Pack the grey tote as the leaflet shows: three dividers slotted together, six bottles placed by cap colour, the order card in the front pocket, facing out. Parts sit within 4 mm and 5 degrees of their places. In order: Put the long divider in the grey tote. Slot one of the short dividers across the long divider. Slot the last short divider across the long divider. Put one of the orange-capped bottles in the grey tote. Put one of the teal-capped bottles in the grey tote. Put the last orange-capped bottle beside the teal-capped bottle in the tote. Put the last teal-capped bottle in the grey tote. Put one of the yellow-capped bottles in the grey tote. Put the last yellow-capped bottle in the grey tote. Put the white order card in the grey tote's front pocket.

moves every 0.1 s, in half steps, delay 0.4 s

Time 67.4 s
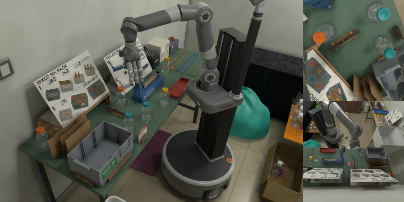C538 R475699577500600500543500410152t500408676i530590678m500590678r470590678e570618603

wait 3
Re500492500
Re497486500
R500502500e497484500
Re497482500
Re497478500
Re496474501
Re496472501
Re494470499
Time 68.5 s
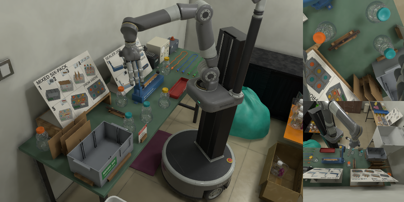C538 R475699577500600500543500410152t500408676i530590678m500590678r470590678e570615603

Re494468499
Re492464499
Re490462500
Re490462500
Re490462500
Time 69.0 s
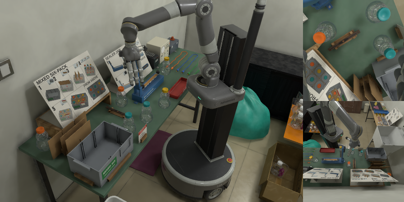C538 R475699577500600500543500410152t500408676i530590678m500590678r470590678e568607603

Re489462498
Re487462499
Re487462499
Re486464498
Re486466498
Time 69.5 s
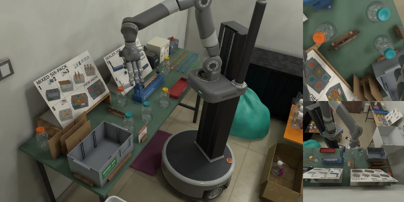C538 R475699577500600500543500410152t500408676i530590678m500590678r470590678e565597602

Re484466499
Re484466499
Re484466499
Re484466499
Re482466499
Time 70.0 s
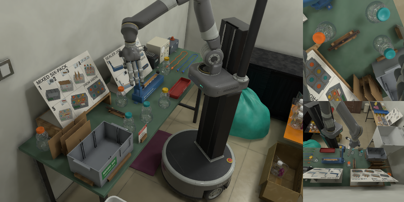C538 R475699577500600500543500410152t500408676i530590678m500590678r470590678e561587602

Re482466499
Re482468499
Re482468499
Re482470499
Re486476498
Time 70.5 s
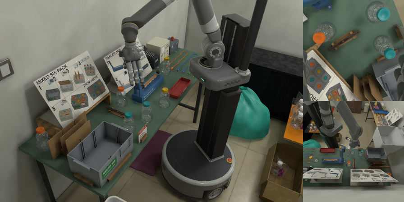C538 R476699577500600500543500410152t500408676i530590678m500590678r470590678e555578602

R500498500e489482498
Re492484499
Re492486499
hold
Re496492501
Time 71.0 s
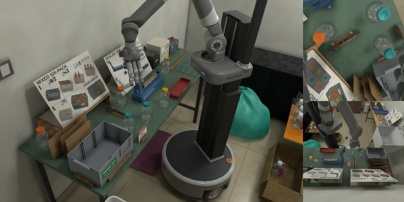C538 R475699577500600500543500410152t500408676i530590678m500590678r470590678e551571601

hold
hold
hold
hold
R505502474t500505500i500495500m500495500r500495500
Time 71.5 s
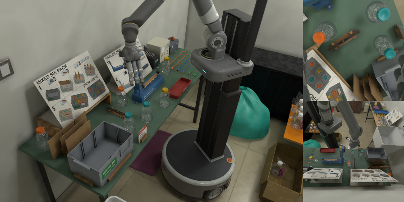C538 R475699577500600500543500410152t500408676i530590678m500590678r470590678e549568601

R510510443t500512500i500488500m500488500r500488500
R514524418i500489500m500489500r500489500
R516536407t500510499i500490499m500490499r500490499
R516546407t500508499i500490499m500490499r500490499
R516550407t500507500i500489500m500489500r500489500
R515552409t500506500i500488500m500488500r500488500
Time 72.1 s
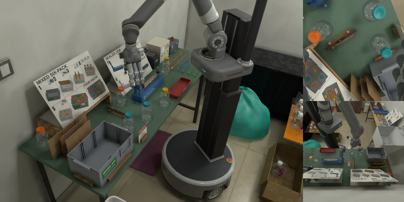C538 R477701569500600500542500409142t500416677i530581679m500581679r470581679e547570597

R516552417t500507500i500488500m500488500r500488500
R513542433t500507500i500488500m500488500r500488500
R510530453t500508499i500488500m500488500r500488500
R504514475t500509499i500488500m500488500r500488500
Rt500510500i500488500m500488500r500488500
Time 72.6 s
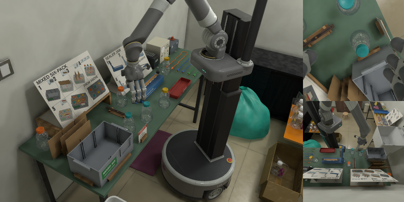C538 R481714543500600501542500409115t500427676i530565678m500565678r470565678e539578583

Rt500510500i500488500m500488500r500488500
R501500502t500511500i500488500m500488500r500488500
Rt500511500i500495500m500495500r500495500
Rt500511500i500495500m500495500r500495500
Rt500512500i500496500m500496500r500496500
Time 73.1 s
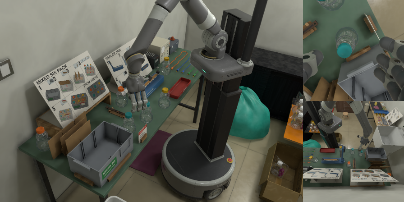C538 R483720535500600500543500409085t500438676i530547678m500547678r470547678e537581579

Rt500512500
Rt500501500i500499500m500499500r500499500 B500500502
Rt500508499i500495499m500495499r500495499 B500500511
Rt500505500i500499500m500499500r500499500 B500500525
Rt500508498i500497499m500497499r500497499 B500500539
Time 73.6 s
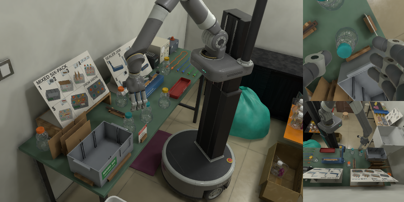C538 R483720535500600500543500410060t500454676i530537678m500537678r470537678e537581579

Rt500501500i500502500m500502500r500502500 B500500551
R502500499t500501500 B500500561
R502500499 B500500568
B500500572
R502498499 B500500572
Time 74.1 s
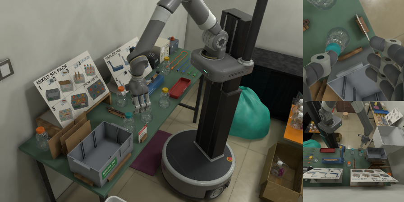C538 R491720524500600500550500414048t500462675i530533677m500533677r470533677e541581572

B500500569
B500500564
R498500501 B500500556
B500500544
B500500531
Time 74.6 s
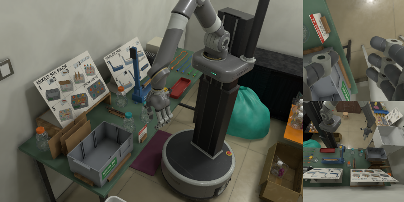C538 R518720496500600500571500430049t500462675i530535678m500535678r470535678e554581555

R497500502 B500500516
B503500505
R497500502 B510500500
B521500499
B533500499
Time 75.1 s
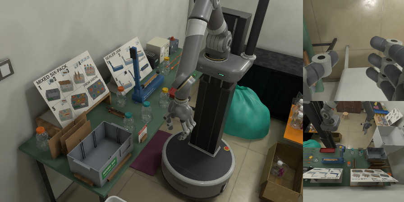C538 R540720482500600500582500443049t500463675i530535678m500535678r470535678e564581548

B543500500
B551500501
B557500501
B562500500
B565500500
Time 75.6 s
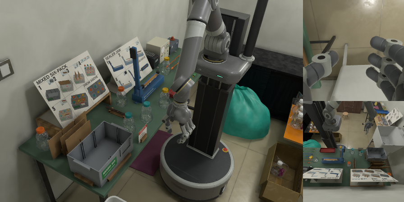C538 R533720474500600500582500443049t500463675i530535678m500535678r470535678e556581537

B566500501
B564500501
B560500501
B554500501
B547500501
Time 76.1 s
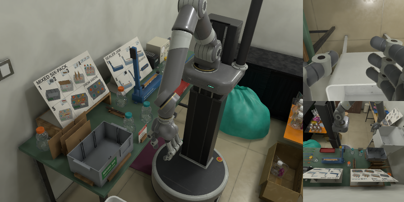C538 R515720446500600500582500443049t500463675i530535678m500535678r470535678e536581508

B539500500
B529500500
B518500500
hold
hold
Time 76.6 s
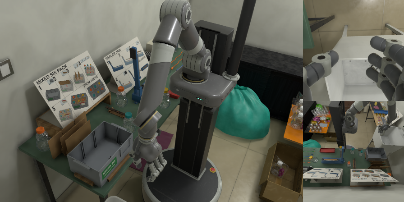C538 R498720421500600500583500444049t500463675i530535678m500535678r470535678e521581485

R501498504500502500500 B500500500
R493500508502510499500
R486502515502520499500
R483500525500528497500
R480498534502534496500
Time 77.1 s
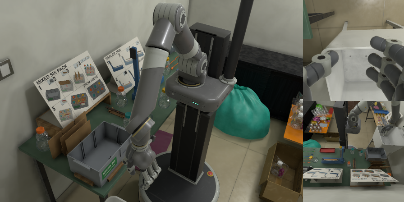C538 R495720416500600500583500444049t500463675i530535678m500535678r470535678e518581481

R474500536502536496500
R474500536502538496500
R474498539502538496500
R472498543502538496500
R470500544502538496500
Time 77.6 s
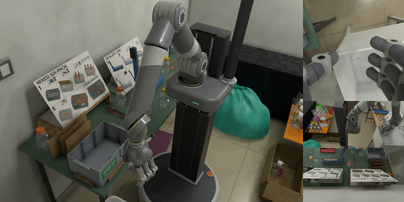C538 R490720422503600501567499426049t500463675i530535678m500535678r470535678e517579484

R469502545505536496500
R469500545502536496500
R472500540499538496500
R478500534499538496500
R485500526498536497500
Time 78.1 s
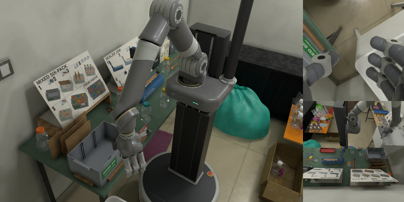C538 R483720433507600502536499407049t500463675i530535678m500535678r470535678e515578488

R485500521496536498500
R487500522496536498500
R487500522496536495500
R487500522495538496500
R485500523496538498500
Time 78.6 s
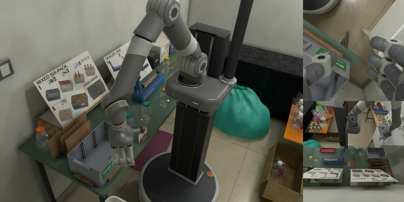C538 R477720442510599497501497400050t500463675i530535678m500535678r470535678e512576493

R485498526496536498500
R483498525495536496500
R485500526495536496500
R483500527495538496500
R483500527496538498500
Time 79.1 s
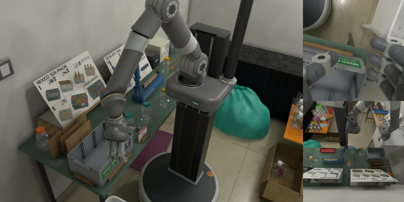C538 R473720449511599490465494406050t500463675i530535678m500535678r470535678e512574497

R481500529498536497500
R482500530496536495500
R481502531495536496500
R481500531496538498500
R481500531496538498500
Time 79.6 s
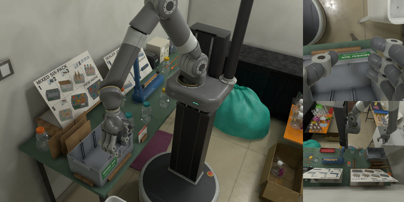C538 R468720456509598482434492425050t500463675i530535678m500535678r470535678e511573502

R481500531495536496500
R479500533495536496500
R481500531496538498500
R482500530496538498500
R481500531496536498500
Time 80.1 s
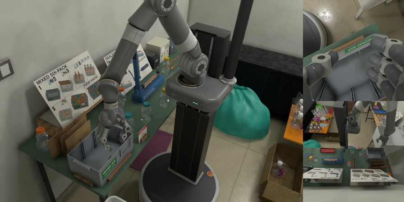C538 R463720464504597476412492453050t500463675i530535678m500535678r470535678e509572507

R479500533495536496500
R479500533495538496500
R481500531496536498500
R482500530496536498500
R482500530496538498500
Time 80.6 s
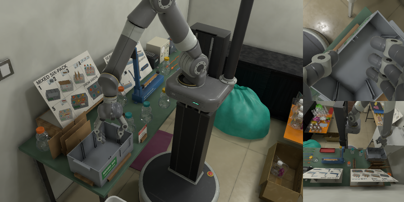C538 R457720473497596471401493487050t500463675i530535678m500535678r470535678e509571512

R481498531498538497500
R481498531496536495500
R483500527495534496500
R487502522496528498500
R490500517497520500500
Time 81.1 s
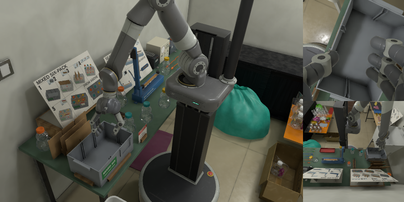C538 R451720481489595470403497523050t500463675i530535678m500535678r470535678e509570515

R494500509500510500500
hold
hold
hold
R477500509503500498500t500503500i500497500m500497500r500497500
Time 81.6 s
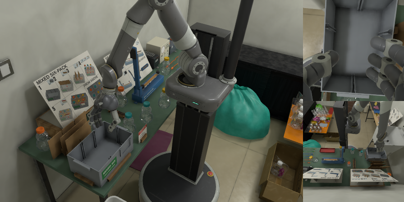C538 R447720487484594470412500548050t500463675i530535678m500535678r470535678e508570517

R454502519506500498500t500511500i500489500m500489500r500489500
R434506529509500496500t500511500
R422510535511500495500t500511500i500489500m500489500r500489500
R416512537512500493500t500508500
R414516538514500492500t500505499i500498500m500498500r500498500
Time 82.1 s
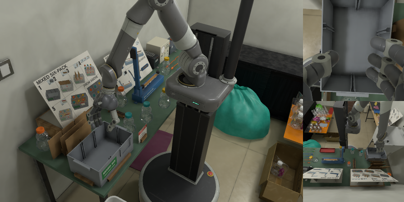C538 R444720489485595472412500548047t500464675i530534678m500534678r470534678e506572515

R414518538517500493500t500502500i500498500m500498500r500498500
R413520537517500493500t500504500i500496500m500496500r500496500
R413522537517502493500t500503501
R416524537515502494500t500502500i500499500m500499500r500499500
R422524535515500494500t500512496i500494498m500494498r500494498
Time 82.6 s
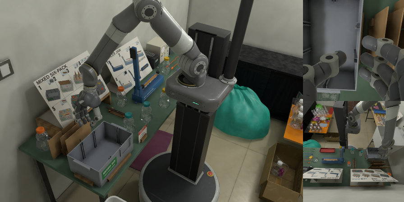C538 R422724499491598483412501548022t500477675i530522678m500522678r470522678e493584506

R429524532515500494500t500504499i500499500m500499500r500499500
R447526522t500509497i500495499m500495499r500495499
R466526515503500500500t500498501i500501501m500501501r500501501
R486516508t500495502i500501501m500501501r500501501
hold
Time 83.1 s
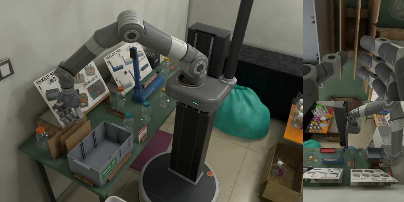C538 R399730509500600498412501548010t500484674i530517677m500517677r470517677e478604500

hold
hold
R500518500
R501536502e491522492
R503540500
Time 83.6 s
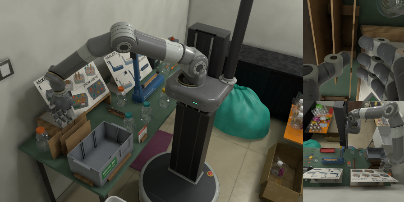C538 R393734512500600500413500549012t500482675i530517678m500517678r470517678e474610501

R502532499
R501518502
R501506502
R500500500
hold
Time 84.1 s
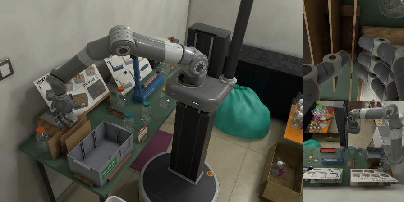C538 R393741512500600500413500548013t500481676i530517678m500517678r470517678e472614500

Rt500504500i500496500m500496500r500496500
Ri500495500m500495500r500495500
Rt500504500
Rt500504500i500495500m500495500r500495500
Rt500504500i500495500m500495500r500495500
Rt500504500i500495500m500495500r500495500
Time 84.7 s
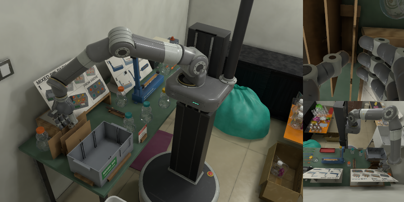C538 R393743512500600500413500549010t500482676i530516678m500516678r470516678e472615500

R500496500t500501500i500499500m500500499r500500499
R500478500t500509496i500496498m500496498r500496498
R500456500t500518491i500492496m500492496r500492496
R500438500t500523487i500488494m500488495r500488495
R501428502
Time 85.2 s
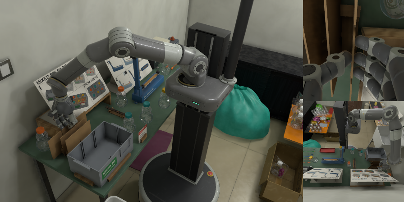C538 R393743512500600500413500549000t500486676i530510679m500509678r470509678e472614500

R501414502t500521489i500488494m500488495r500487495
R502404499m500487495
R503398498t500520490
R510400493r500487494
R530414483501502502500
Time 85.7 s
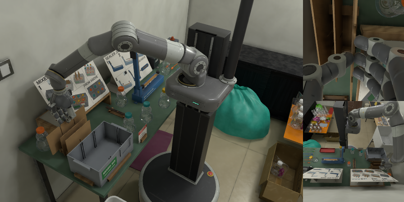C538 R393728512500600500413500549000t500489674i530509678m500509678r470509678e477604501

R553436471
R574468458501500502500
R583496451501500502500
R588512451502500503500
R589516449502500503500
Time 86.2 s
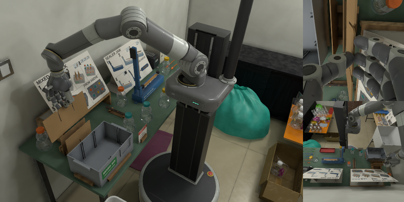C538 R398702510498600500413498549000t500489674i530509678m500509678r470509678e490589500

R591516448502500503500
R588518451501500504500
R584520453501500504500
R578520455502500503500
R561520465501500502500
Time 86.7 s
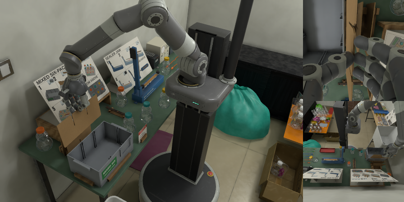C538 R421702497494600502413494549000t500489674i530509678m500509678r470509678e509577495

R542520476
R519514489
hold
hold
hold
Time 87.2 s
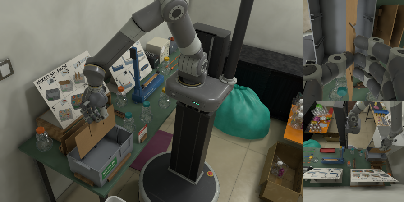C538 R441708485490599503413490549000t500489674i530509678m500509678r470509678e521572493

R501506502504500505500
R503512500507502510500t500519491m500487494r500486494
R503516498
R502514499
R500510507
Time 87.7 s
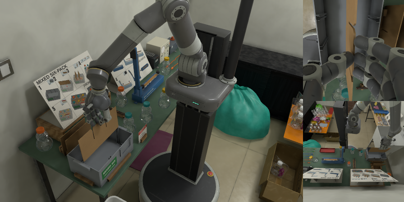C538 R443710485489599503414489549000t500489674i530509678m500509678r470509678e521573491

R503504510
hold
R503502500
R499508498503500500500
R498516497504500499500
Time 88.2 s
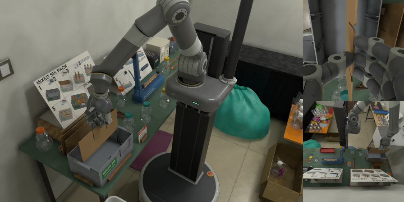C538 R443712485487599506414486550000t500489674i530509678m500509678r470509678e522574490

R496524495503500498500
R498534497
R498542497502500499500
R499548498
R500554497
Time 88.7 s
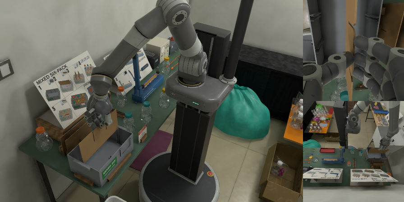C538 R443716484487599508414485549000t500489674i530509677m500509678r470509678e520576487

R500556500
R500556500
R500556500
R500548500
R500538500
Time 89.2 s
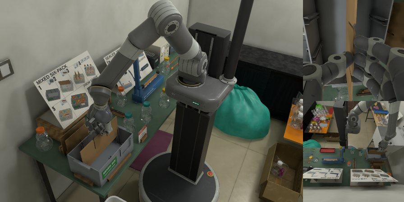C538 R443729484488599508414485549000t500489674i530509677m500509678r470509678e512583482

R500530500
R500522500
R500512500t500519491i500488495r500485492
hold
hold
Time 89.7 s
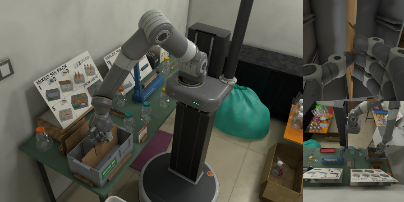C538 R443742484488599508414485549000t500489674i530509677m500509678r470509678e505590479

R499508498t500509496i500494498m500493497r500492497
Rt500500501i500499500m500499500r500500501
R499506498t500498500i500501500m500501500r500501500
R499502498t500497500i500503500m500503500r500503500
R500476500t500497499i500504499m500504499r500504499
R492450503t500495500i500506500m500506500r500507500
R462448513498500497500t500494501
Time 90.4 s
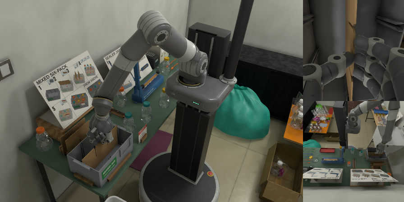C538 R443742484487599508414485549000t500488675i530510678m500510678r470510679e505590479

R428464520497500492500t500496501i500504501m500504501
R400480526497500492500t500498501r500501500
R394492528494500492500
R397498529494500492500
R396498531494498492500
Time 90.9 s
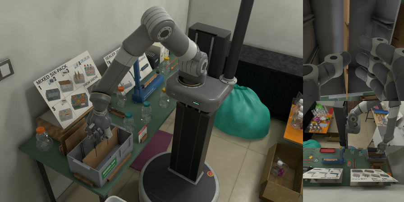C538 R437733485489599507414487549011t500482675i530516677m500516678r470517678e504588483

R397500529494498492500
R406502527495500494500
R430512519496500498500
R454518512497500500500
R479514505
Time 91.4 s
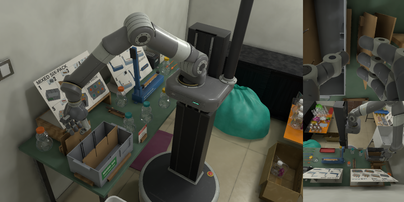C538 R409731493497600503413496549013t500481676i530517678m500517678r470518678e484601492

hold
hold
hold
R501518502
R502536503
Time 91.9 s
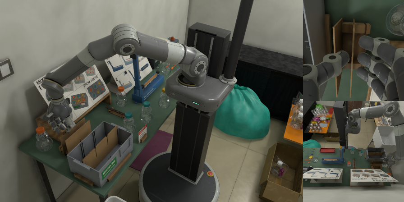C538 R395734497501600501413501549013t500481676i530517678m500517678r470518678e476610496

R504540502
R502532499
R502518499
hold
hold
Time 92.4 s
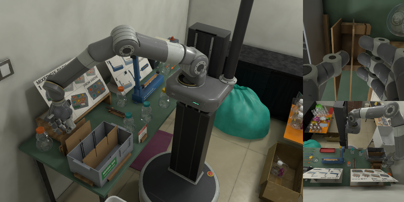C538 R395739497500600501413500549013t500481676i530517678m500517678r470518678e475613496

hold
R500500500
Rt500504500i500496500m500495500r500494500
hold
Rt500504500i500495500m500494500r500494500
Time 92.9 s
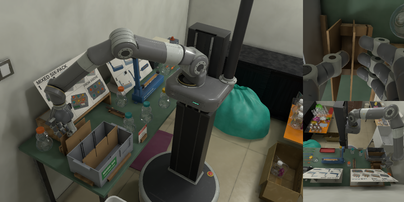C538 R395743497500600500413500549013t500481676i530517678m500517678r470518678e474614495

Rt500504500i500495500m500494499r500494499
Rt500504500i500495500m500494499r500494499
Rt500504500i500495500m500495500r500496500
R500488500t500503498i500499499m500499499r500498499
R500466500t500512494i500495497m500495497r500494497
R500444500t500521489i500491495m500490495r500489494
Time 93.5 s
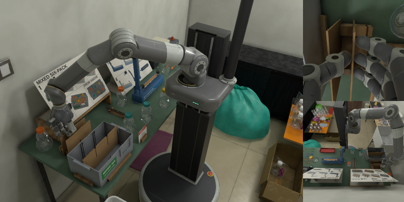C538 R395743497500600500413500549001t500485676i530510678m500510678r470509678e474614495

R502430499500498500500t500523488i500489495m500488495r500488494
R500418500500496500500
R500404500500494500500t500521489
R503396500500494500500
R508396497500494497500
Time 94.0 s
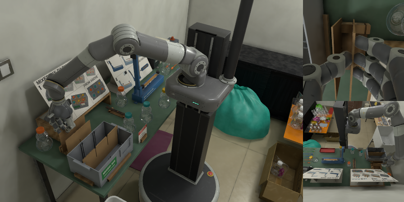C538 R395732497500600500412500548000t500488675i530509677m500508677r470508677e478607496

R514410492500488497500
R522434486500476500500e536462501
R531460482501468502500
R539478476501466502500
R548492470500464500500
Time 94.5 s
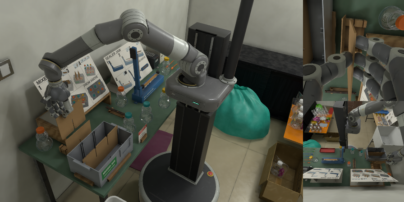C538 R397705496499600500409499542000t500488675i530509677m500508677r470508677e487593499

R558500467500464500500
R555502467498464501500
R544500475498464501500
R536502481498464501500
R531502482498466501500
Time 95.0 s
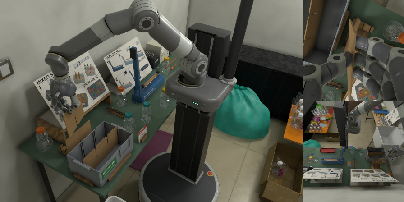C538 R409700489497600499401498510000t500488675i530509677m500508677r470508677e497583499

R535502480498466501500
R536502478498464501500
R539504479497464500500
R539504479497464500500
R541504478498466501500
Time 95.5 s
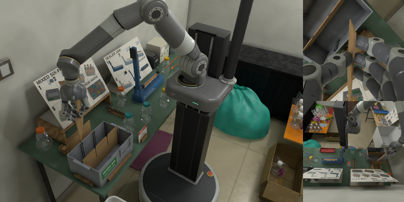C538 R419700483496600497403495476000t500488675i530509677m500508677r470508677e504577502

R542504476498466501500
R542504476498464501500
R541504478498464501500
R539504476497464500500
R535502480497464500500
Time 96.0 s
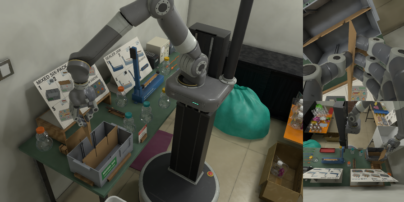C538 R431701477497600494417494445000t500488675i530509677m500508677r470508677e509573505

R528504484498466501500
R521504487498466501500
R523506488498474501500
R528512484498488501500
R527514485
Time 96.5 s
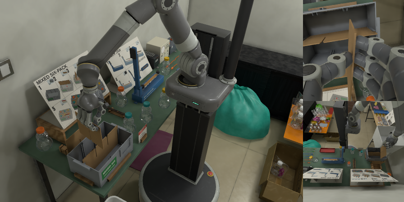C538 R440702471498600491440491420000t500488675i530509677m500508677r470508677e512571508

R514508492
hold
hold
R498510501
R500522500500498500500
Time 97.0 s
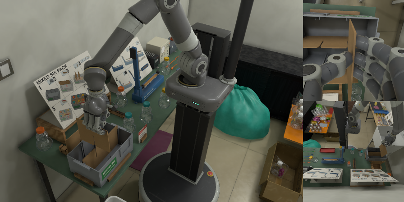C538 R446705468498599490451490413000t500488675i530509677m500508677r470508677e513570508

R500526500
R498524501
R500520500
R500516500
R494510502
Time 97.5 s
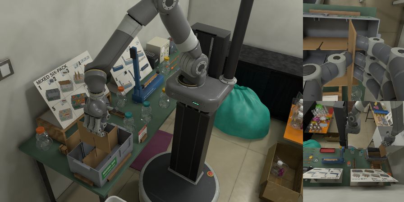C538 R446709468499599490452490413000t500488675i530509677m500508677r470508677e511571507

R494504505
R497500502501500502500
R502500499t500520490i500490496m500488495r500488495
R505508496502500503500
R508516497504500505500
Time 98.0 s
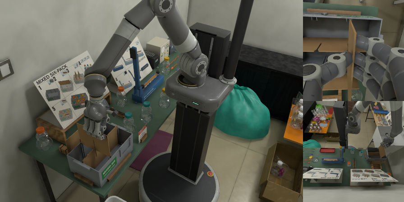C538 R445712469498599490451490413000t500488675i530509677m500508677r470508677e509573506

R508524497504500505500
R508530494502500503500
R506540498
R502550499
R500556500
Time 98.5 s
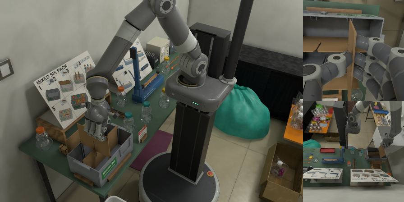C538 R446716468495600492452491413000t500488675i530509677m500508677r470508677e509574503

R500556500
R500556500
R500556500
R501550502
R501540502
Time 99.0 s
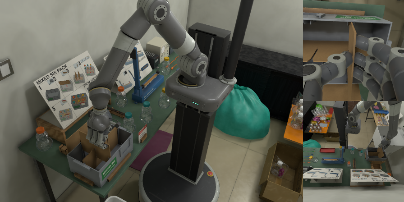C538 R447729467495600493452491413000t500488675i530509677m500508677r470508677e502580499

R500530500
R500522500
hold
R500502500
hold
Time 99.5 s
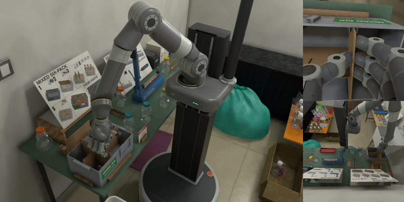C538 R447742467495600493452491413000t500488675i530509677m500508677r470508678e495588495

hold
R500498500t500515493i500492497m500490496r500491496
Rt500505498i500497499m500497499r500497499
R500498500t500499500i500501500m500501500r500501500
R500492500t500498500i500502500m500502500r500502500
R500468500t500497500i500503500m500503500r500503500
R497446502t500496500i500504500m500504500r500504500
R489450508500512500500t500494500i500505500m500506500r500507500
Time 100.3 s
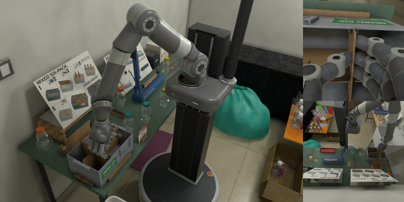C538 R447743467495600492452491413000t500487675i530509678m500509678r470509678e494588495

R478468514502524499500t500497500i500505500
R469484515500530497500m500504500
R466494518500536497500
R465498520500538497500t500499500
R464498519502538499500
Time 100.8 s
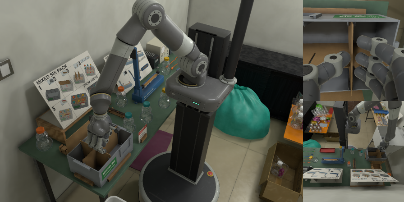C538 R444733469494600493444491417011t500481675i530515677m500515678r470516678e499583498

R463500520502538499500
R464500522500536497500
R464498522500538497500
R464498522502538499500
R466500518502536499500
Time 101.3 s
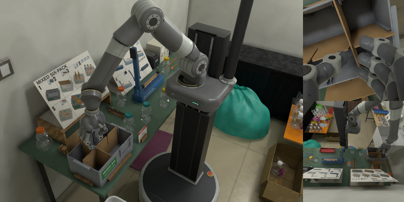C538 R435732474494600496419493442014t500480675i530517678m500517678r470517678e497585495

R466500518502536499500
R467500519500538497500
R469498518500538497500
R472498516502538499500
R472498516502538499500
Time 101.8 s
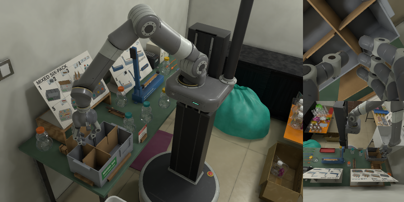C538 R425732480496600499404495474014t500480675i530517678m500517678r470517678e494590492

R465500520502536499500
R455500526500536497500
R451500528499538498500
R455500526499538498500e478530494
R467500519499536498500
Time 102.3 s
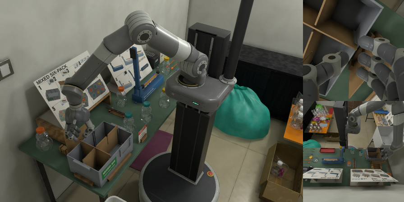C538 R416731485498600501401498510014t500480675i530517678m500517678r470517678e491596489

R475504513500534500500
R478512514500524500500
R481518511500512500500
R489514508
R497504502
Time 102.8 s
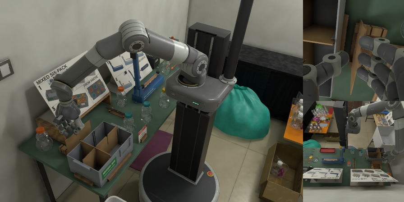C538 R405732491500600501410500544014t500480675i530517678m500517678r470517678e485604488

hold
hold
R501518502
R502536503
R502540503
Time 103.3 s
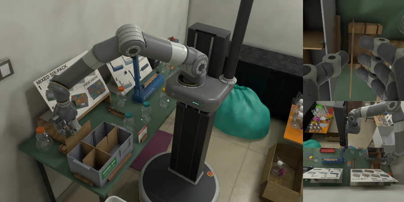C538 R403734493500600501413500549014t500480675i530517678m500517678r470517678e482607488

R500532500
R502518499
hold
R500500500
hold
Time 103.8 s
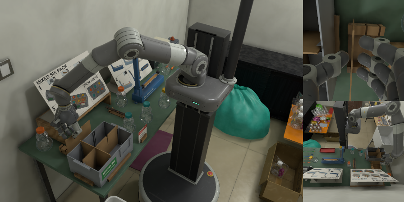C538 R403742493500600501413500549014t500480675i530517678m500517678r470517678e480611488

Rt500503500i500497500m500496500r500496500
Ri500496500r500495500
Rm500496500
Rt500503500i500496500m500496500r500495500
Rt500503500i500496500m500496500r500495500
Rt500503501m500496500r500495500
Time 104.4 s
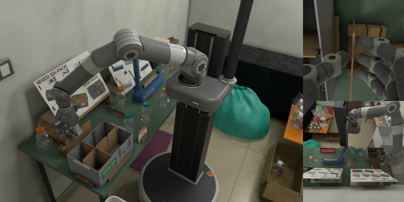C538 R403743493500600501413500549010t500482675i530515678m500515678r470515678e480611488

Rt500503501i500496500m500495500r500496500
Rt500499500i500496500r500499500
Rt500504498i500499499m500499499r500497498
Rt500513494i500495498m500495497r500493497
Rt500522489i500492496m500491495r500489495
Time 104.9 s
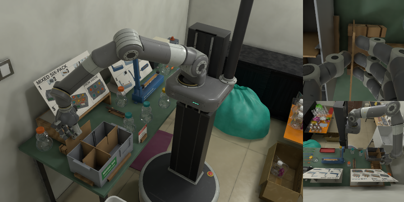C538 R403743493500600501413500549001t500485676i530510678m500510678r470509678e480611488

Rt500523488i500490495m500489495r500488494
R500496500t500522489i500489495r500487494
R500476500
R500452500i500490496
R500434500
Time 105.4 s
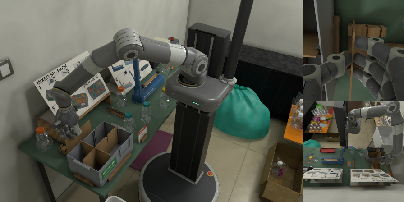C538 R403743493500600501413500549000t500487675i530508677m500508677r470508678e480611488

R502422499
R502410499
R503400500
R508398501499498498500
R514406499500492500500
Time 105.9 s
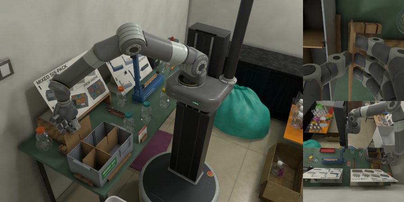C538 R403729493500600500413500549000t500488675i530509677m500508677r470508677e484603489

R525434497500480500500
R534464495500470500500
R542486496501464502500
R549496496501462502500
R556498496500464500500
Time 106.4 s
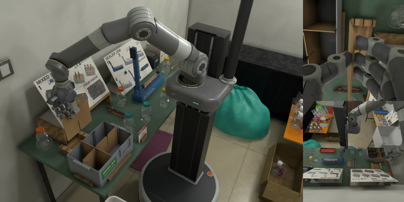C538 R407704493499600500409499542000t500488675i530509677m500508677r470508677e495589493

R558500495500464500500
R548500497498464501500
R539500499498464501500
R534500500498464501500
R535500497498464501500
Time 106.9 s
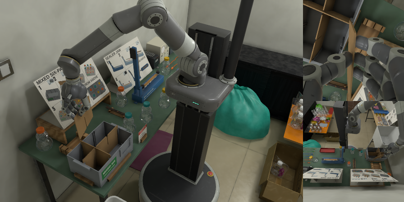C538 R420703492497600499400497509000t500488675i530509677m500508677r470508677e504579498

R538498497498464501500
R539500496497464500500
R540500498497464500500
R543500498500466500500
R545500497498464501500
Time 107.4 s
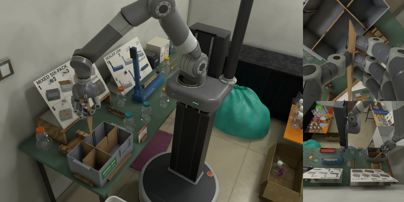C538 R431703491496600496404495474000t500488675i530509677m500508677r470508677e510572504

R545500497498464501500
R543500498498464501500
R543500498498464501500
R538500497498464501500
R532500496497464500500
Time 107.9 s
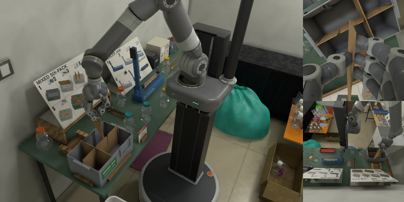C538 R443703490497600493418493443000t500488675i530509677m500508677r470508677e516567510

R523500498497466500500i500488495
R522502499498468501500
R529508499500480500500
R535512497500492500500
R522508496
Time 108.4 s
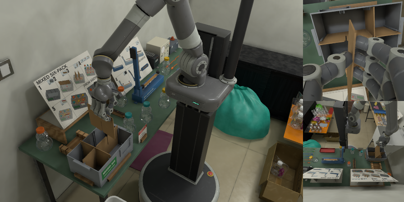C538 R452703489498600490443491419000t500488675i530509677m500508677r470508677e521564515

hold
hold
R498500501
R501502502
R500512500
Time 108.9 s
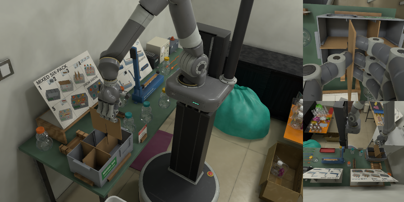C538 R458705489498599490451490413000t500488675i530508677m500508677r470508677e523563516

R500522500500498500500
R499526498
R499524498
R500520500
R500516500
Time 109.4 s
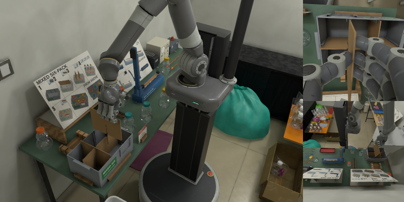C538 R458707489499599490451491413000t500488675i530508677m500508677r470508677e521564515

R497510502
R494504505
R495500504501500502500
R500500500
R505508496502500503500
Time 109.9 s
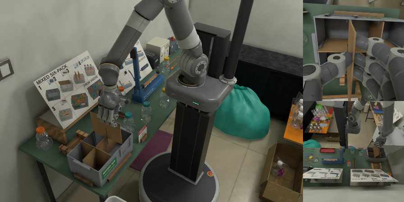C538 R458712489499599490452491413000t500488675i530508677m500508677r470508677e517566513

R508516497502500506500
R509524496502500506500
R509530496502500503500
R505542496
R502550499
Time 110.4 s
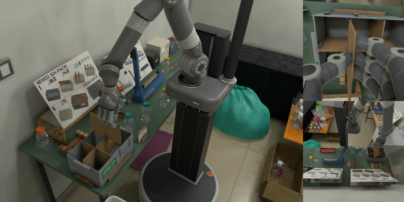C538 R458714489496600491452490413000t500488675i530509677m500508677r470508677e517566512

R500554500
R501556502
R500558500
R500556500
R500548500
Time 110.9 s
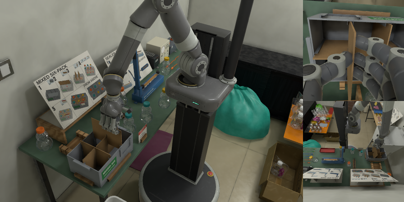C538 R459726488495600493452491413000t500488675i530508677m500508677r470508677e509572508

R500540500
R500530500
R500522500
hold
R501502502
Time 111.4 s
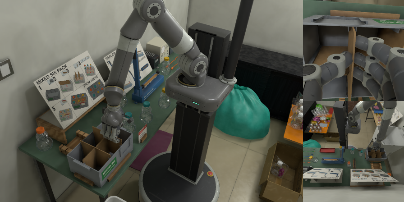C538 R459741488495600493452491413000t500488675i530508677m500508677r470508677e497580506

hold
hold
Rt500515493i500491496m500492497r500491497
R500498500t500505498i500497499m500497499r500497499
Rt500499500i500501500m500501500r500501500
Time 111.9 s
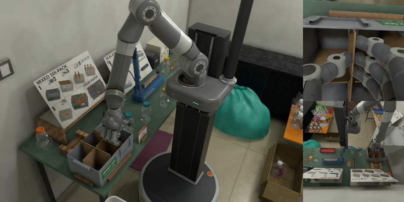C538 R459743488495600492452491413000t500488675i530508677m500508677r470508677e495582506

R500492500t500498500i500502500m500502500r500502500
R500472500t500497500i500503500m500503500r500503500
R494450499500498500500t500496500i500504500m500504500r500504500e542470496
R467448499501492502500t500487500i500513500m500513500r500514500e534478495
R436462497502486503500t500479500i500521500m500521500r500521500
R409480497504482502500t500483501
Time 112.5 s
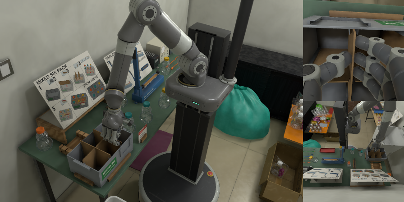C538 R459742488495600492452491413002t500485675i530510678m500510678r470510678e497580506

R397492499504480502500i500512500m500513500r500513500
R396496497504478502500t500495500r500506500
R398498496502478503500
R396498497504478505500i500501500
R396496500504478505500
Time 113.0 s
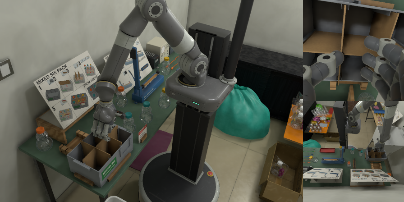C538 R443732488494600493463491408040t500467676i530530678m500530678r470530678e497580505

R397496499504478505500
R398496500504478505500
R397498501504476505500
R396498507504474505500
R397498511502476506500
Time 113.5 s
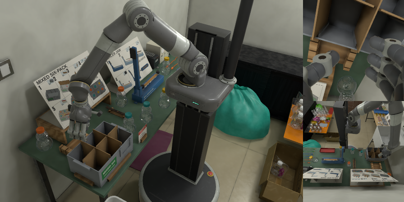C538 R415731487493600495483494402047t500464676i530533678m500534678r470534678e485592506

R399496517502478506500
R402498529502480506500
R406500537502480506500
R414502546500478507500
R424504548500478507500
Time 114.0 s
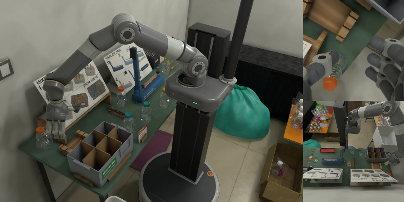C538 R386730489490599497506497400047t500464676i530533678m500534678r470534678e472609509

R444510541501486504500
R463518524
R483514510
R495504504500500503500
hold
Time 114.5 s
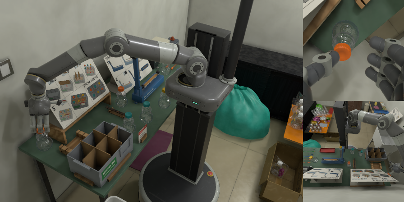C538 R363731500487599496526500403047t500464676i530533678m500534678r470534678e462628517

hold
R500520500t500498500i500503500m500502500r500502500
R502538503
R502542503
R498532501
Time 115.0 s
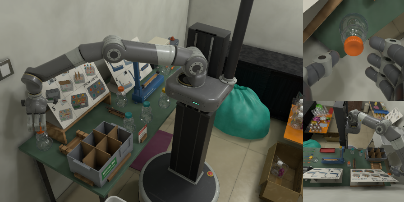C538 R359733502486599496527500404047t500464676i530533678m500534678r470534678e461631518

R500518500
hold
hold
R503500500
hold
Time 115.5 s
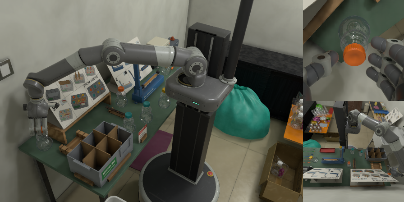C538 R360742503487599496527500404050t500462676i530536678m500536678r470536678e460637519

R500500500
Rt500504500i500496500m500496500r500496500
Ri500490500m500491500r500495500
Rt500504500m500496500r500495500
Rt500504500i500496500m500496500r500495500
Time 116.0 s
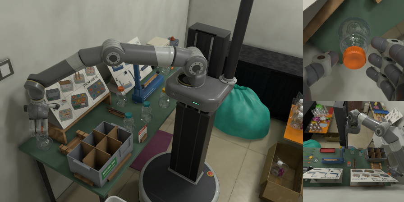C538 R360742503486599496527500404050t500462676i530536678m500536678r470536678e460636519

Rt500504500i500498500m500497500r500495500
Rt500504500
Rt500500501i500501500m500501500r500499500
Rt500503499i500499500m500499499r500499499
Rt500507498i500497499m500496499r500498499
Rt500509497i500496499m500495499r500497499
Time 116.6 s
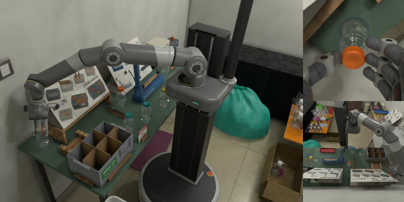C538 R360742503486599496527500404038t500468676i530527678m500529678r470527678e460636519

R500494500t500507498m500495499
R500472500t500507499i500497500m500492499r500497500
R502446499t500506499i500497500m500491498r500497500
R510422490500502500500
R523412478500506500500i500498500m500490498r500498500
R539418459502512499500t500505499m500492499e535418467
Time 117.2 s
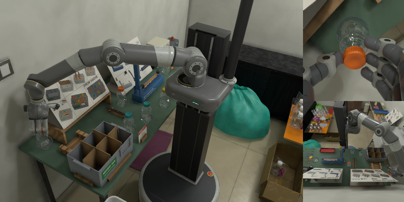C538 R360741503486599496527500404036t500471675i530524677m500530678r470525677e460634519

R554430445502516499500t500504499e542418456
R561438438500518497500t500502499i500501500m500493498r500501500e547424456
R563438441499520498500t500501500i500502501m500494499r500502501
R572442450500520500500
R582450457502518499500t500501501i500502501m500495499
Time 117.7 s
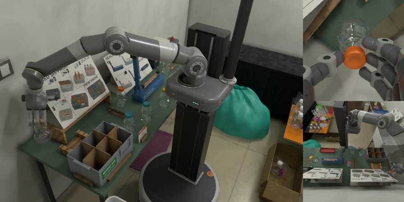C538 R366720497485599497521500402035t500472675i530521677m500530679r470522677e468614513

R590458471500518497500t500501500r500501500
R595468485500520497500r500501500
R602478500500522497500i500501500m500496499
R605484507500524497500t500501500r500501500
R603490516502522499500i500501500m500497499r500501500
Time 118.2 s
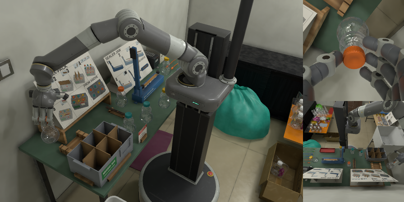C538 R386705483485599499503500400036t500470676i530523678m500529679r470523678e485592505

R601496523502520499500
R602500527500520497500
R602500527500518497500
R600500528500518497500
R602500527500518497500
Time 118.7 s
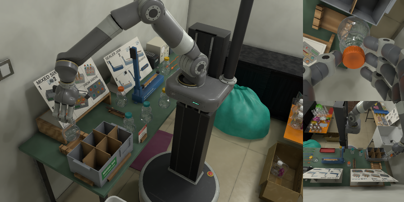C538 R414700485485599502482499402037t500469676i530524678m500529679r470524678e505575505

R602500527502518499500
R599500527502518499500
R593502526500520497500
R584504523500520497500
R565512517502514499500t500502499
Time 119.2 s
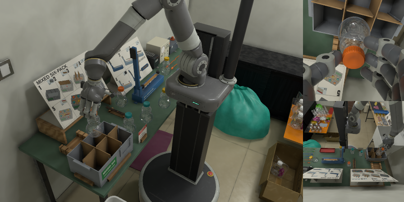C538 R442700492486599504465499406037t500469676i530524678m500529679r470525678e523564512

R543520511
R521516505
Rm500496499
Rt500504499i500499500r500499500
Rm500495499
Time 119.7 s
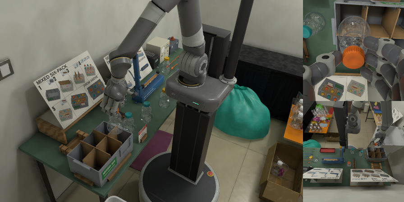C538 R464702498486599507451499413037t500469676i530524678m500529679r470525678e535560518

R500504500t500505499
R499522498499500498500t500504499
R499542498
R499558498t500502500m500496499
R500566500
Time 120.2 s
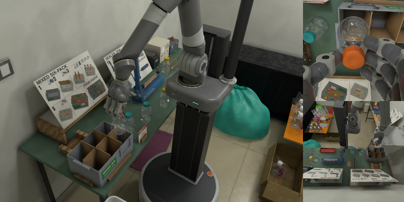C538 R465703499487599507451500413036t500469676i530524678m500529678r470524678e534560517

R500572500i500501500r500501500
R501578502t500502499
R502580499t500501499m500497499
R500576500
R501558502t500502500m500496499
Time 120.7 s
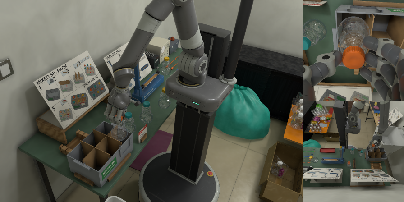C538 R465718499488599507451500413037t500469676i530523678m500529679r470524678e522566507

R502542499t500505499i500499500m500495499r500499500
R500530500t500507498i500498499m500494498r500498499
R500522500
R500512500t500504499m500495499
hold
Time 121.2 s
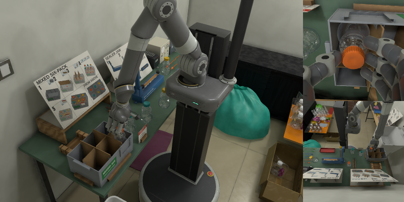C538 R465737499488599507451500413037t500469676i530524678m500529678r470525678e507577498

Rt500504499m500493499
hold
Rt500503499m500495499
Rt500501500m500499500
R499500498t500499500i500501500m500501500r500501500
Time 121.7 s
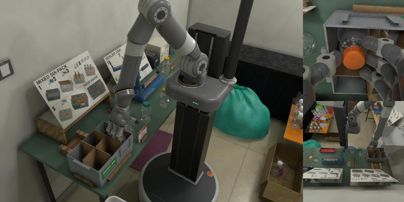C538 R465741499488599506451499413036t500470675i530523677m500529678r470523677e505579497

Rt500498500i500503500m500503500r500503500
R499500498t500496500i500504500m500504500r500504500
R499498498t500495500i500505500m500504500r500505500
R499492498i500508501m500504500r500508501
R500470500i500507501m500504500
R502450506
R505450521499512498500t500499500i500503500m500499500r500503500
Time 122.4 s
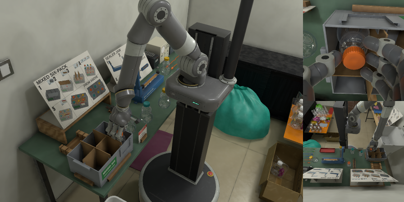C538 R465741498488599506451500413041t500468676i530526677m500532678r470526677e505579497

R510464540498524497500
R511482559498530494500r500501500
R514494569496534495500
R513500562496536495500
R512500553495534496500
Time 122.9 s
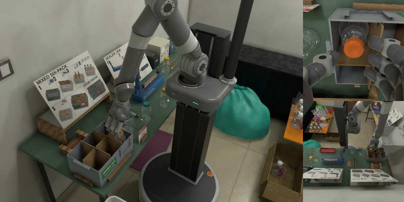C538 R466731501488599506446499416048t500464676i530533678m500535678r470533678e512571504

R510500555495534496500
R511500559495536496500
R513502558495536496500
R512502553496536495500
R510502545496534495500
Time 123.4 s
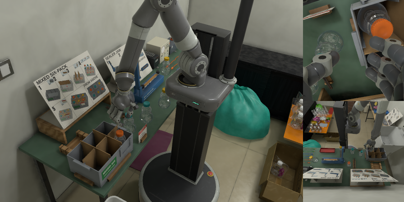C538 R469730518494600505422499438047t500464676i530534678m500534678r470534678e510569515

R506504535495530496500
R506512532496520498500
R508518531
R505512521
hold
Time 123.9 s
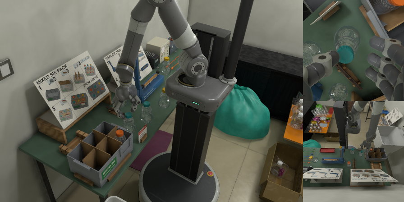C538 R472730532499600501406500467047t500464676i530534678m500534678r470534678e507569525

R500500500
hold
R500504500t500498500i500502500m500502500r500502500
R503520500
R506536498
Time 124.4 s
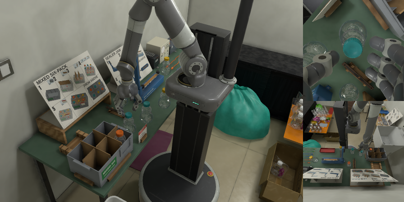C538 R473733537500600500404500473047t500464676i530534678m500534678r470534678e505570529

R503540498
R500534500
R500518500
hold
hold
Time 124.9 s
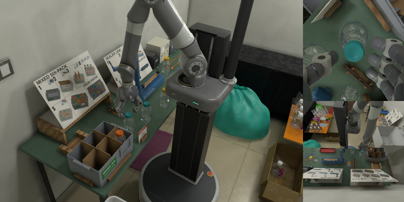C538 R474738537500600500404500473050t500462676i530536678m500536678r470536678e498575530

Rt500504500i500496500m500495500r500496500
Rt500505500i500495500m500494500r500495500
hold
Rt500505500i500495500m500494500r500495500
Rt500505500i500495500r500495500
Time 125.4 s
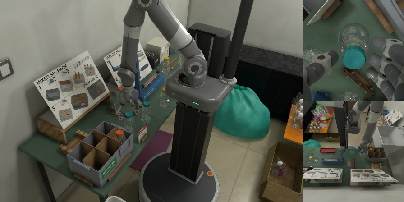C538 R474742537500600500404500473050t500462676i530536678m500536678r470536678e496576532

Rt500501500i500500501m500499500r500499500
Rt500503499i500499500m500498499r500499500
Rt500506498i500498499m500495498r500499499
R500496500t500509498i500497499m500494498r500497499
R500474500500504500500t500508498
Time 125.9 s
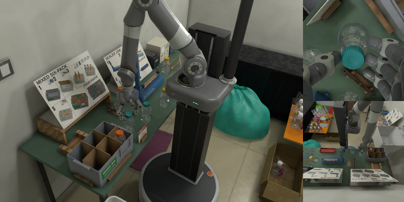C538 R474742537500600500404500473037t500468676i530528678m500529679r470528678e496576532

R500448500500506500500t500508498i500497499m500492498r500497499
R502424499500508500500m500490498r500497500e582452462
R502408499502512499500i500497500e600450464
R499400496502514499500e609452482
R497400492502514499500r500499500
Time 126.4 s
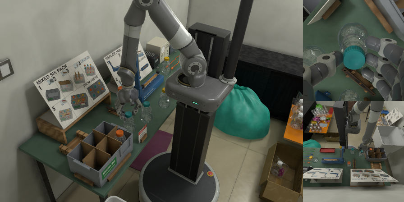C538 R474738537500600500403500475035t500471675i530526677m500530678r470526677e502572530

R488406477502516499500r500499500
R479414458500518497500t500506499
R473434436500520497500t500505499m500492498
R465456419502520499500i500501500r500501500
R461474410500518500500t500504499
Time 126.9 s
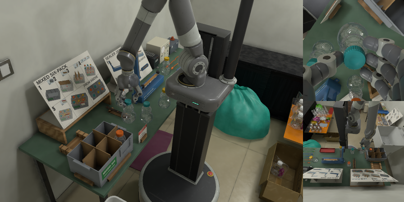C538 R474712535499600500401499486035t500472675i530523677m500530678r470523677e531560527

R460484405499516498500t500503499i500502500m500493498r500502500
R460492405499520498500t500503500m500493499
R460498405500524500500m500492498
R460500405498526501500t500505499i500499500m500491498r500499500
R462502404498524501500i500499500r500499500
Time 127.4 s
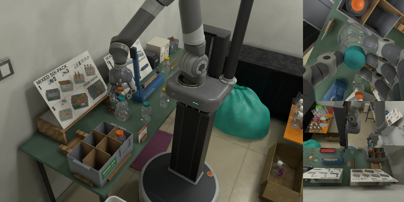C538 R465698515500600501400500504035t500472675i530524677m500530678r470524677e534560523

R461504407498522501500m500492498
R460506405498520501500t500504499m500493499
R460506405498520501500i500501500m500494499r500501500
R461506407498520501500t500503499
R464506414498522501500
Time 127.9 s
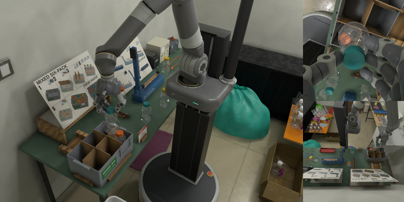C538 R455698489501600501404500526035t500471676i530524677m500529679r470524677e525565509

R470510425498522501500t500502499
R477516445498514501500t500503499m500493498
R483522463t500504499
R491514482t500506499i500499500m500492498
R498504497r500499500
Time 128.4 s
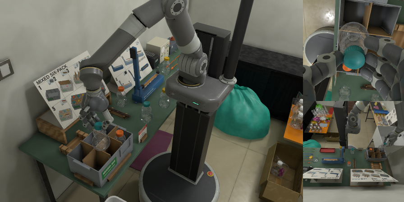C538 R444700464501600501411500545036t500471676i530525677m500529679r470525677e517574494

hold
Rm500493498
R500504500t500504499i500501500r500501500
R500522500t500503499m500494498
R501542502501500502500m500494499
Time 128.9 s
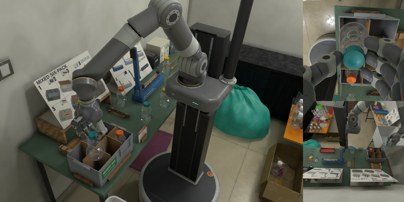C538 R441703457501600501413500549035t500471676i530524677m500529679r470524677e514577490

R501558502t500502500r500501501
R502568499t500503499m500493498
R500574500t500504499
R500578500498500501500m500494499r500499500
R501578502t500504499
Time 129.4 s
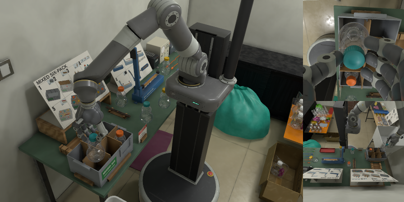C538 R441710457500600501413499549035t500470676i530525677m500529679r470525677e512580487

R501574502
R500560500t500503499
R500542500m500495498r500501500
R500530500i500501501
R501522502t500502500
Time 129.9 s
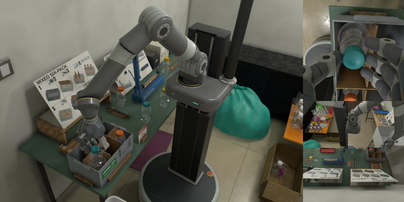C538 R442731457500600501413500549036t500470676i530525677m500529679r470525678e503590481

R500512500t500503499m500494499
R500502500t500504499i500499500r500499500
hold
hold
Rt500503499m500496499
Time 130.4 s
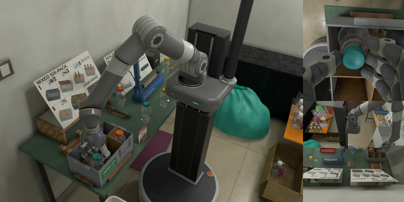C538 R442741457500600500413499549036t500470676i530526678m500529678r470526678e500595479

R498500501t500501500m500499500
R497500502t500499500i500501500m500501500r500501500
Rt500498500i500503500m500502500r500503500
R498498501t500496500i500505500m500503500r500505500
R500492500t500495500i500505500m500504500r500506500
R500468500i500506500r500506500
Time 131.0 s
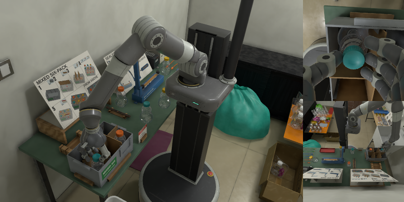C538 R441741457499600500413499549036t500470676i530525678m500529679r470525678e500595479

R502448509m500502499
R505450541502500499500r500503500
R508466576505500496500
R509484597505500496500
R510494605505500496500
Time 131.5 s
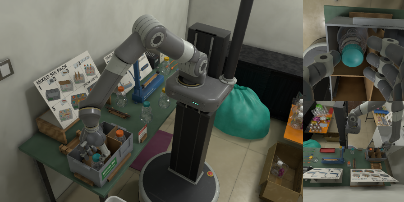C538 R441736457499600500413499549046t500465676i530532678m500534679r470532678e502591481

R512500608506500495500
R512500608
R511500606505500496500
R512500608505500496500
R511500606508500497500
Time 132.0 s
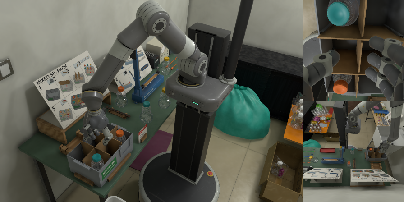C538 R443730481501600504413499549047t500464676i530534678m500534678r470534678e503583492

R513500605509502496500
R513500605506500495500
R511500606506500495500
R511500606508500497500
R511500606506500498500
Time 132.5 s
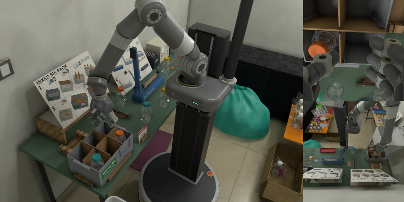C538 R447730510504600509413500549047t500464676i530534678m500534678r470534678e500580503

R511500606505500496500
R511500606506500495500
R511500606508500497500
R513500605506500498500
R513500605506500498500
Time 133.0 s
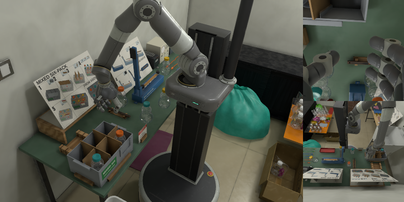C538 R450730540508599513413500549047t500464676i530534678m500534678r470534678e496579514

R510500609508500497500
R511500606
R511500603506500498500
R513502605508500497500
R512504598508500497500
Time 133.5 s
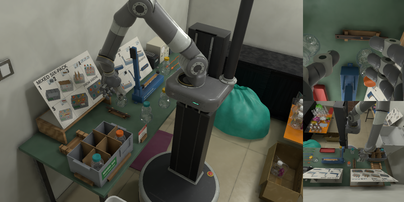C538 R453730569510598519413500549047t500464676i530534678m500534678r470534678e491581526

R507512574506502498500
R505518548
R502512523
R500504507
hold
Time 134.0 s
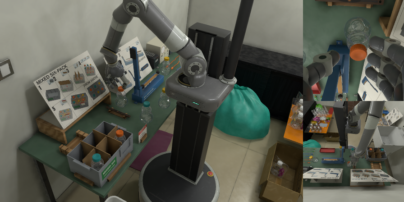C538 R456731597513596524413500549047t500464676i530534678m500534678r470534678e485586537

hold
R501518494t500498500i500502500m500502500r500502500
R501538492
R501542494i500502500
R500534497
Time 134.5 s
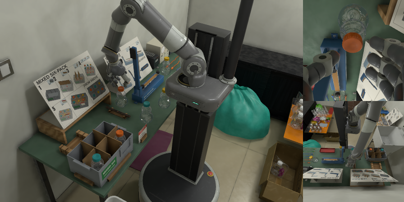C538 R456733602514596524413500549047t500464676i530534678m500534678r470534678e484587539

R502518499
hold
R500500500
hold
Rt500505500i500495500m500496500r500496500
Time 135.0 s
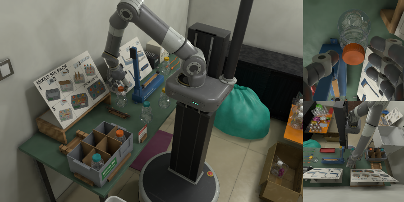C538 R457742601514596525413500549050t500462676i530536678m500536678r470536678e479593540

Rt500506500m500495500r500495500
Ri500495500m500495500r500495500
Rt500506500i500495500m500495500r500495500
Ri500495500m500495500r500495500
Rt500503499i500499500m500499500r500499500
Rt500506498i500498499m500497499r500499499
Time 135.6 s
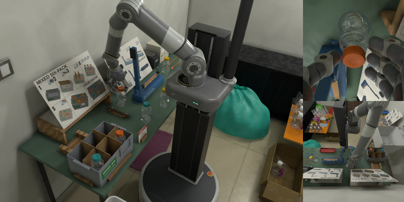C538 R456742601514596525413500549041t500467676i530531678m500532678r470532678e479593540

Rt500509497i500497499m500495499r500498499
R500494500m500494498r500497499
R500470500t500508498i500497499m500492498r500496500
R500444497i500497499m500491498
R496422481r500498500
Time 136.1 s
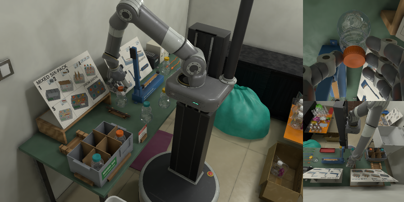C538 R456742601513596525413500549036t500471675i530527678m500531678r470528677e479592540

R489412458
R483422433t500505499m500492498
R477438415t500504500i500501501m500493499e543464451
R474446407t500503500r500501500
R473448406t500502500
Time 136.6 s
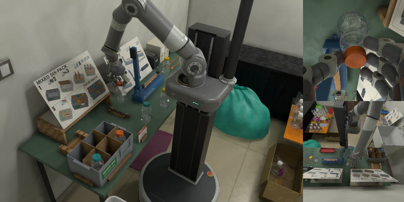C538 R455726596513596524413499549034t500473675i530523676m500531678r470524677e489582534

R473450403i500501500m500494498r500502500
R473452403t500501499i500501500
R472456404i500502501m500495499r500502501
R472460401t500501500
R473466399t500503499m500494499
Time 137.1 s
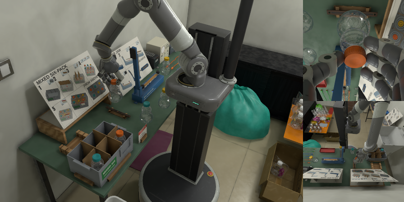C538 R449710572513596525413499549035t500472676i530524677m500531679r470525677e501573521

R470472395t500504499i500499499r500499499
R470480395
R470486395m500495499r500499500
R470492395
R470498395t500505499m500494498
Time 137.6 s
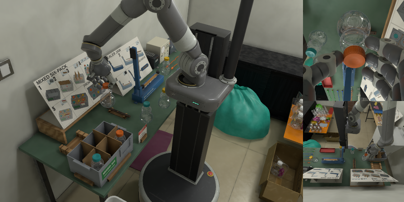C538 R441699544513596525413499549036t500471676i530526678m500530678r470527678e508571512

R472502394r500499500
R472504394t500504499
R472506394m500495499
R471506392t500503499
R469506394500498500500r500501500
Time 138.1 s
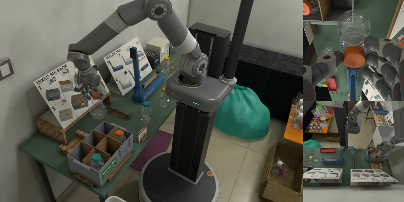C538 R433698515514596525413499549035t500472676i530525677m500530678r470526678e506576501

R470506395
R471506397t500502500
R472508404m500494499
R480518425t500503500
R487524452
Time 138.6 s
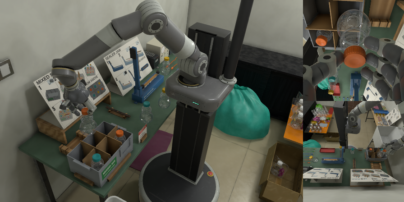C538 R425699485514596526413500549036t500472676i530525677m500530678r470526678e501587488

R495516479
Rt500503499i500501501m500496499
Rt500502499
Rm500497499r500501500
R498502501i500501500
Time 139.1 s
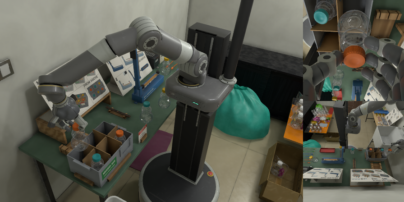C538 R420703468514596526413500549036t500471677i530525677m500530678r470526678e496597481

R500520500t500502499
R500542500500500503500m500496499
R500560500t500503499i500499500m500495499r500499500
R502568499t500505499m500494499r500498500
R500574500t500506498i500498499
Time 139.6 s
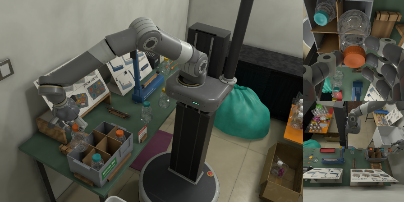C538 R420705468513596525413500549036t500471676i530526678m500530678r470527678e496597481

R500578500
R500578500t500505499
R502574499t500503500m500495499
R500560500i500501501
R500544500t500502500r500501500
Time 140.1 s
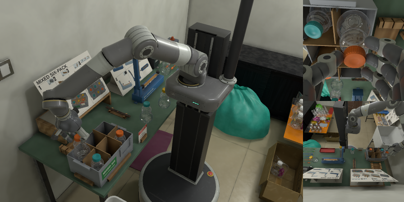C538 R420724468513596525413499549035t500472676i530525677m500531679r470525678e491606477

R500530500
R501522502t500502499m500496499
R500512500t500501499i500501500r500501500
hold
Rr500501500
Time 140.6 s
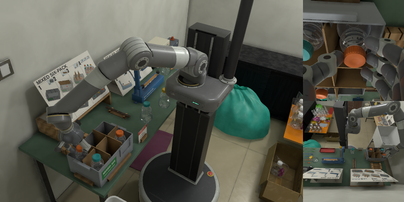C538 R420739468513596525413499549036t500471676i530526678m500531679r470526678e488615475

Rt500503500i500499500m500495499
Rt500503499m500496499r500499500
Rt500501500i500499500m500499500r500499500
R498500501t500499500i500501500m500501500r500501500
R497500502t500497500i500503500m500502500r500503500
Rt500496500i500505500m500504500r500504500
R498498501t500495500i500506500m500505500r500505500
R500490500t500495500i500506500m500503500r500505500
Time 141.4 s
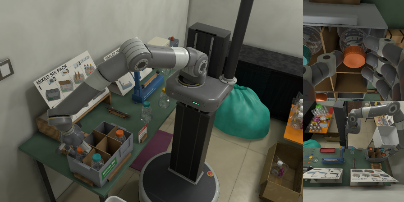C538 R420741468512596525413499549037t500471676i530525678m500531679r470526678e487615475

R500470500m500500499
R506450498
R528444497497492500500r500501500
R554450493494484499500
R579464486493476500500
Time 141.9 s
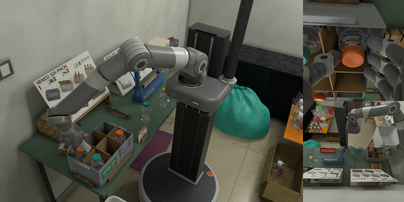C538 R420739468512596525413499549047t500465676i530532678m500535679r470532678e488614475

R593474484491472502500
R600478484490470503500
R600478484488470501500
R598478485490468500500
R594480486490468500500
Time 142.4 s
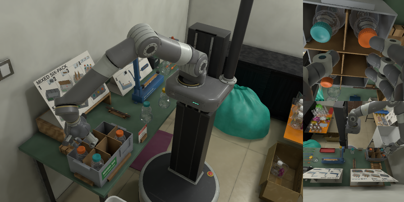C538 R433727466508597521407500536047t500464676i530534678m500534678r470534678e501595478

R587484486488468501500
R579486489488468501500
R583488488490472500500
R590488484493476498500
R593490484493478498500
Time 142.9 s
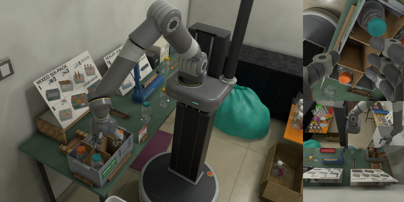C538 R460721462501599512400500506047t500464676i530534678m500534678r470534678e517577486

R591492485493480498500
R575496490493484498500
R553498491495486496500
R526500495498492497500
hold
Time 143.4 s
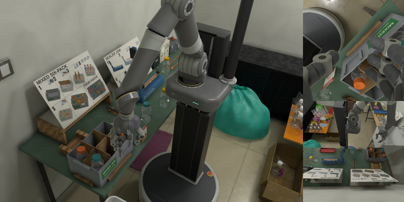C538 R484718458499600503402499481047t500464676i530534678m500534678r470534678e529568495

hold
hold
hold
B497500494
B491500484
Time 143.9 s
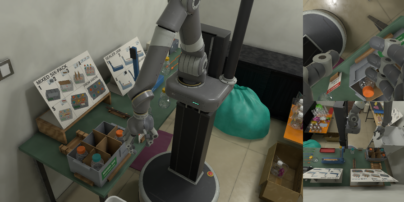C538 R493718456500600500404500473047t500464676i530534678m500534678r470534678e531567497

B485500472
B479501461
R500498503 B474501451
B469502443
R500500503 B465502436
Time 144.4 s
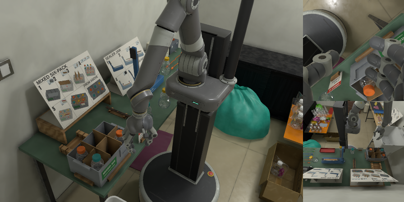C538 R492718460500600501403500476047t500464676i530534678m500534678r470534678e531567501

B462502431
B460503426
B458503422
B458503424
B459503425
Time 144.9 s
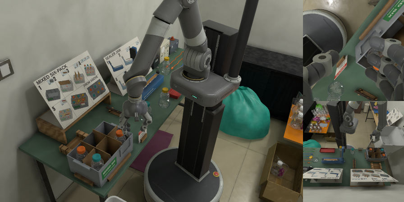C538 R486718490500600500400500497047t500464676i530534678m500534678r470534678e533567523

B460503428
B463503433
B466502439
B471502447
B476502455
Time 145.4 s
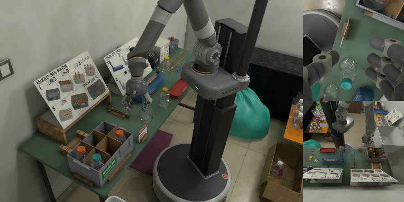C538 R488718532500600500404500526047t500464676i530534678m500534678r470534678e543567549

R499500498 B481501465
B486501477
B493501487
R499500496
R498502497
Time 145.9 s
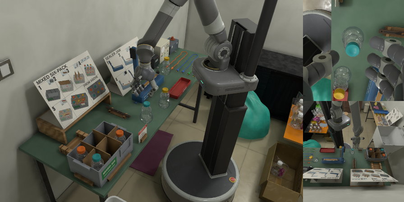C538 R497718560500600500411500546047t500464676i530534678m500534678r470534678e553567565

hold
hold
hold
hold
R502516506 B500500500
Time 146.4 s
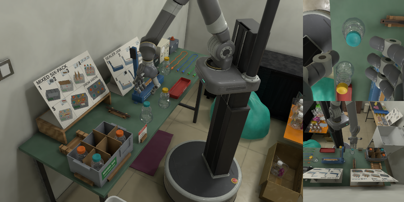C538 R499718564500600500413500549047t500464676i530534678m500534678r470534678e555567566

R503534515500502500500
R503550515500504500500
R502556509
R502550503
R502536503
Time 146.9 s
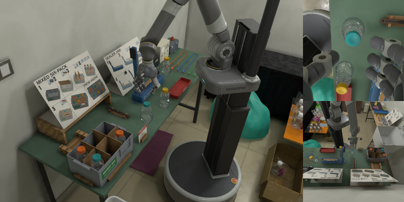C538 R500720565500600500413500549047t500464676i530534678m500534678r470534678e552569566

R502518503
R500506500
hold
hold
R498506487t500498500i500502500m500502500r500502500
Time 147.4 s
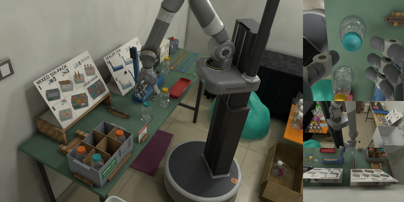C538 R500733567501600500413500550047t500464676i530534678m500534678r470534678e542574566

R495512476
R495522479r500502500
R497530492
R500532500
R501528502
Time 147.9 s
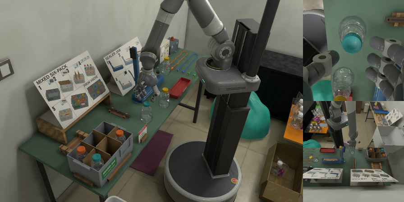C538 R500734565500600500414500550049t500463676i530535678m500535678r470534678e541576564

R500516500
R500504500
hold
hold
Rt500505500i500496500m500496500r500496500
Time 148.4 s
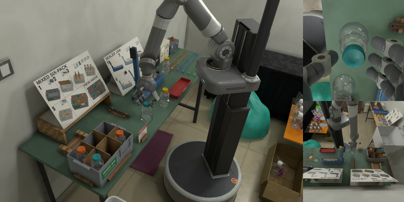C538 R499742563501600500414500550051t500462676i530536678m500536678r470536678e535580563

Rt500506500i500495500r500495500
Ri500495500m500496500r500495500
Rt500506500i500495500m500496500r500495500
Rt500505500i500495500m500496500r500495500
Rm500496500
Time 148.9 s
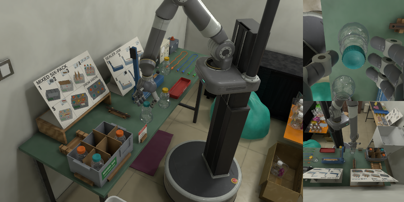C538 R499742563500600500414500550045t500465676i530533678m500533678r470533678e535580563

Rt500502499i500499500m500499500r500500499
Rt500505498i500499499m500498499r500499499
Rt500509497i500498499m500496499r500498499
Rt500509497i500497499m500495499r500497500
R500496500m500493499r500497500
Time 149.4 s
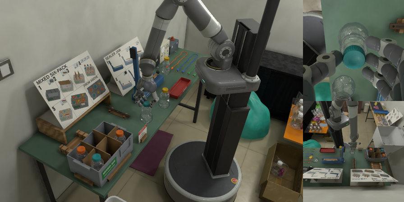C538 R499742563500600500414500550037t500470676i530527678m500530678r470527678e535580563

R500472500i500497500m500492499r500497500
R499444498t500506499m500490498
R489422488
R475414473500502500500t500505499m500491498
R455422456t500504499m500493498
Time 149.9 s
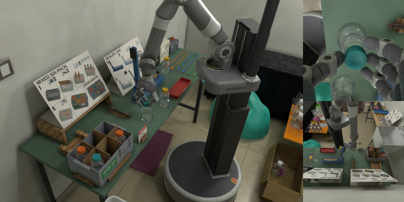C538 R499739563500600500413500550035t500474675i530524677m500532678r470524677e537579563

R442434441t500502500i500501501m500494499r500501501
R435442436t500501500i500502501r500502501
R434444434t500501500i500502500m500495499
R434446434t500501500i500502500r500502500
R433448432t500501500m500496499
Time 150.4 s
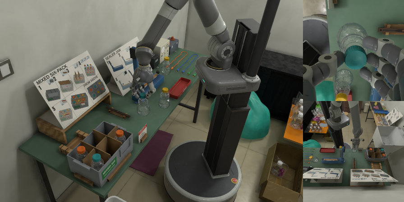C538 R491718554500600500414500551035t500473675i530523677m500532679r470523677e550570560

R432454431t500501500
R430460428i500501500r500501500
R427468427m500497499
R427476427
R426484426
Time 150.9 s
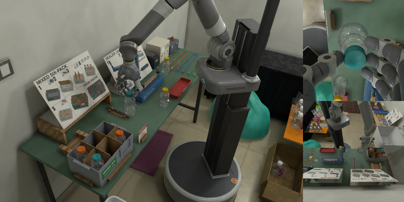C538 R473704536500600500414500551037t500472676i530525678m500531678r470526678e548573553

R424492424m500495499
R424500424t500502499
R426506426
R431510429
R435510436t500504499i500499500m500495499r500499500
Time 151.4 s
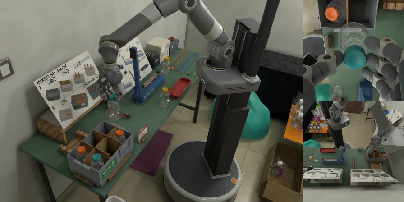C538 R452698515501600501414500551037t500471676i530526678m500531678r470526678e536586543

R448516449t500505499m500494499
R464524464i500498500r500498500
R481518481i500499500m500495499r500499500
R492506493t500503499
Rt500502500i500501500m500496499r500501500
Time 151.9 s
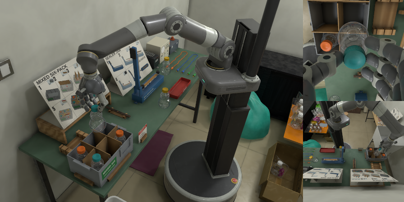C538 R434701497501600501414500551036t500471676i530525678m500531678r470526678e522608534

Rt500501500
Rm500497499
R502510489501498502500i500501500r500501500
R505524474502496503500
R504544472504496505500
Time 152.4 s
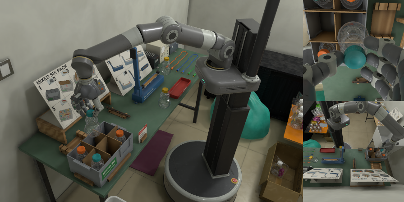C538 R432703494500600500414500551036t500471676i530525678m500531678r470525678e520613533

R503560483
R501572494
R500578500
R500582500
R500584500m500496499
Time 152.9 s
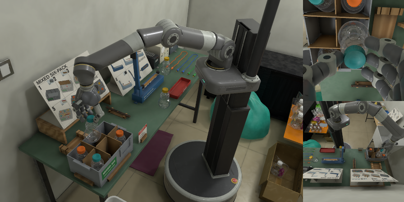C538 R433712489498600502413497549037t500471676i530526678m500531678r470526678e520618529

R500572500
R500554500
R500538500
R500528500
R500516500
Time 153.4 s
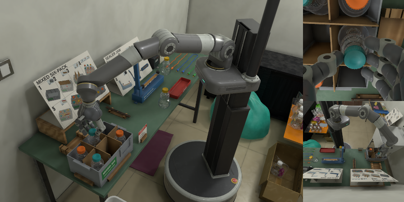C538 R433734489498600502413497549037t500471676i530526678m500531678r470526678e517629527

hold
hold
R498500501m500498500
R497500502t500501500m500499500
R497500502t500499500i500501500m500501500r500501500
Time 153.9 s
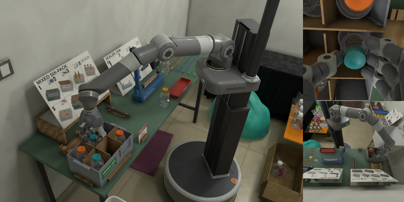C538 R433741489498600502413497549036t500471676i530526678m500531678r470526678e516632527

R497498502t500497500i500503500m500502500r500503500
Rt500496500i500504500m500504500r500504500
R501492502t500493500i500506500m500505500r500506500
R501470502i500505500m500503500r500505500
R504448505500502500500i500504500m500499499r500504500
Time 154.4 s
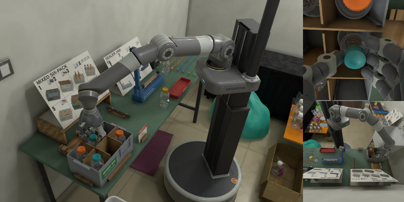C538 R432740489498600502413497549039t500470676i530527678m500533678r470527678e516633527

R525448527500508500500
R546462553502514499500m500498500
R561480569500518497500
R566494576502520496500
R567500578503520498500
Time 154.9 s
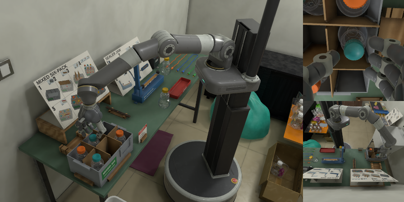C538 R434732492497600502414497551048t500464676i530533678m500535678r470534678e518623529

R567500578503518498500
R570498578502514496500
R568500579500514497500
R568500579500522497500
R568500579502526496500
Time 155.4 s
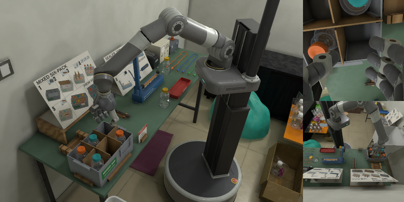C538 R452730512499600503425497566048t500463676i530534678m500534678r470534678e527601535

R568500576502526496500
R567500578501526494500
R568500579501524494500
R568500579502520496500
R568500576500520497500
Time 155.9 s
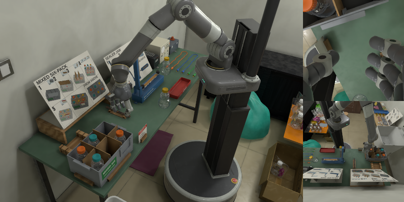C538 R471730534501600504439498579048t500463676i530534678m500534678r470534678e535587543

R567500578500522497500
R568500579502522496500
R568500579502520496500
R567500578500520497500
R567502578500520497500
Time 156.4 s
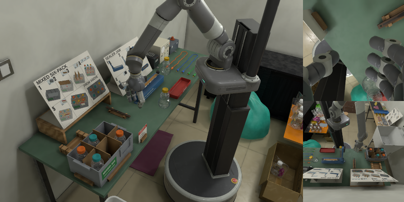C538 R489730556505600503458499591048t500463676i530534678m500534678r470534678e541578552

R568502579500522497500
R568500579500522497500
R568500576500520497500
R567500575502520496500
R562502571502522496500
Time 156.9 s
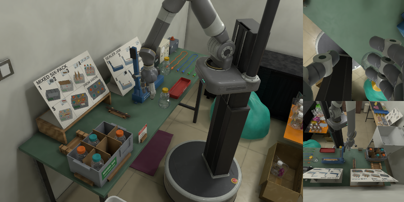C538 R508730577507600502477500597048t500463676i530534678m500534678r470534678e545573563

R552504561500522497500
R540512548500514497500
R529518533
R515514517
hold
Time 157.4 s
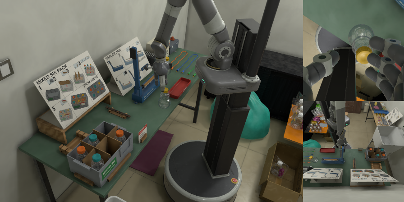C538 R525730597510600500497500600048t500463676i530534678m500534678r470534678e548570575

hold
hold
R498520497t500498499i500502500m500502500r500502500
R496540495
R498542497i500502500
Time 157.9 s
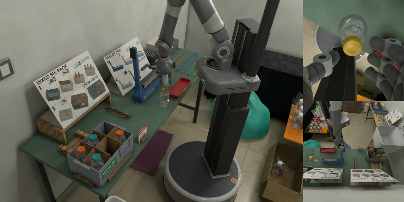C538 R529733601511599500499500600048t500463676i530534678m500534678r470534678e546571578

R499532498
R502518499
hold
hold
hold
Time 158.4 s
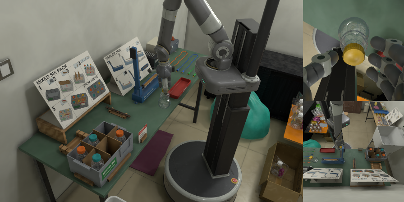C538 R529741601511599500499500600051t500462676i530536678m500536678r470536678e538577581

Rt500508500i500495500m500495500r500495500
Rt500510500
Rt500504500m500495500r500495500
Rt500504500i500495500m500495500r500495500
Rt500503500i500495500m500495500r500495500
Rt500501500i500499500m500499500r500499500
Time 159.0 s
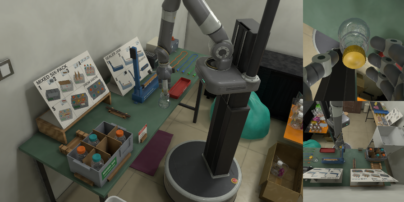C538 R529742601511599500499500600043t500466676i530533678m500533678r470533678e538577582

Rt500505499i500500499m500498499r500499500
Rt500508498i500499499m500496498r500498499
R500486500t500509497i500498499m500495498
R501458502t500509498i500496500m500492498r500496499
R495434494500498500500e564456468
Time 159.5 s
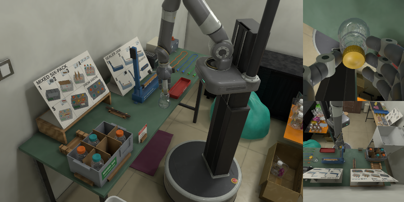C538 R529742601511599500499500600037t500469676i530528678m500530678r470528678e538577582

R487420475500494500500t500506499m500490498
R472422456502490499500i500498500m500489498r500498500
R459436434500482497500m500490498
R449450421500478497500t500505499m500492499
R447454417500478500500t500503499i500501500r500501500
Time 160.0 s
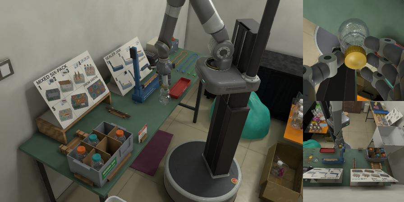C538 R527729599510600500497500600035t500473675i530525677m500531678r470524677e551569576

R447454415500478500500t500502500m500493499
R450454415499478498500t500501500i500503501m500494499r500503501
R447458415499480498500t500501500
R444464414499480498500m500495499
R446468413500480500500t500501500
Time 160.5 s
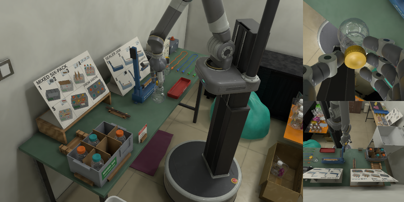C538 R515714578510599503478499598035t500473675i530524677m500531679r470524677e563564566

R448472412498480501500i500501500r500501500
R447476410497478500500t500501500m500496499
R445480411499476498500i500501500r500501500
R444486410500476500500
R444492410498478501500
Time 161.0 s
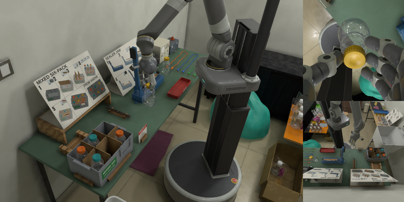C538 R500704554510599505460499592036t500471676i530526678m500530679r470526678e563565559

R444496410498478501500
R444498410498478501500
R443500408498478501500
R444500410498478501500
R444500410498478501500
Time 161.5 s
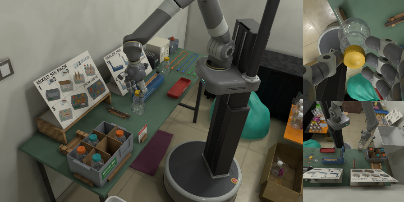C538 R485700529509599507441500580036t500471676i530527678m500530679r470527678e554572548

R444500410498478501500
R444500410498480501500
R445500409500480503500
R448502412500478503500
R451502419498476501500
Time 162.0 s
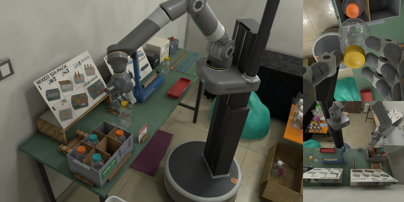C538 R469700504508599508425500566036t500471676i530527678m500530679r470527678e542585536

R458508436500480500500
R470518455
R483520473
R492510489
R499500498
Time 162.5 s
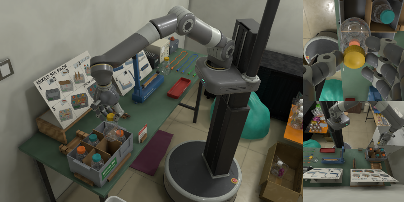C538 R456701481506599510413500550036t500471676i530527678m500530679r470527678e532604525

hold
R501498502498500501500
hold
hold
R500522500
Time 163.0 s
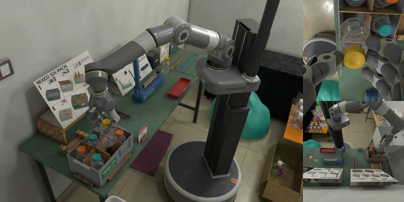C538 R453703477505599510413500549036t500471676i530527678m500530679r470527678e530609523

R499544498499500498500
R499562498
R497566500
R500574503
R500576503
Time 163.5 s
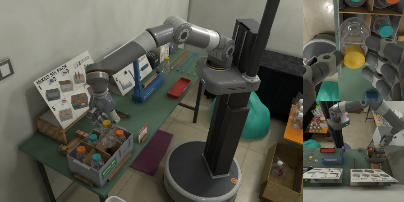C538 R454708477506599510413500549036t500471676i530527678m500530679r470527678e529611522

R500578500
R500574500
R500560500
R500542500
R500530500
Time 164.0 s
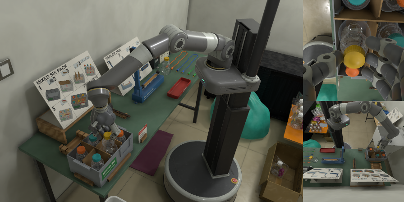C538 R453729477506599510413501549036t500471676i530527678m500530679r470527678e525621520

R501522502
R501512502
R500502500
hold
Rt500502499
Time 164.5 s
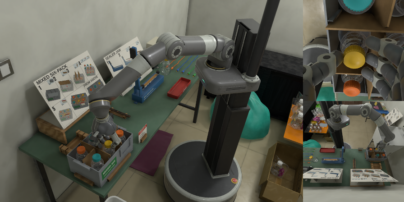C538 R453740477506599509413501549036t500471676i530527678m500530679r470527678e523627519

Rm500497499
Rt500501500m500499500
R498500501t500499500i500501500m500501500r500501500
Rt500498500i500503500m500502500r500503500
R497500502t500496500i500504500m500504500r500504500
R498498501t500495500i500505500m500505500r500505500
R498490501t500494500i500504500m500503500r500505500
R501468502i500504500
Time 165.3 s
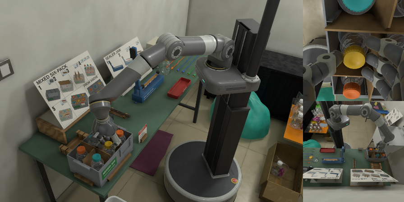C538 R453741478506599509413500549039t500470676i530528678m500531679r470528678e523628519

R505448506t500498499m500500499
R521450532m500499499
R538464562
R549482581500500500500
R555492589
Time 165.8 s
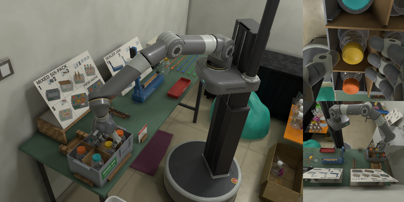C538 R453734478505599509413500549048t500463676i530534678m500535679r470534678e524623520

R556498590500500500500
R556500590
R557500592500500500500
R556500593
R556500590
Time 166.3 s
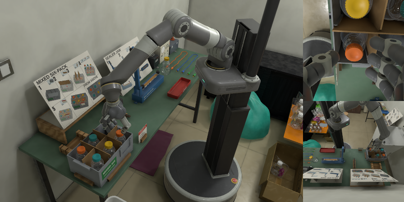C538 R466730499504600508413500549047t500464675i530534678m500534678r470534678e531599530

R556500590499500498500
R555498591
R555498591
R556500590500502500500
R556500590
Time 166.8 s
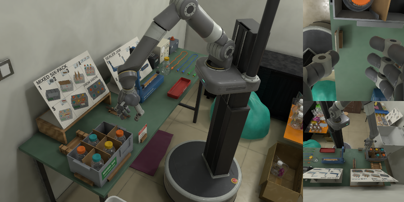C538 R481730524504600507413500549047t500464675i530534678m500534678r470534678e538585542

R556500590500500500500
R556500590
R556500593500500500500
R554500594
R551500594
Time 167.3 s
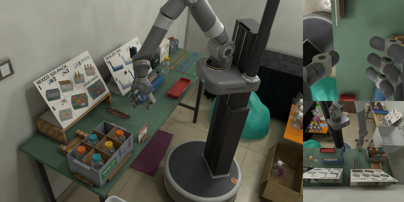C538 R497730550503600506413500549047t500464675i530534678m500534678r470534678e544576555

R547500594499500498500
R544500597
R541500599500500500500
R536500600
R532500601500500500500
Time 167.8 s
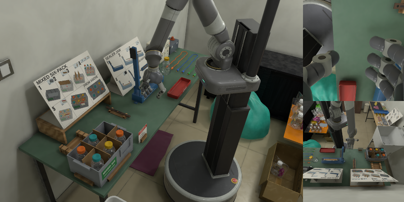C538 R511730575503600505413500549047t500463675i530534678m500534678r470534678e549570569

R527500604
R523500605500502500500
R520500605
R517500604500500500500
R517500604498500501500e519508570
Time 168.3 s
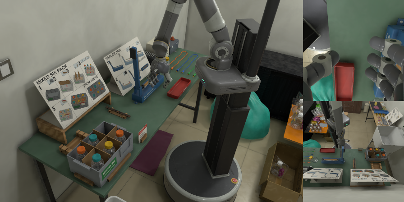C538 R521730603503600504413500549047t500463675i530534678m500534678r470534678e552569586

R518500606e521510569
R516500607
R515500605
R517500604501500502500
R517500604
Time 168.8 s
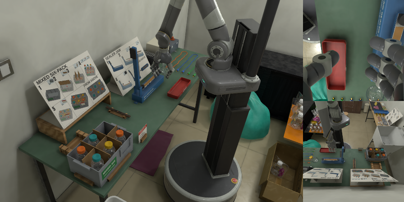C538 R526730632502600502413501549047t500463675i530534678m500534678r470534678e556571605

R517500604500500500500
R515500605500500500500
R515500605
R518500606498500501500
R518500606
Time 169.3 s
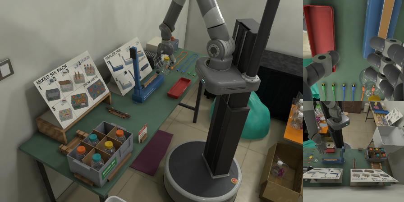C538 R530730661501600502413500549047t500463675i530534678m500534678r470534678e560576621

R515500605
R515500601501500502500
R515502595
R514512577
R508520551
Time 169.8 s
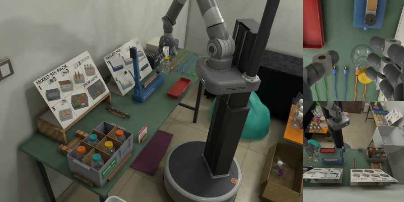C538 R534730691501600500413501549047t500463675i530534678m500534678r470534678e564584636

R501514524
R500504507
hold
hold
R495518494t500498500i500502500m500502500r500502500
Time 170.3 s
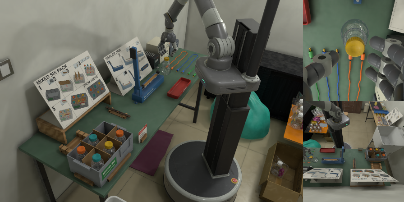C538 R537733709500600500413500549047t500464675i530534678m500534678r470534678e566593645

R492536489
R494542492
R498534497
R502520499
hold
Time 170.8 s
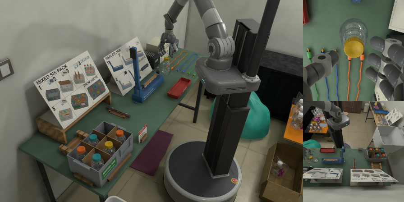C538 R536737707500600500413500549049t500462675i530535678m500535678r470535678e565595647

hold
hold
Rt500504500i500496500m500496500r500496500
Rt500509500i500495500r500495500
Rt500504500i500495500m500495500r500495500
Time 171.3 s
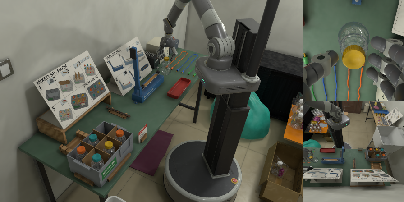C538 R536742707500600501413500549051t500462675i530536678m500536678r470536678e564598648

Rt500504500i500495500m500496500r500495500
Rt500504500i500495500m500496500r500495500
Rm500496500
Rt500502500i500499500m500499500r500499500
Rt500505498i500499499m500497499r500499499
Rt500508498i500497499m500495499r500497499
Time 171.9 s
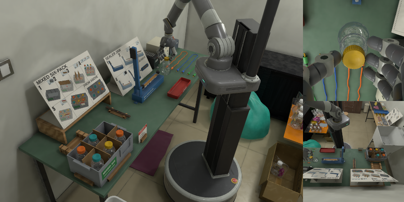C538 R536742707500600501413500549039t500468675i530529678m500530678r470529678e564598648

hold
R500496500t500507498i500497499m500493498r500497499
R500472500t500507498m500492498
R499444498i500498500m500491498r500498500
R498416491t500506499
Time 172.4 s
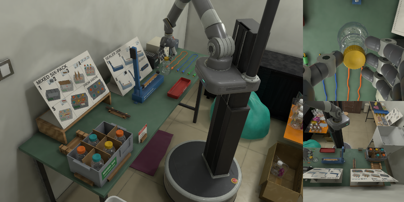C538 R536742707500600501413500549035t500472675i530525677m500530678r470525677e564598648

R499404478
R496412454i500499500r500499500
R494432428t500505499m500492499
R491456407t500504499e515446439
R490474398t500502500i500501501m500493499r500501501e513454441
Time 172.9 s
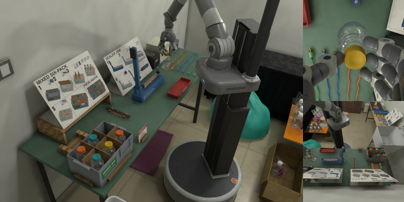C538 R536725705500600501413499549034t500473675i530523677m500531678r470523677e567587640

R492482394t500501500i500502501m500494499r500502501
R491484393497500500500
R491484393t500501500i500502500m500495499r500502500
R491484393t500501500
R489484394t500501500m500496499
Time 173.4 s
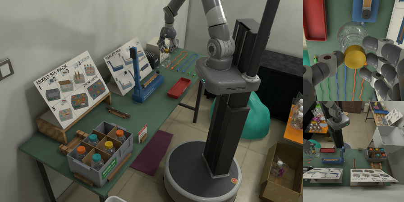C538 R534713680500600501413499549035t500472676i530524677m500530679r470523677e570572622

R489484394
R491484393t500501500
R492484394
R490484395i500501500m500497499r500501500
R489484394t500501499
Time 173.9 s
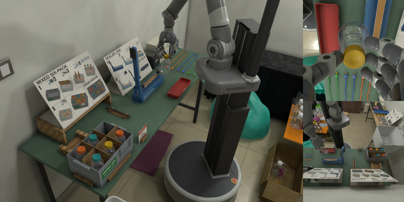C538 R531709651500600501413499549036t500471676i530525678m500530679r470525678e574564604

R489484394
R487484395
R480486395t500504499i500499500m500495499r500499500
R473488396t500507499i500497500m500494499r500497500
R465488399t500508498i500496499m500493498r500496499
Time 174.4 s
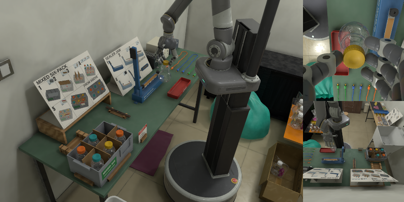C538 R529704621500600501413499549036t500470676i530526678m500530679r470526678e582559588

R458490402
R449492403t500505499i500499500m500494499r500499500
R441494407t500503500i500501501r500501501
R433496412t500502500m500495499
R428498416t500501500i500502501r500502501
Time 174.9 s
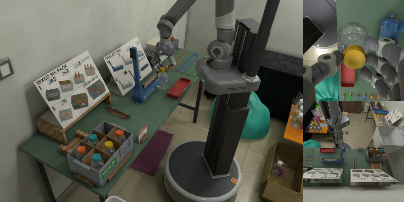C538 R521701593500600501413499549035t500472676i530523677m500530679r470523677e585557580

R425498421i500501500r500501500
R423498422t500501499i500501500r500501500e433520507
R422500424m500496499
R423500425r500501500
R423500425i500501500
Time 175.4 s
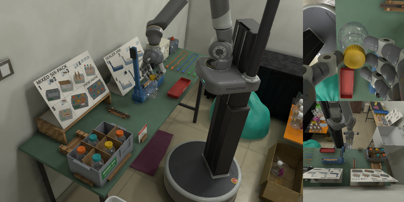C538 R503700569501600501413500549036t500471676i530525678m500530679r470524678e571560580

R423500425t500501500
R423500425
R423500425t500502500m500496499
R424500424i500499500m500495499
R424500424t500503499m500496499
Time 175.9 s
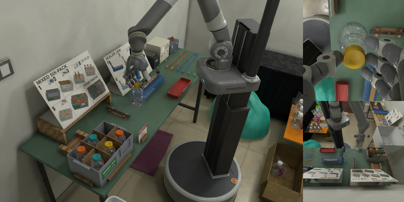C538 R482700548501600501413500549036t500470676i530526678m500530679r470525678e552568578

R423500425
R423500425e441554464
R426502426t500502499i500501500e443558463
R429504430
R447512447t500502500
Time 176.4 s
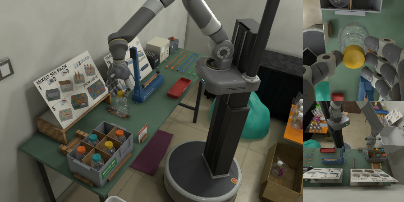C538 R461700527501600501413500549036t500470676i530525678m500529679r470525678e534580568

R465520466t500503500i500499500r500499500
R484514485t500504499m500495499
hold
Rt500503499m500496499
hold
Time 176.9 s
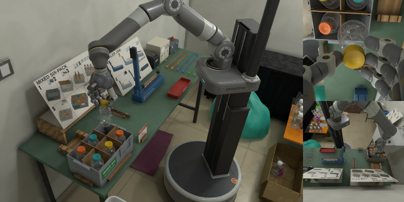C538 R445703511501600501413500549036t500470676i530526678m500529679r470525678e522595558

R500504500t500502500i500501500r500501500
R500522500501500502500t500501500
R500542500m500496499
R500558500m500497499
R500568500
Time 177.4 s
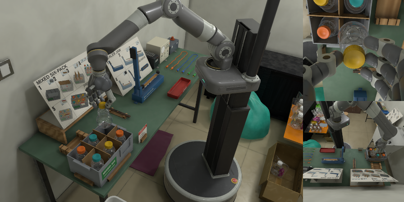C538 R444703510500600500413500549036t500471676i530525678m500530679r470524678e521596558

R501574502
R501576502
R500578500
R500576500e479540498
R500560500e483534500
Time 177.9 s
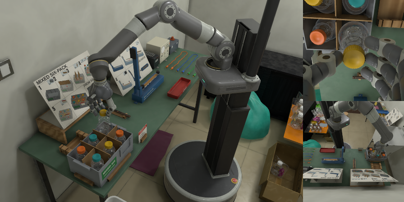C538 R444720510500600501413499549036t500470676i530525678m500530679r470525678e517603556

R501542502e488524497
R501530502e492516499
R500522500
R500512500
hold
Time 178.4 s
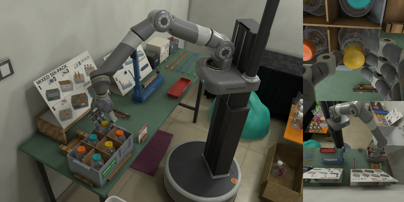C538 R444738510500600501413499549036t500470676i530525678m500530678r470525678e512612555

hold
hold
R498500501m500498500
Rt500501500m500499500
R498500501t500499500i500501500m500501500r500501500
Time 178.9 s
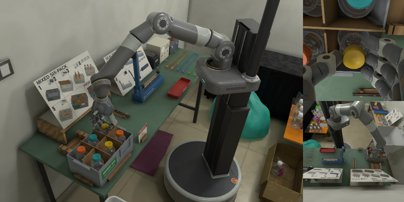C538 R444741510499600501413499549036t500470676i530525678m500529678r470525678e511614555

R497500502t500497500i500503500m500502500r500503500
R498498501t500496500i500504500m500504500r500504500
R500492500t500495500i500505500m500505500r500505500
R500470500t500495500i500506500m500503500r500506500
R507450502r500505500
R534444510t500499499
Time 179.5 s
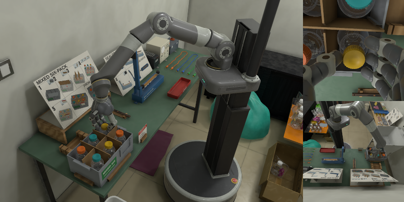C538 R444741511499600501413499549039t500468676i530527678m500531679r470527678e511614555

R565452517500502500500
R585470522
R595488522m500499499
R597508523500502497500
R592526524e525466514
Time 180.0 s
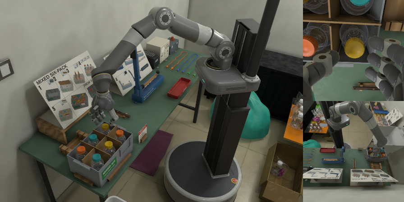C538 R449731512499600501413499549048t500464676i530534678m500535679r470534678e517602558

R589542524
R585552522
R577556518499502498500
R569558516
R551552512
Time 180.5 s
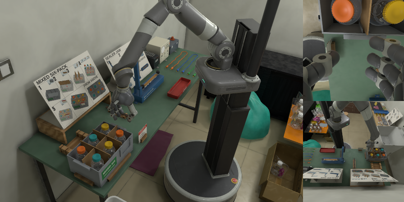C538 R474732519499600501414499550046t500464676i530534678m500534678r470534678e526589561

R530542508
R514522505
R504506502
hold
hold
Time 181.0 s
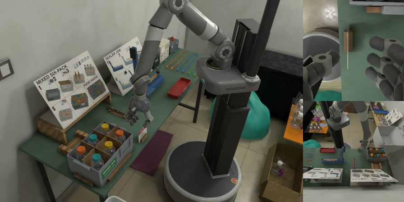C538 R492746523500600500414500551046t500464676i530534678m500534678r470534678e526591556

R502518496500498500500t500504500i500496500m500497500r500496500
R504536495500496500500t500511500i500488500m500489500r500488500
R503540498t500511500i500488500m500489500r500488500
R500532500t500511500i500488500m500489500r500488500
R500518500t500501500i500499500m500499500r500499500
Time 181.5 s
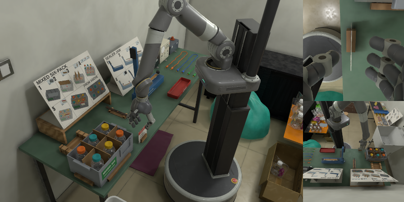C538 R493749523500600500414500551046t500464676i530534678m500533678r470534678e525592555

Rt500505499i500498499m500498500r500498499
Rt500504500i500497500m500496500r500497500
hold
Rt500500501i500501500m500500501r500501500
Rt500504499i500498499m500498499r500498499
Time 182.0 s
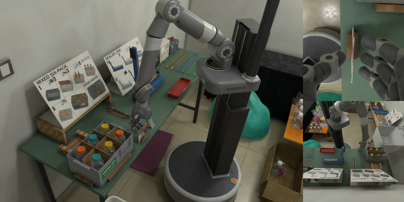C538 R494757523500600500413500550024t500475676i530521678m500522678r470521678e522597551

Rt500504500i500495500m500495500r500495500
Rt500505500i500496500r500496500
Ri500496500r500496500
Rt500504500i500495500m500495500r500495500
Rt500504500m500495500
Rt500504500i500496500m500495500r500496500
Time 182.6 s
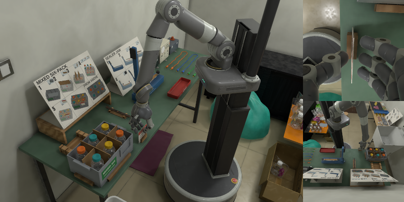C538 R494757523500600500413500550012t500481675i530516678m500517678r470517678e522597551

Rt500504500i500495500m500495500r500495500
R501496502t500504500m500496500r500495500
R501478502t500501500i500499500m500499500r500499500
R500456500t500510496i500496498m500495498r500496498
R501440492t500518490i500492495m500491495r500492495e525462527
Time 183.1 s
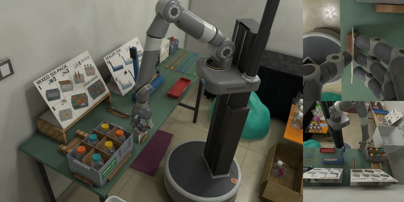C538 R494757523500600500413500550000t500486676i530511678m500510678r470511678e522597551

R502432479t500523487i500489494m500487493r500489494
R499430458500500503500m500488494
R500430436499500506500t500521489i500488496m500487495r500489496
R498432422498500507500
R489438421498500507500i500488495r500489495
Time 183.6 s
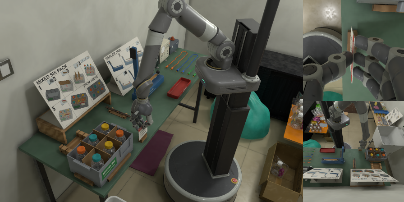C538 R494746521499600500413499550000t500489675i530508677m500508678r470508677e528589556

R469450424498500507500m500487494
R450462425498500507500
R438474432498500507500
R432484441498500507500
R441492457498500507500
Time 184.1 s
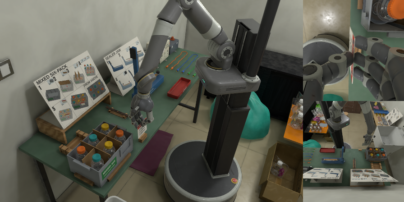C538 R492728503493600498413495550000t500489675i530508677m500508678r470508677e537582550

R454498472
R475500486
R493500498500500503500
hold
R500498500
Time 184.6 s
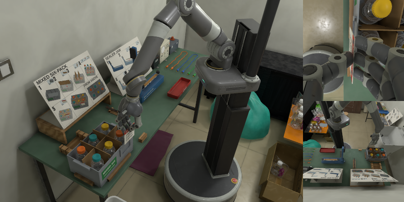C538 R476723487488599497414491550000t500489675i530507677m500508678r470508677e533589544

R498502501
R497514502502500503500e494506499
R498524504504500505500e495510489
R500524503
R500518500
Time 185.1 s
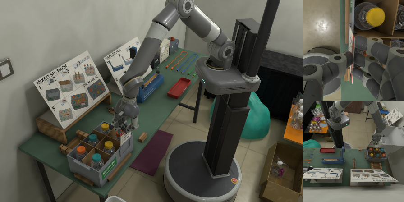C538 R474723486487599497414490550000t500489675i530507677m500508678r470508677e533589543

R504512505
R504504509
R501498504503500500500
R499500498504500499500
R498508494506500495500
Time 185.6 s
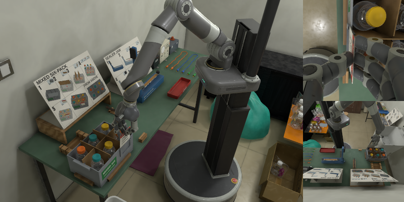C538 R473728486485599498414488550000t500489675i530507677m500508678r470508677e531591541

R496514491510500493500
R495524489509500496500
R496532491509500498500
R500538493507500502500
R502538496
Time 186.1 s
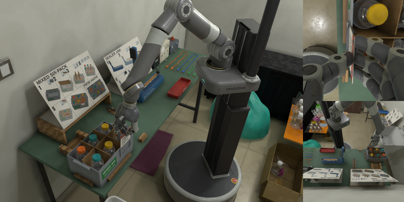C538 R473729487487599502414488549000t500489675i530507677m500508678r470508677e530594539

R503532500
R500524500501498502500
R500514500
hold
hold
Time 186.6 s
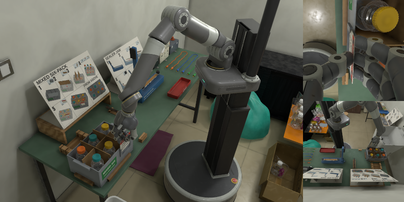C538 R473738485487599508414485548000t500489675i530508677m500508678r470508677e528601532

R502500499t500516492i500491496m500490495r500492497
R503500498t500506498i500497499m500496499r500497499
R504498499t500499500i500501500m500501500r500501500
R506494498t500498500i500502500m500502500r500502500
R503474498t500497500i500503500m500503500r500503500
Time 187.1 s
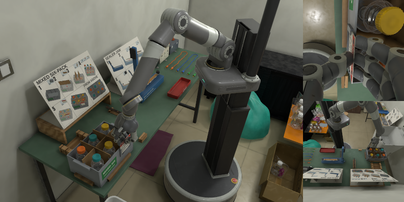C538 R473741485486599508414484548000t500489675i530508677m500508678r470508677e528602531

R503450498t500496499i500503499m500503499r500503499
R506426498t500487501i500512500m500511499r500513500
R511412495t500479501i500518500m500521500r500518500
R524410485t500479501i500519501m500522501r500519501e534450522
R539416479i500515500r500514500
R547424476m500507500
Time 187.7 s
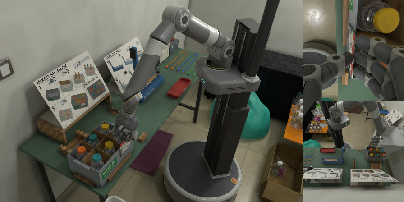C538 R474733484486599508414484548003t500485675i530512677m500512678r470512677e532596534

R549432472i500504500r500504500
R541448478
R528462484t500499500
R514480492
hold
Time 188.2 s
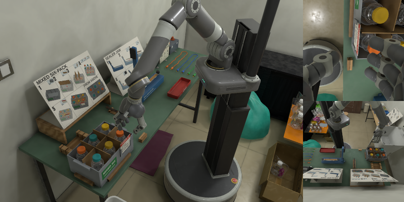C538 R483710479486599508414484548048t500463676i530535678m500535678r470534678e543583537

hold
hold
hold
hold
hold
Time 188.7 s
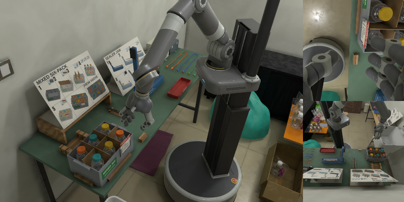C538 R488703476486599508414484548049t500463676i530535678m500535678r470535678e546581538

hold
hold
hold
hold
hold
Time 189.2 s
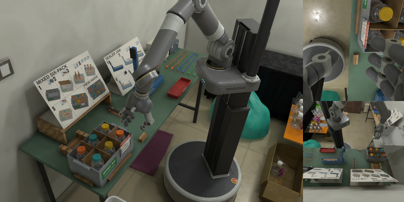C538 R488703476487599508414484548049t500463676i530535678m500535678r470535678e546581538

hold
hold
hold
hold
hold
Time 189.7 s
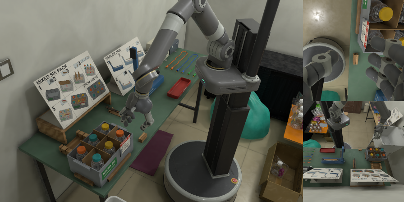C538 R488703476487599508414484548049t500463676i530535678m500535678r470535678e546581538

done
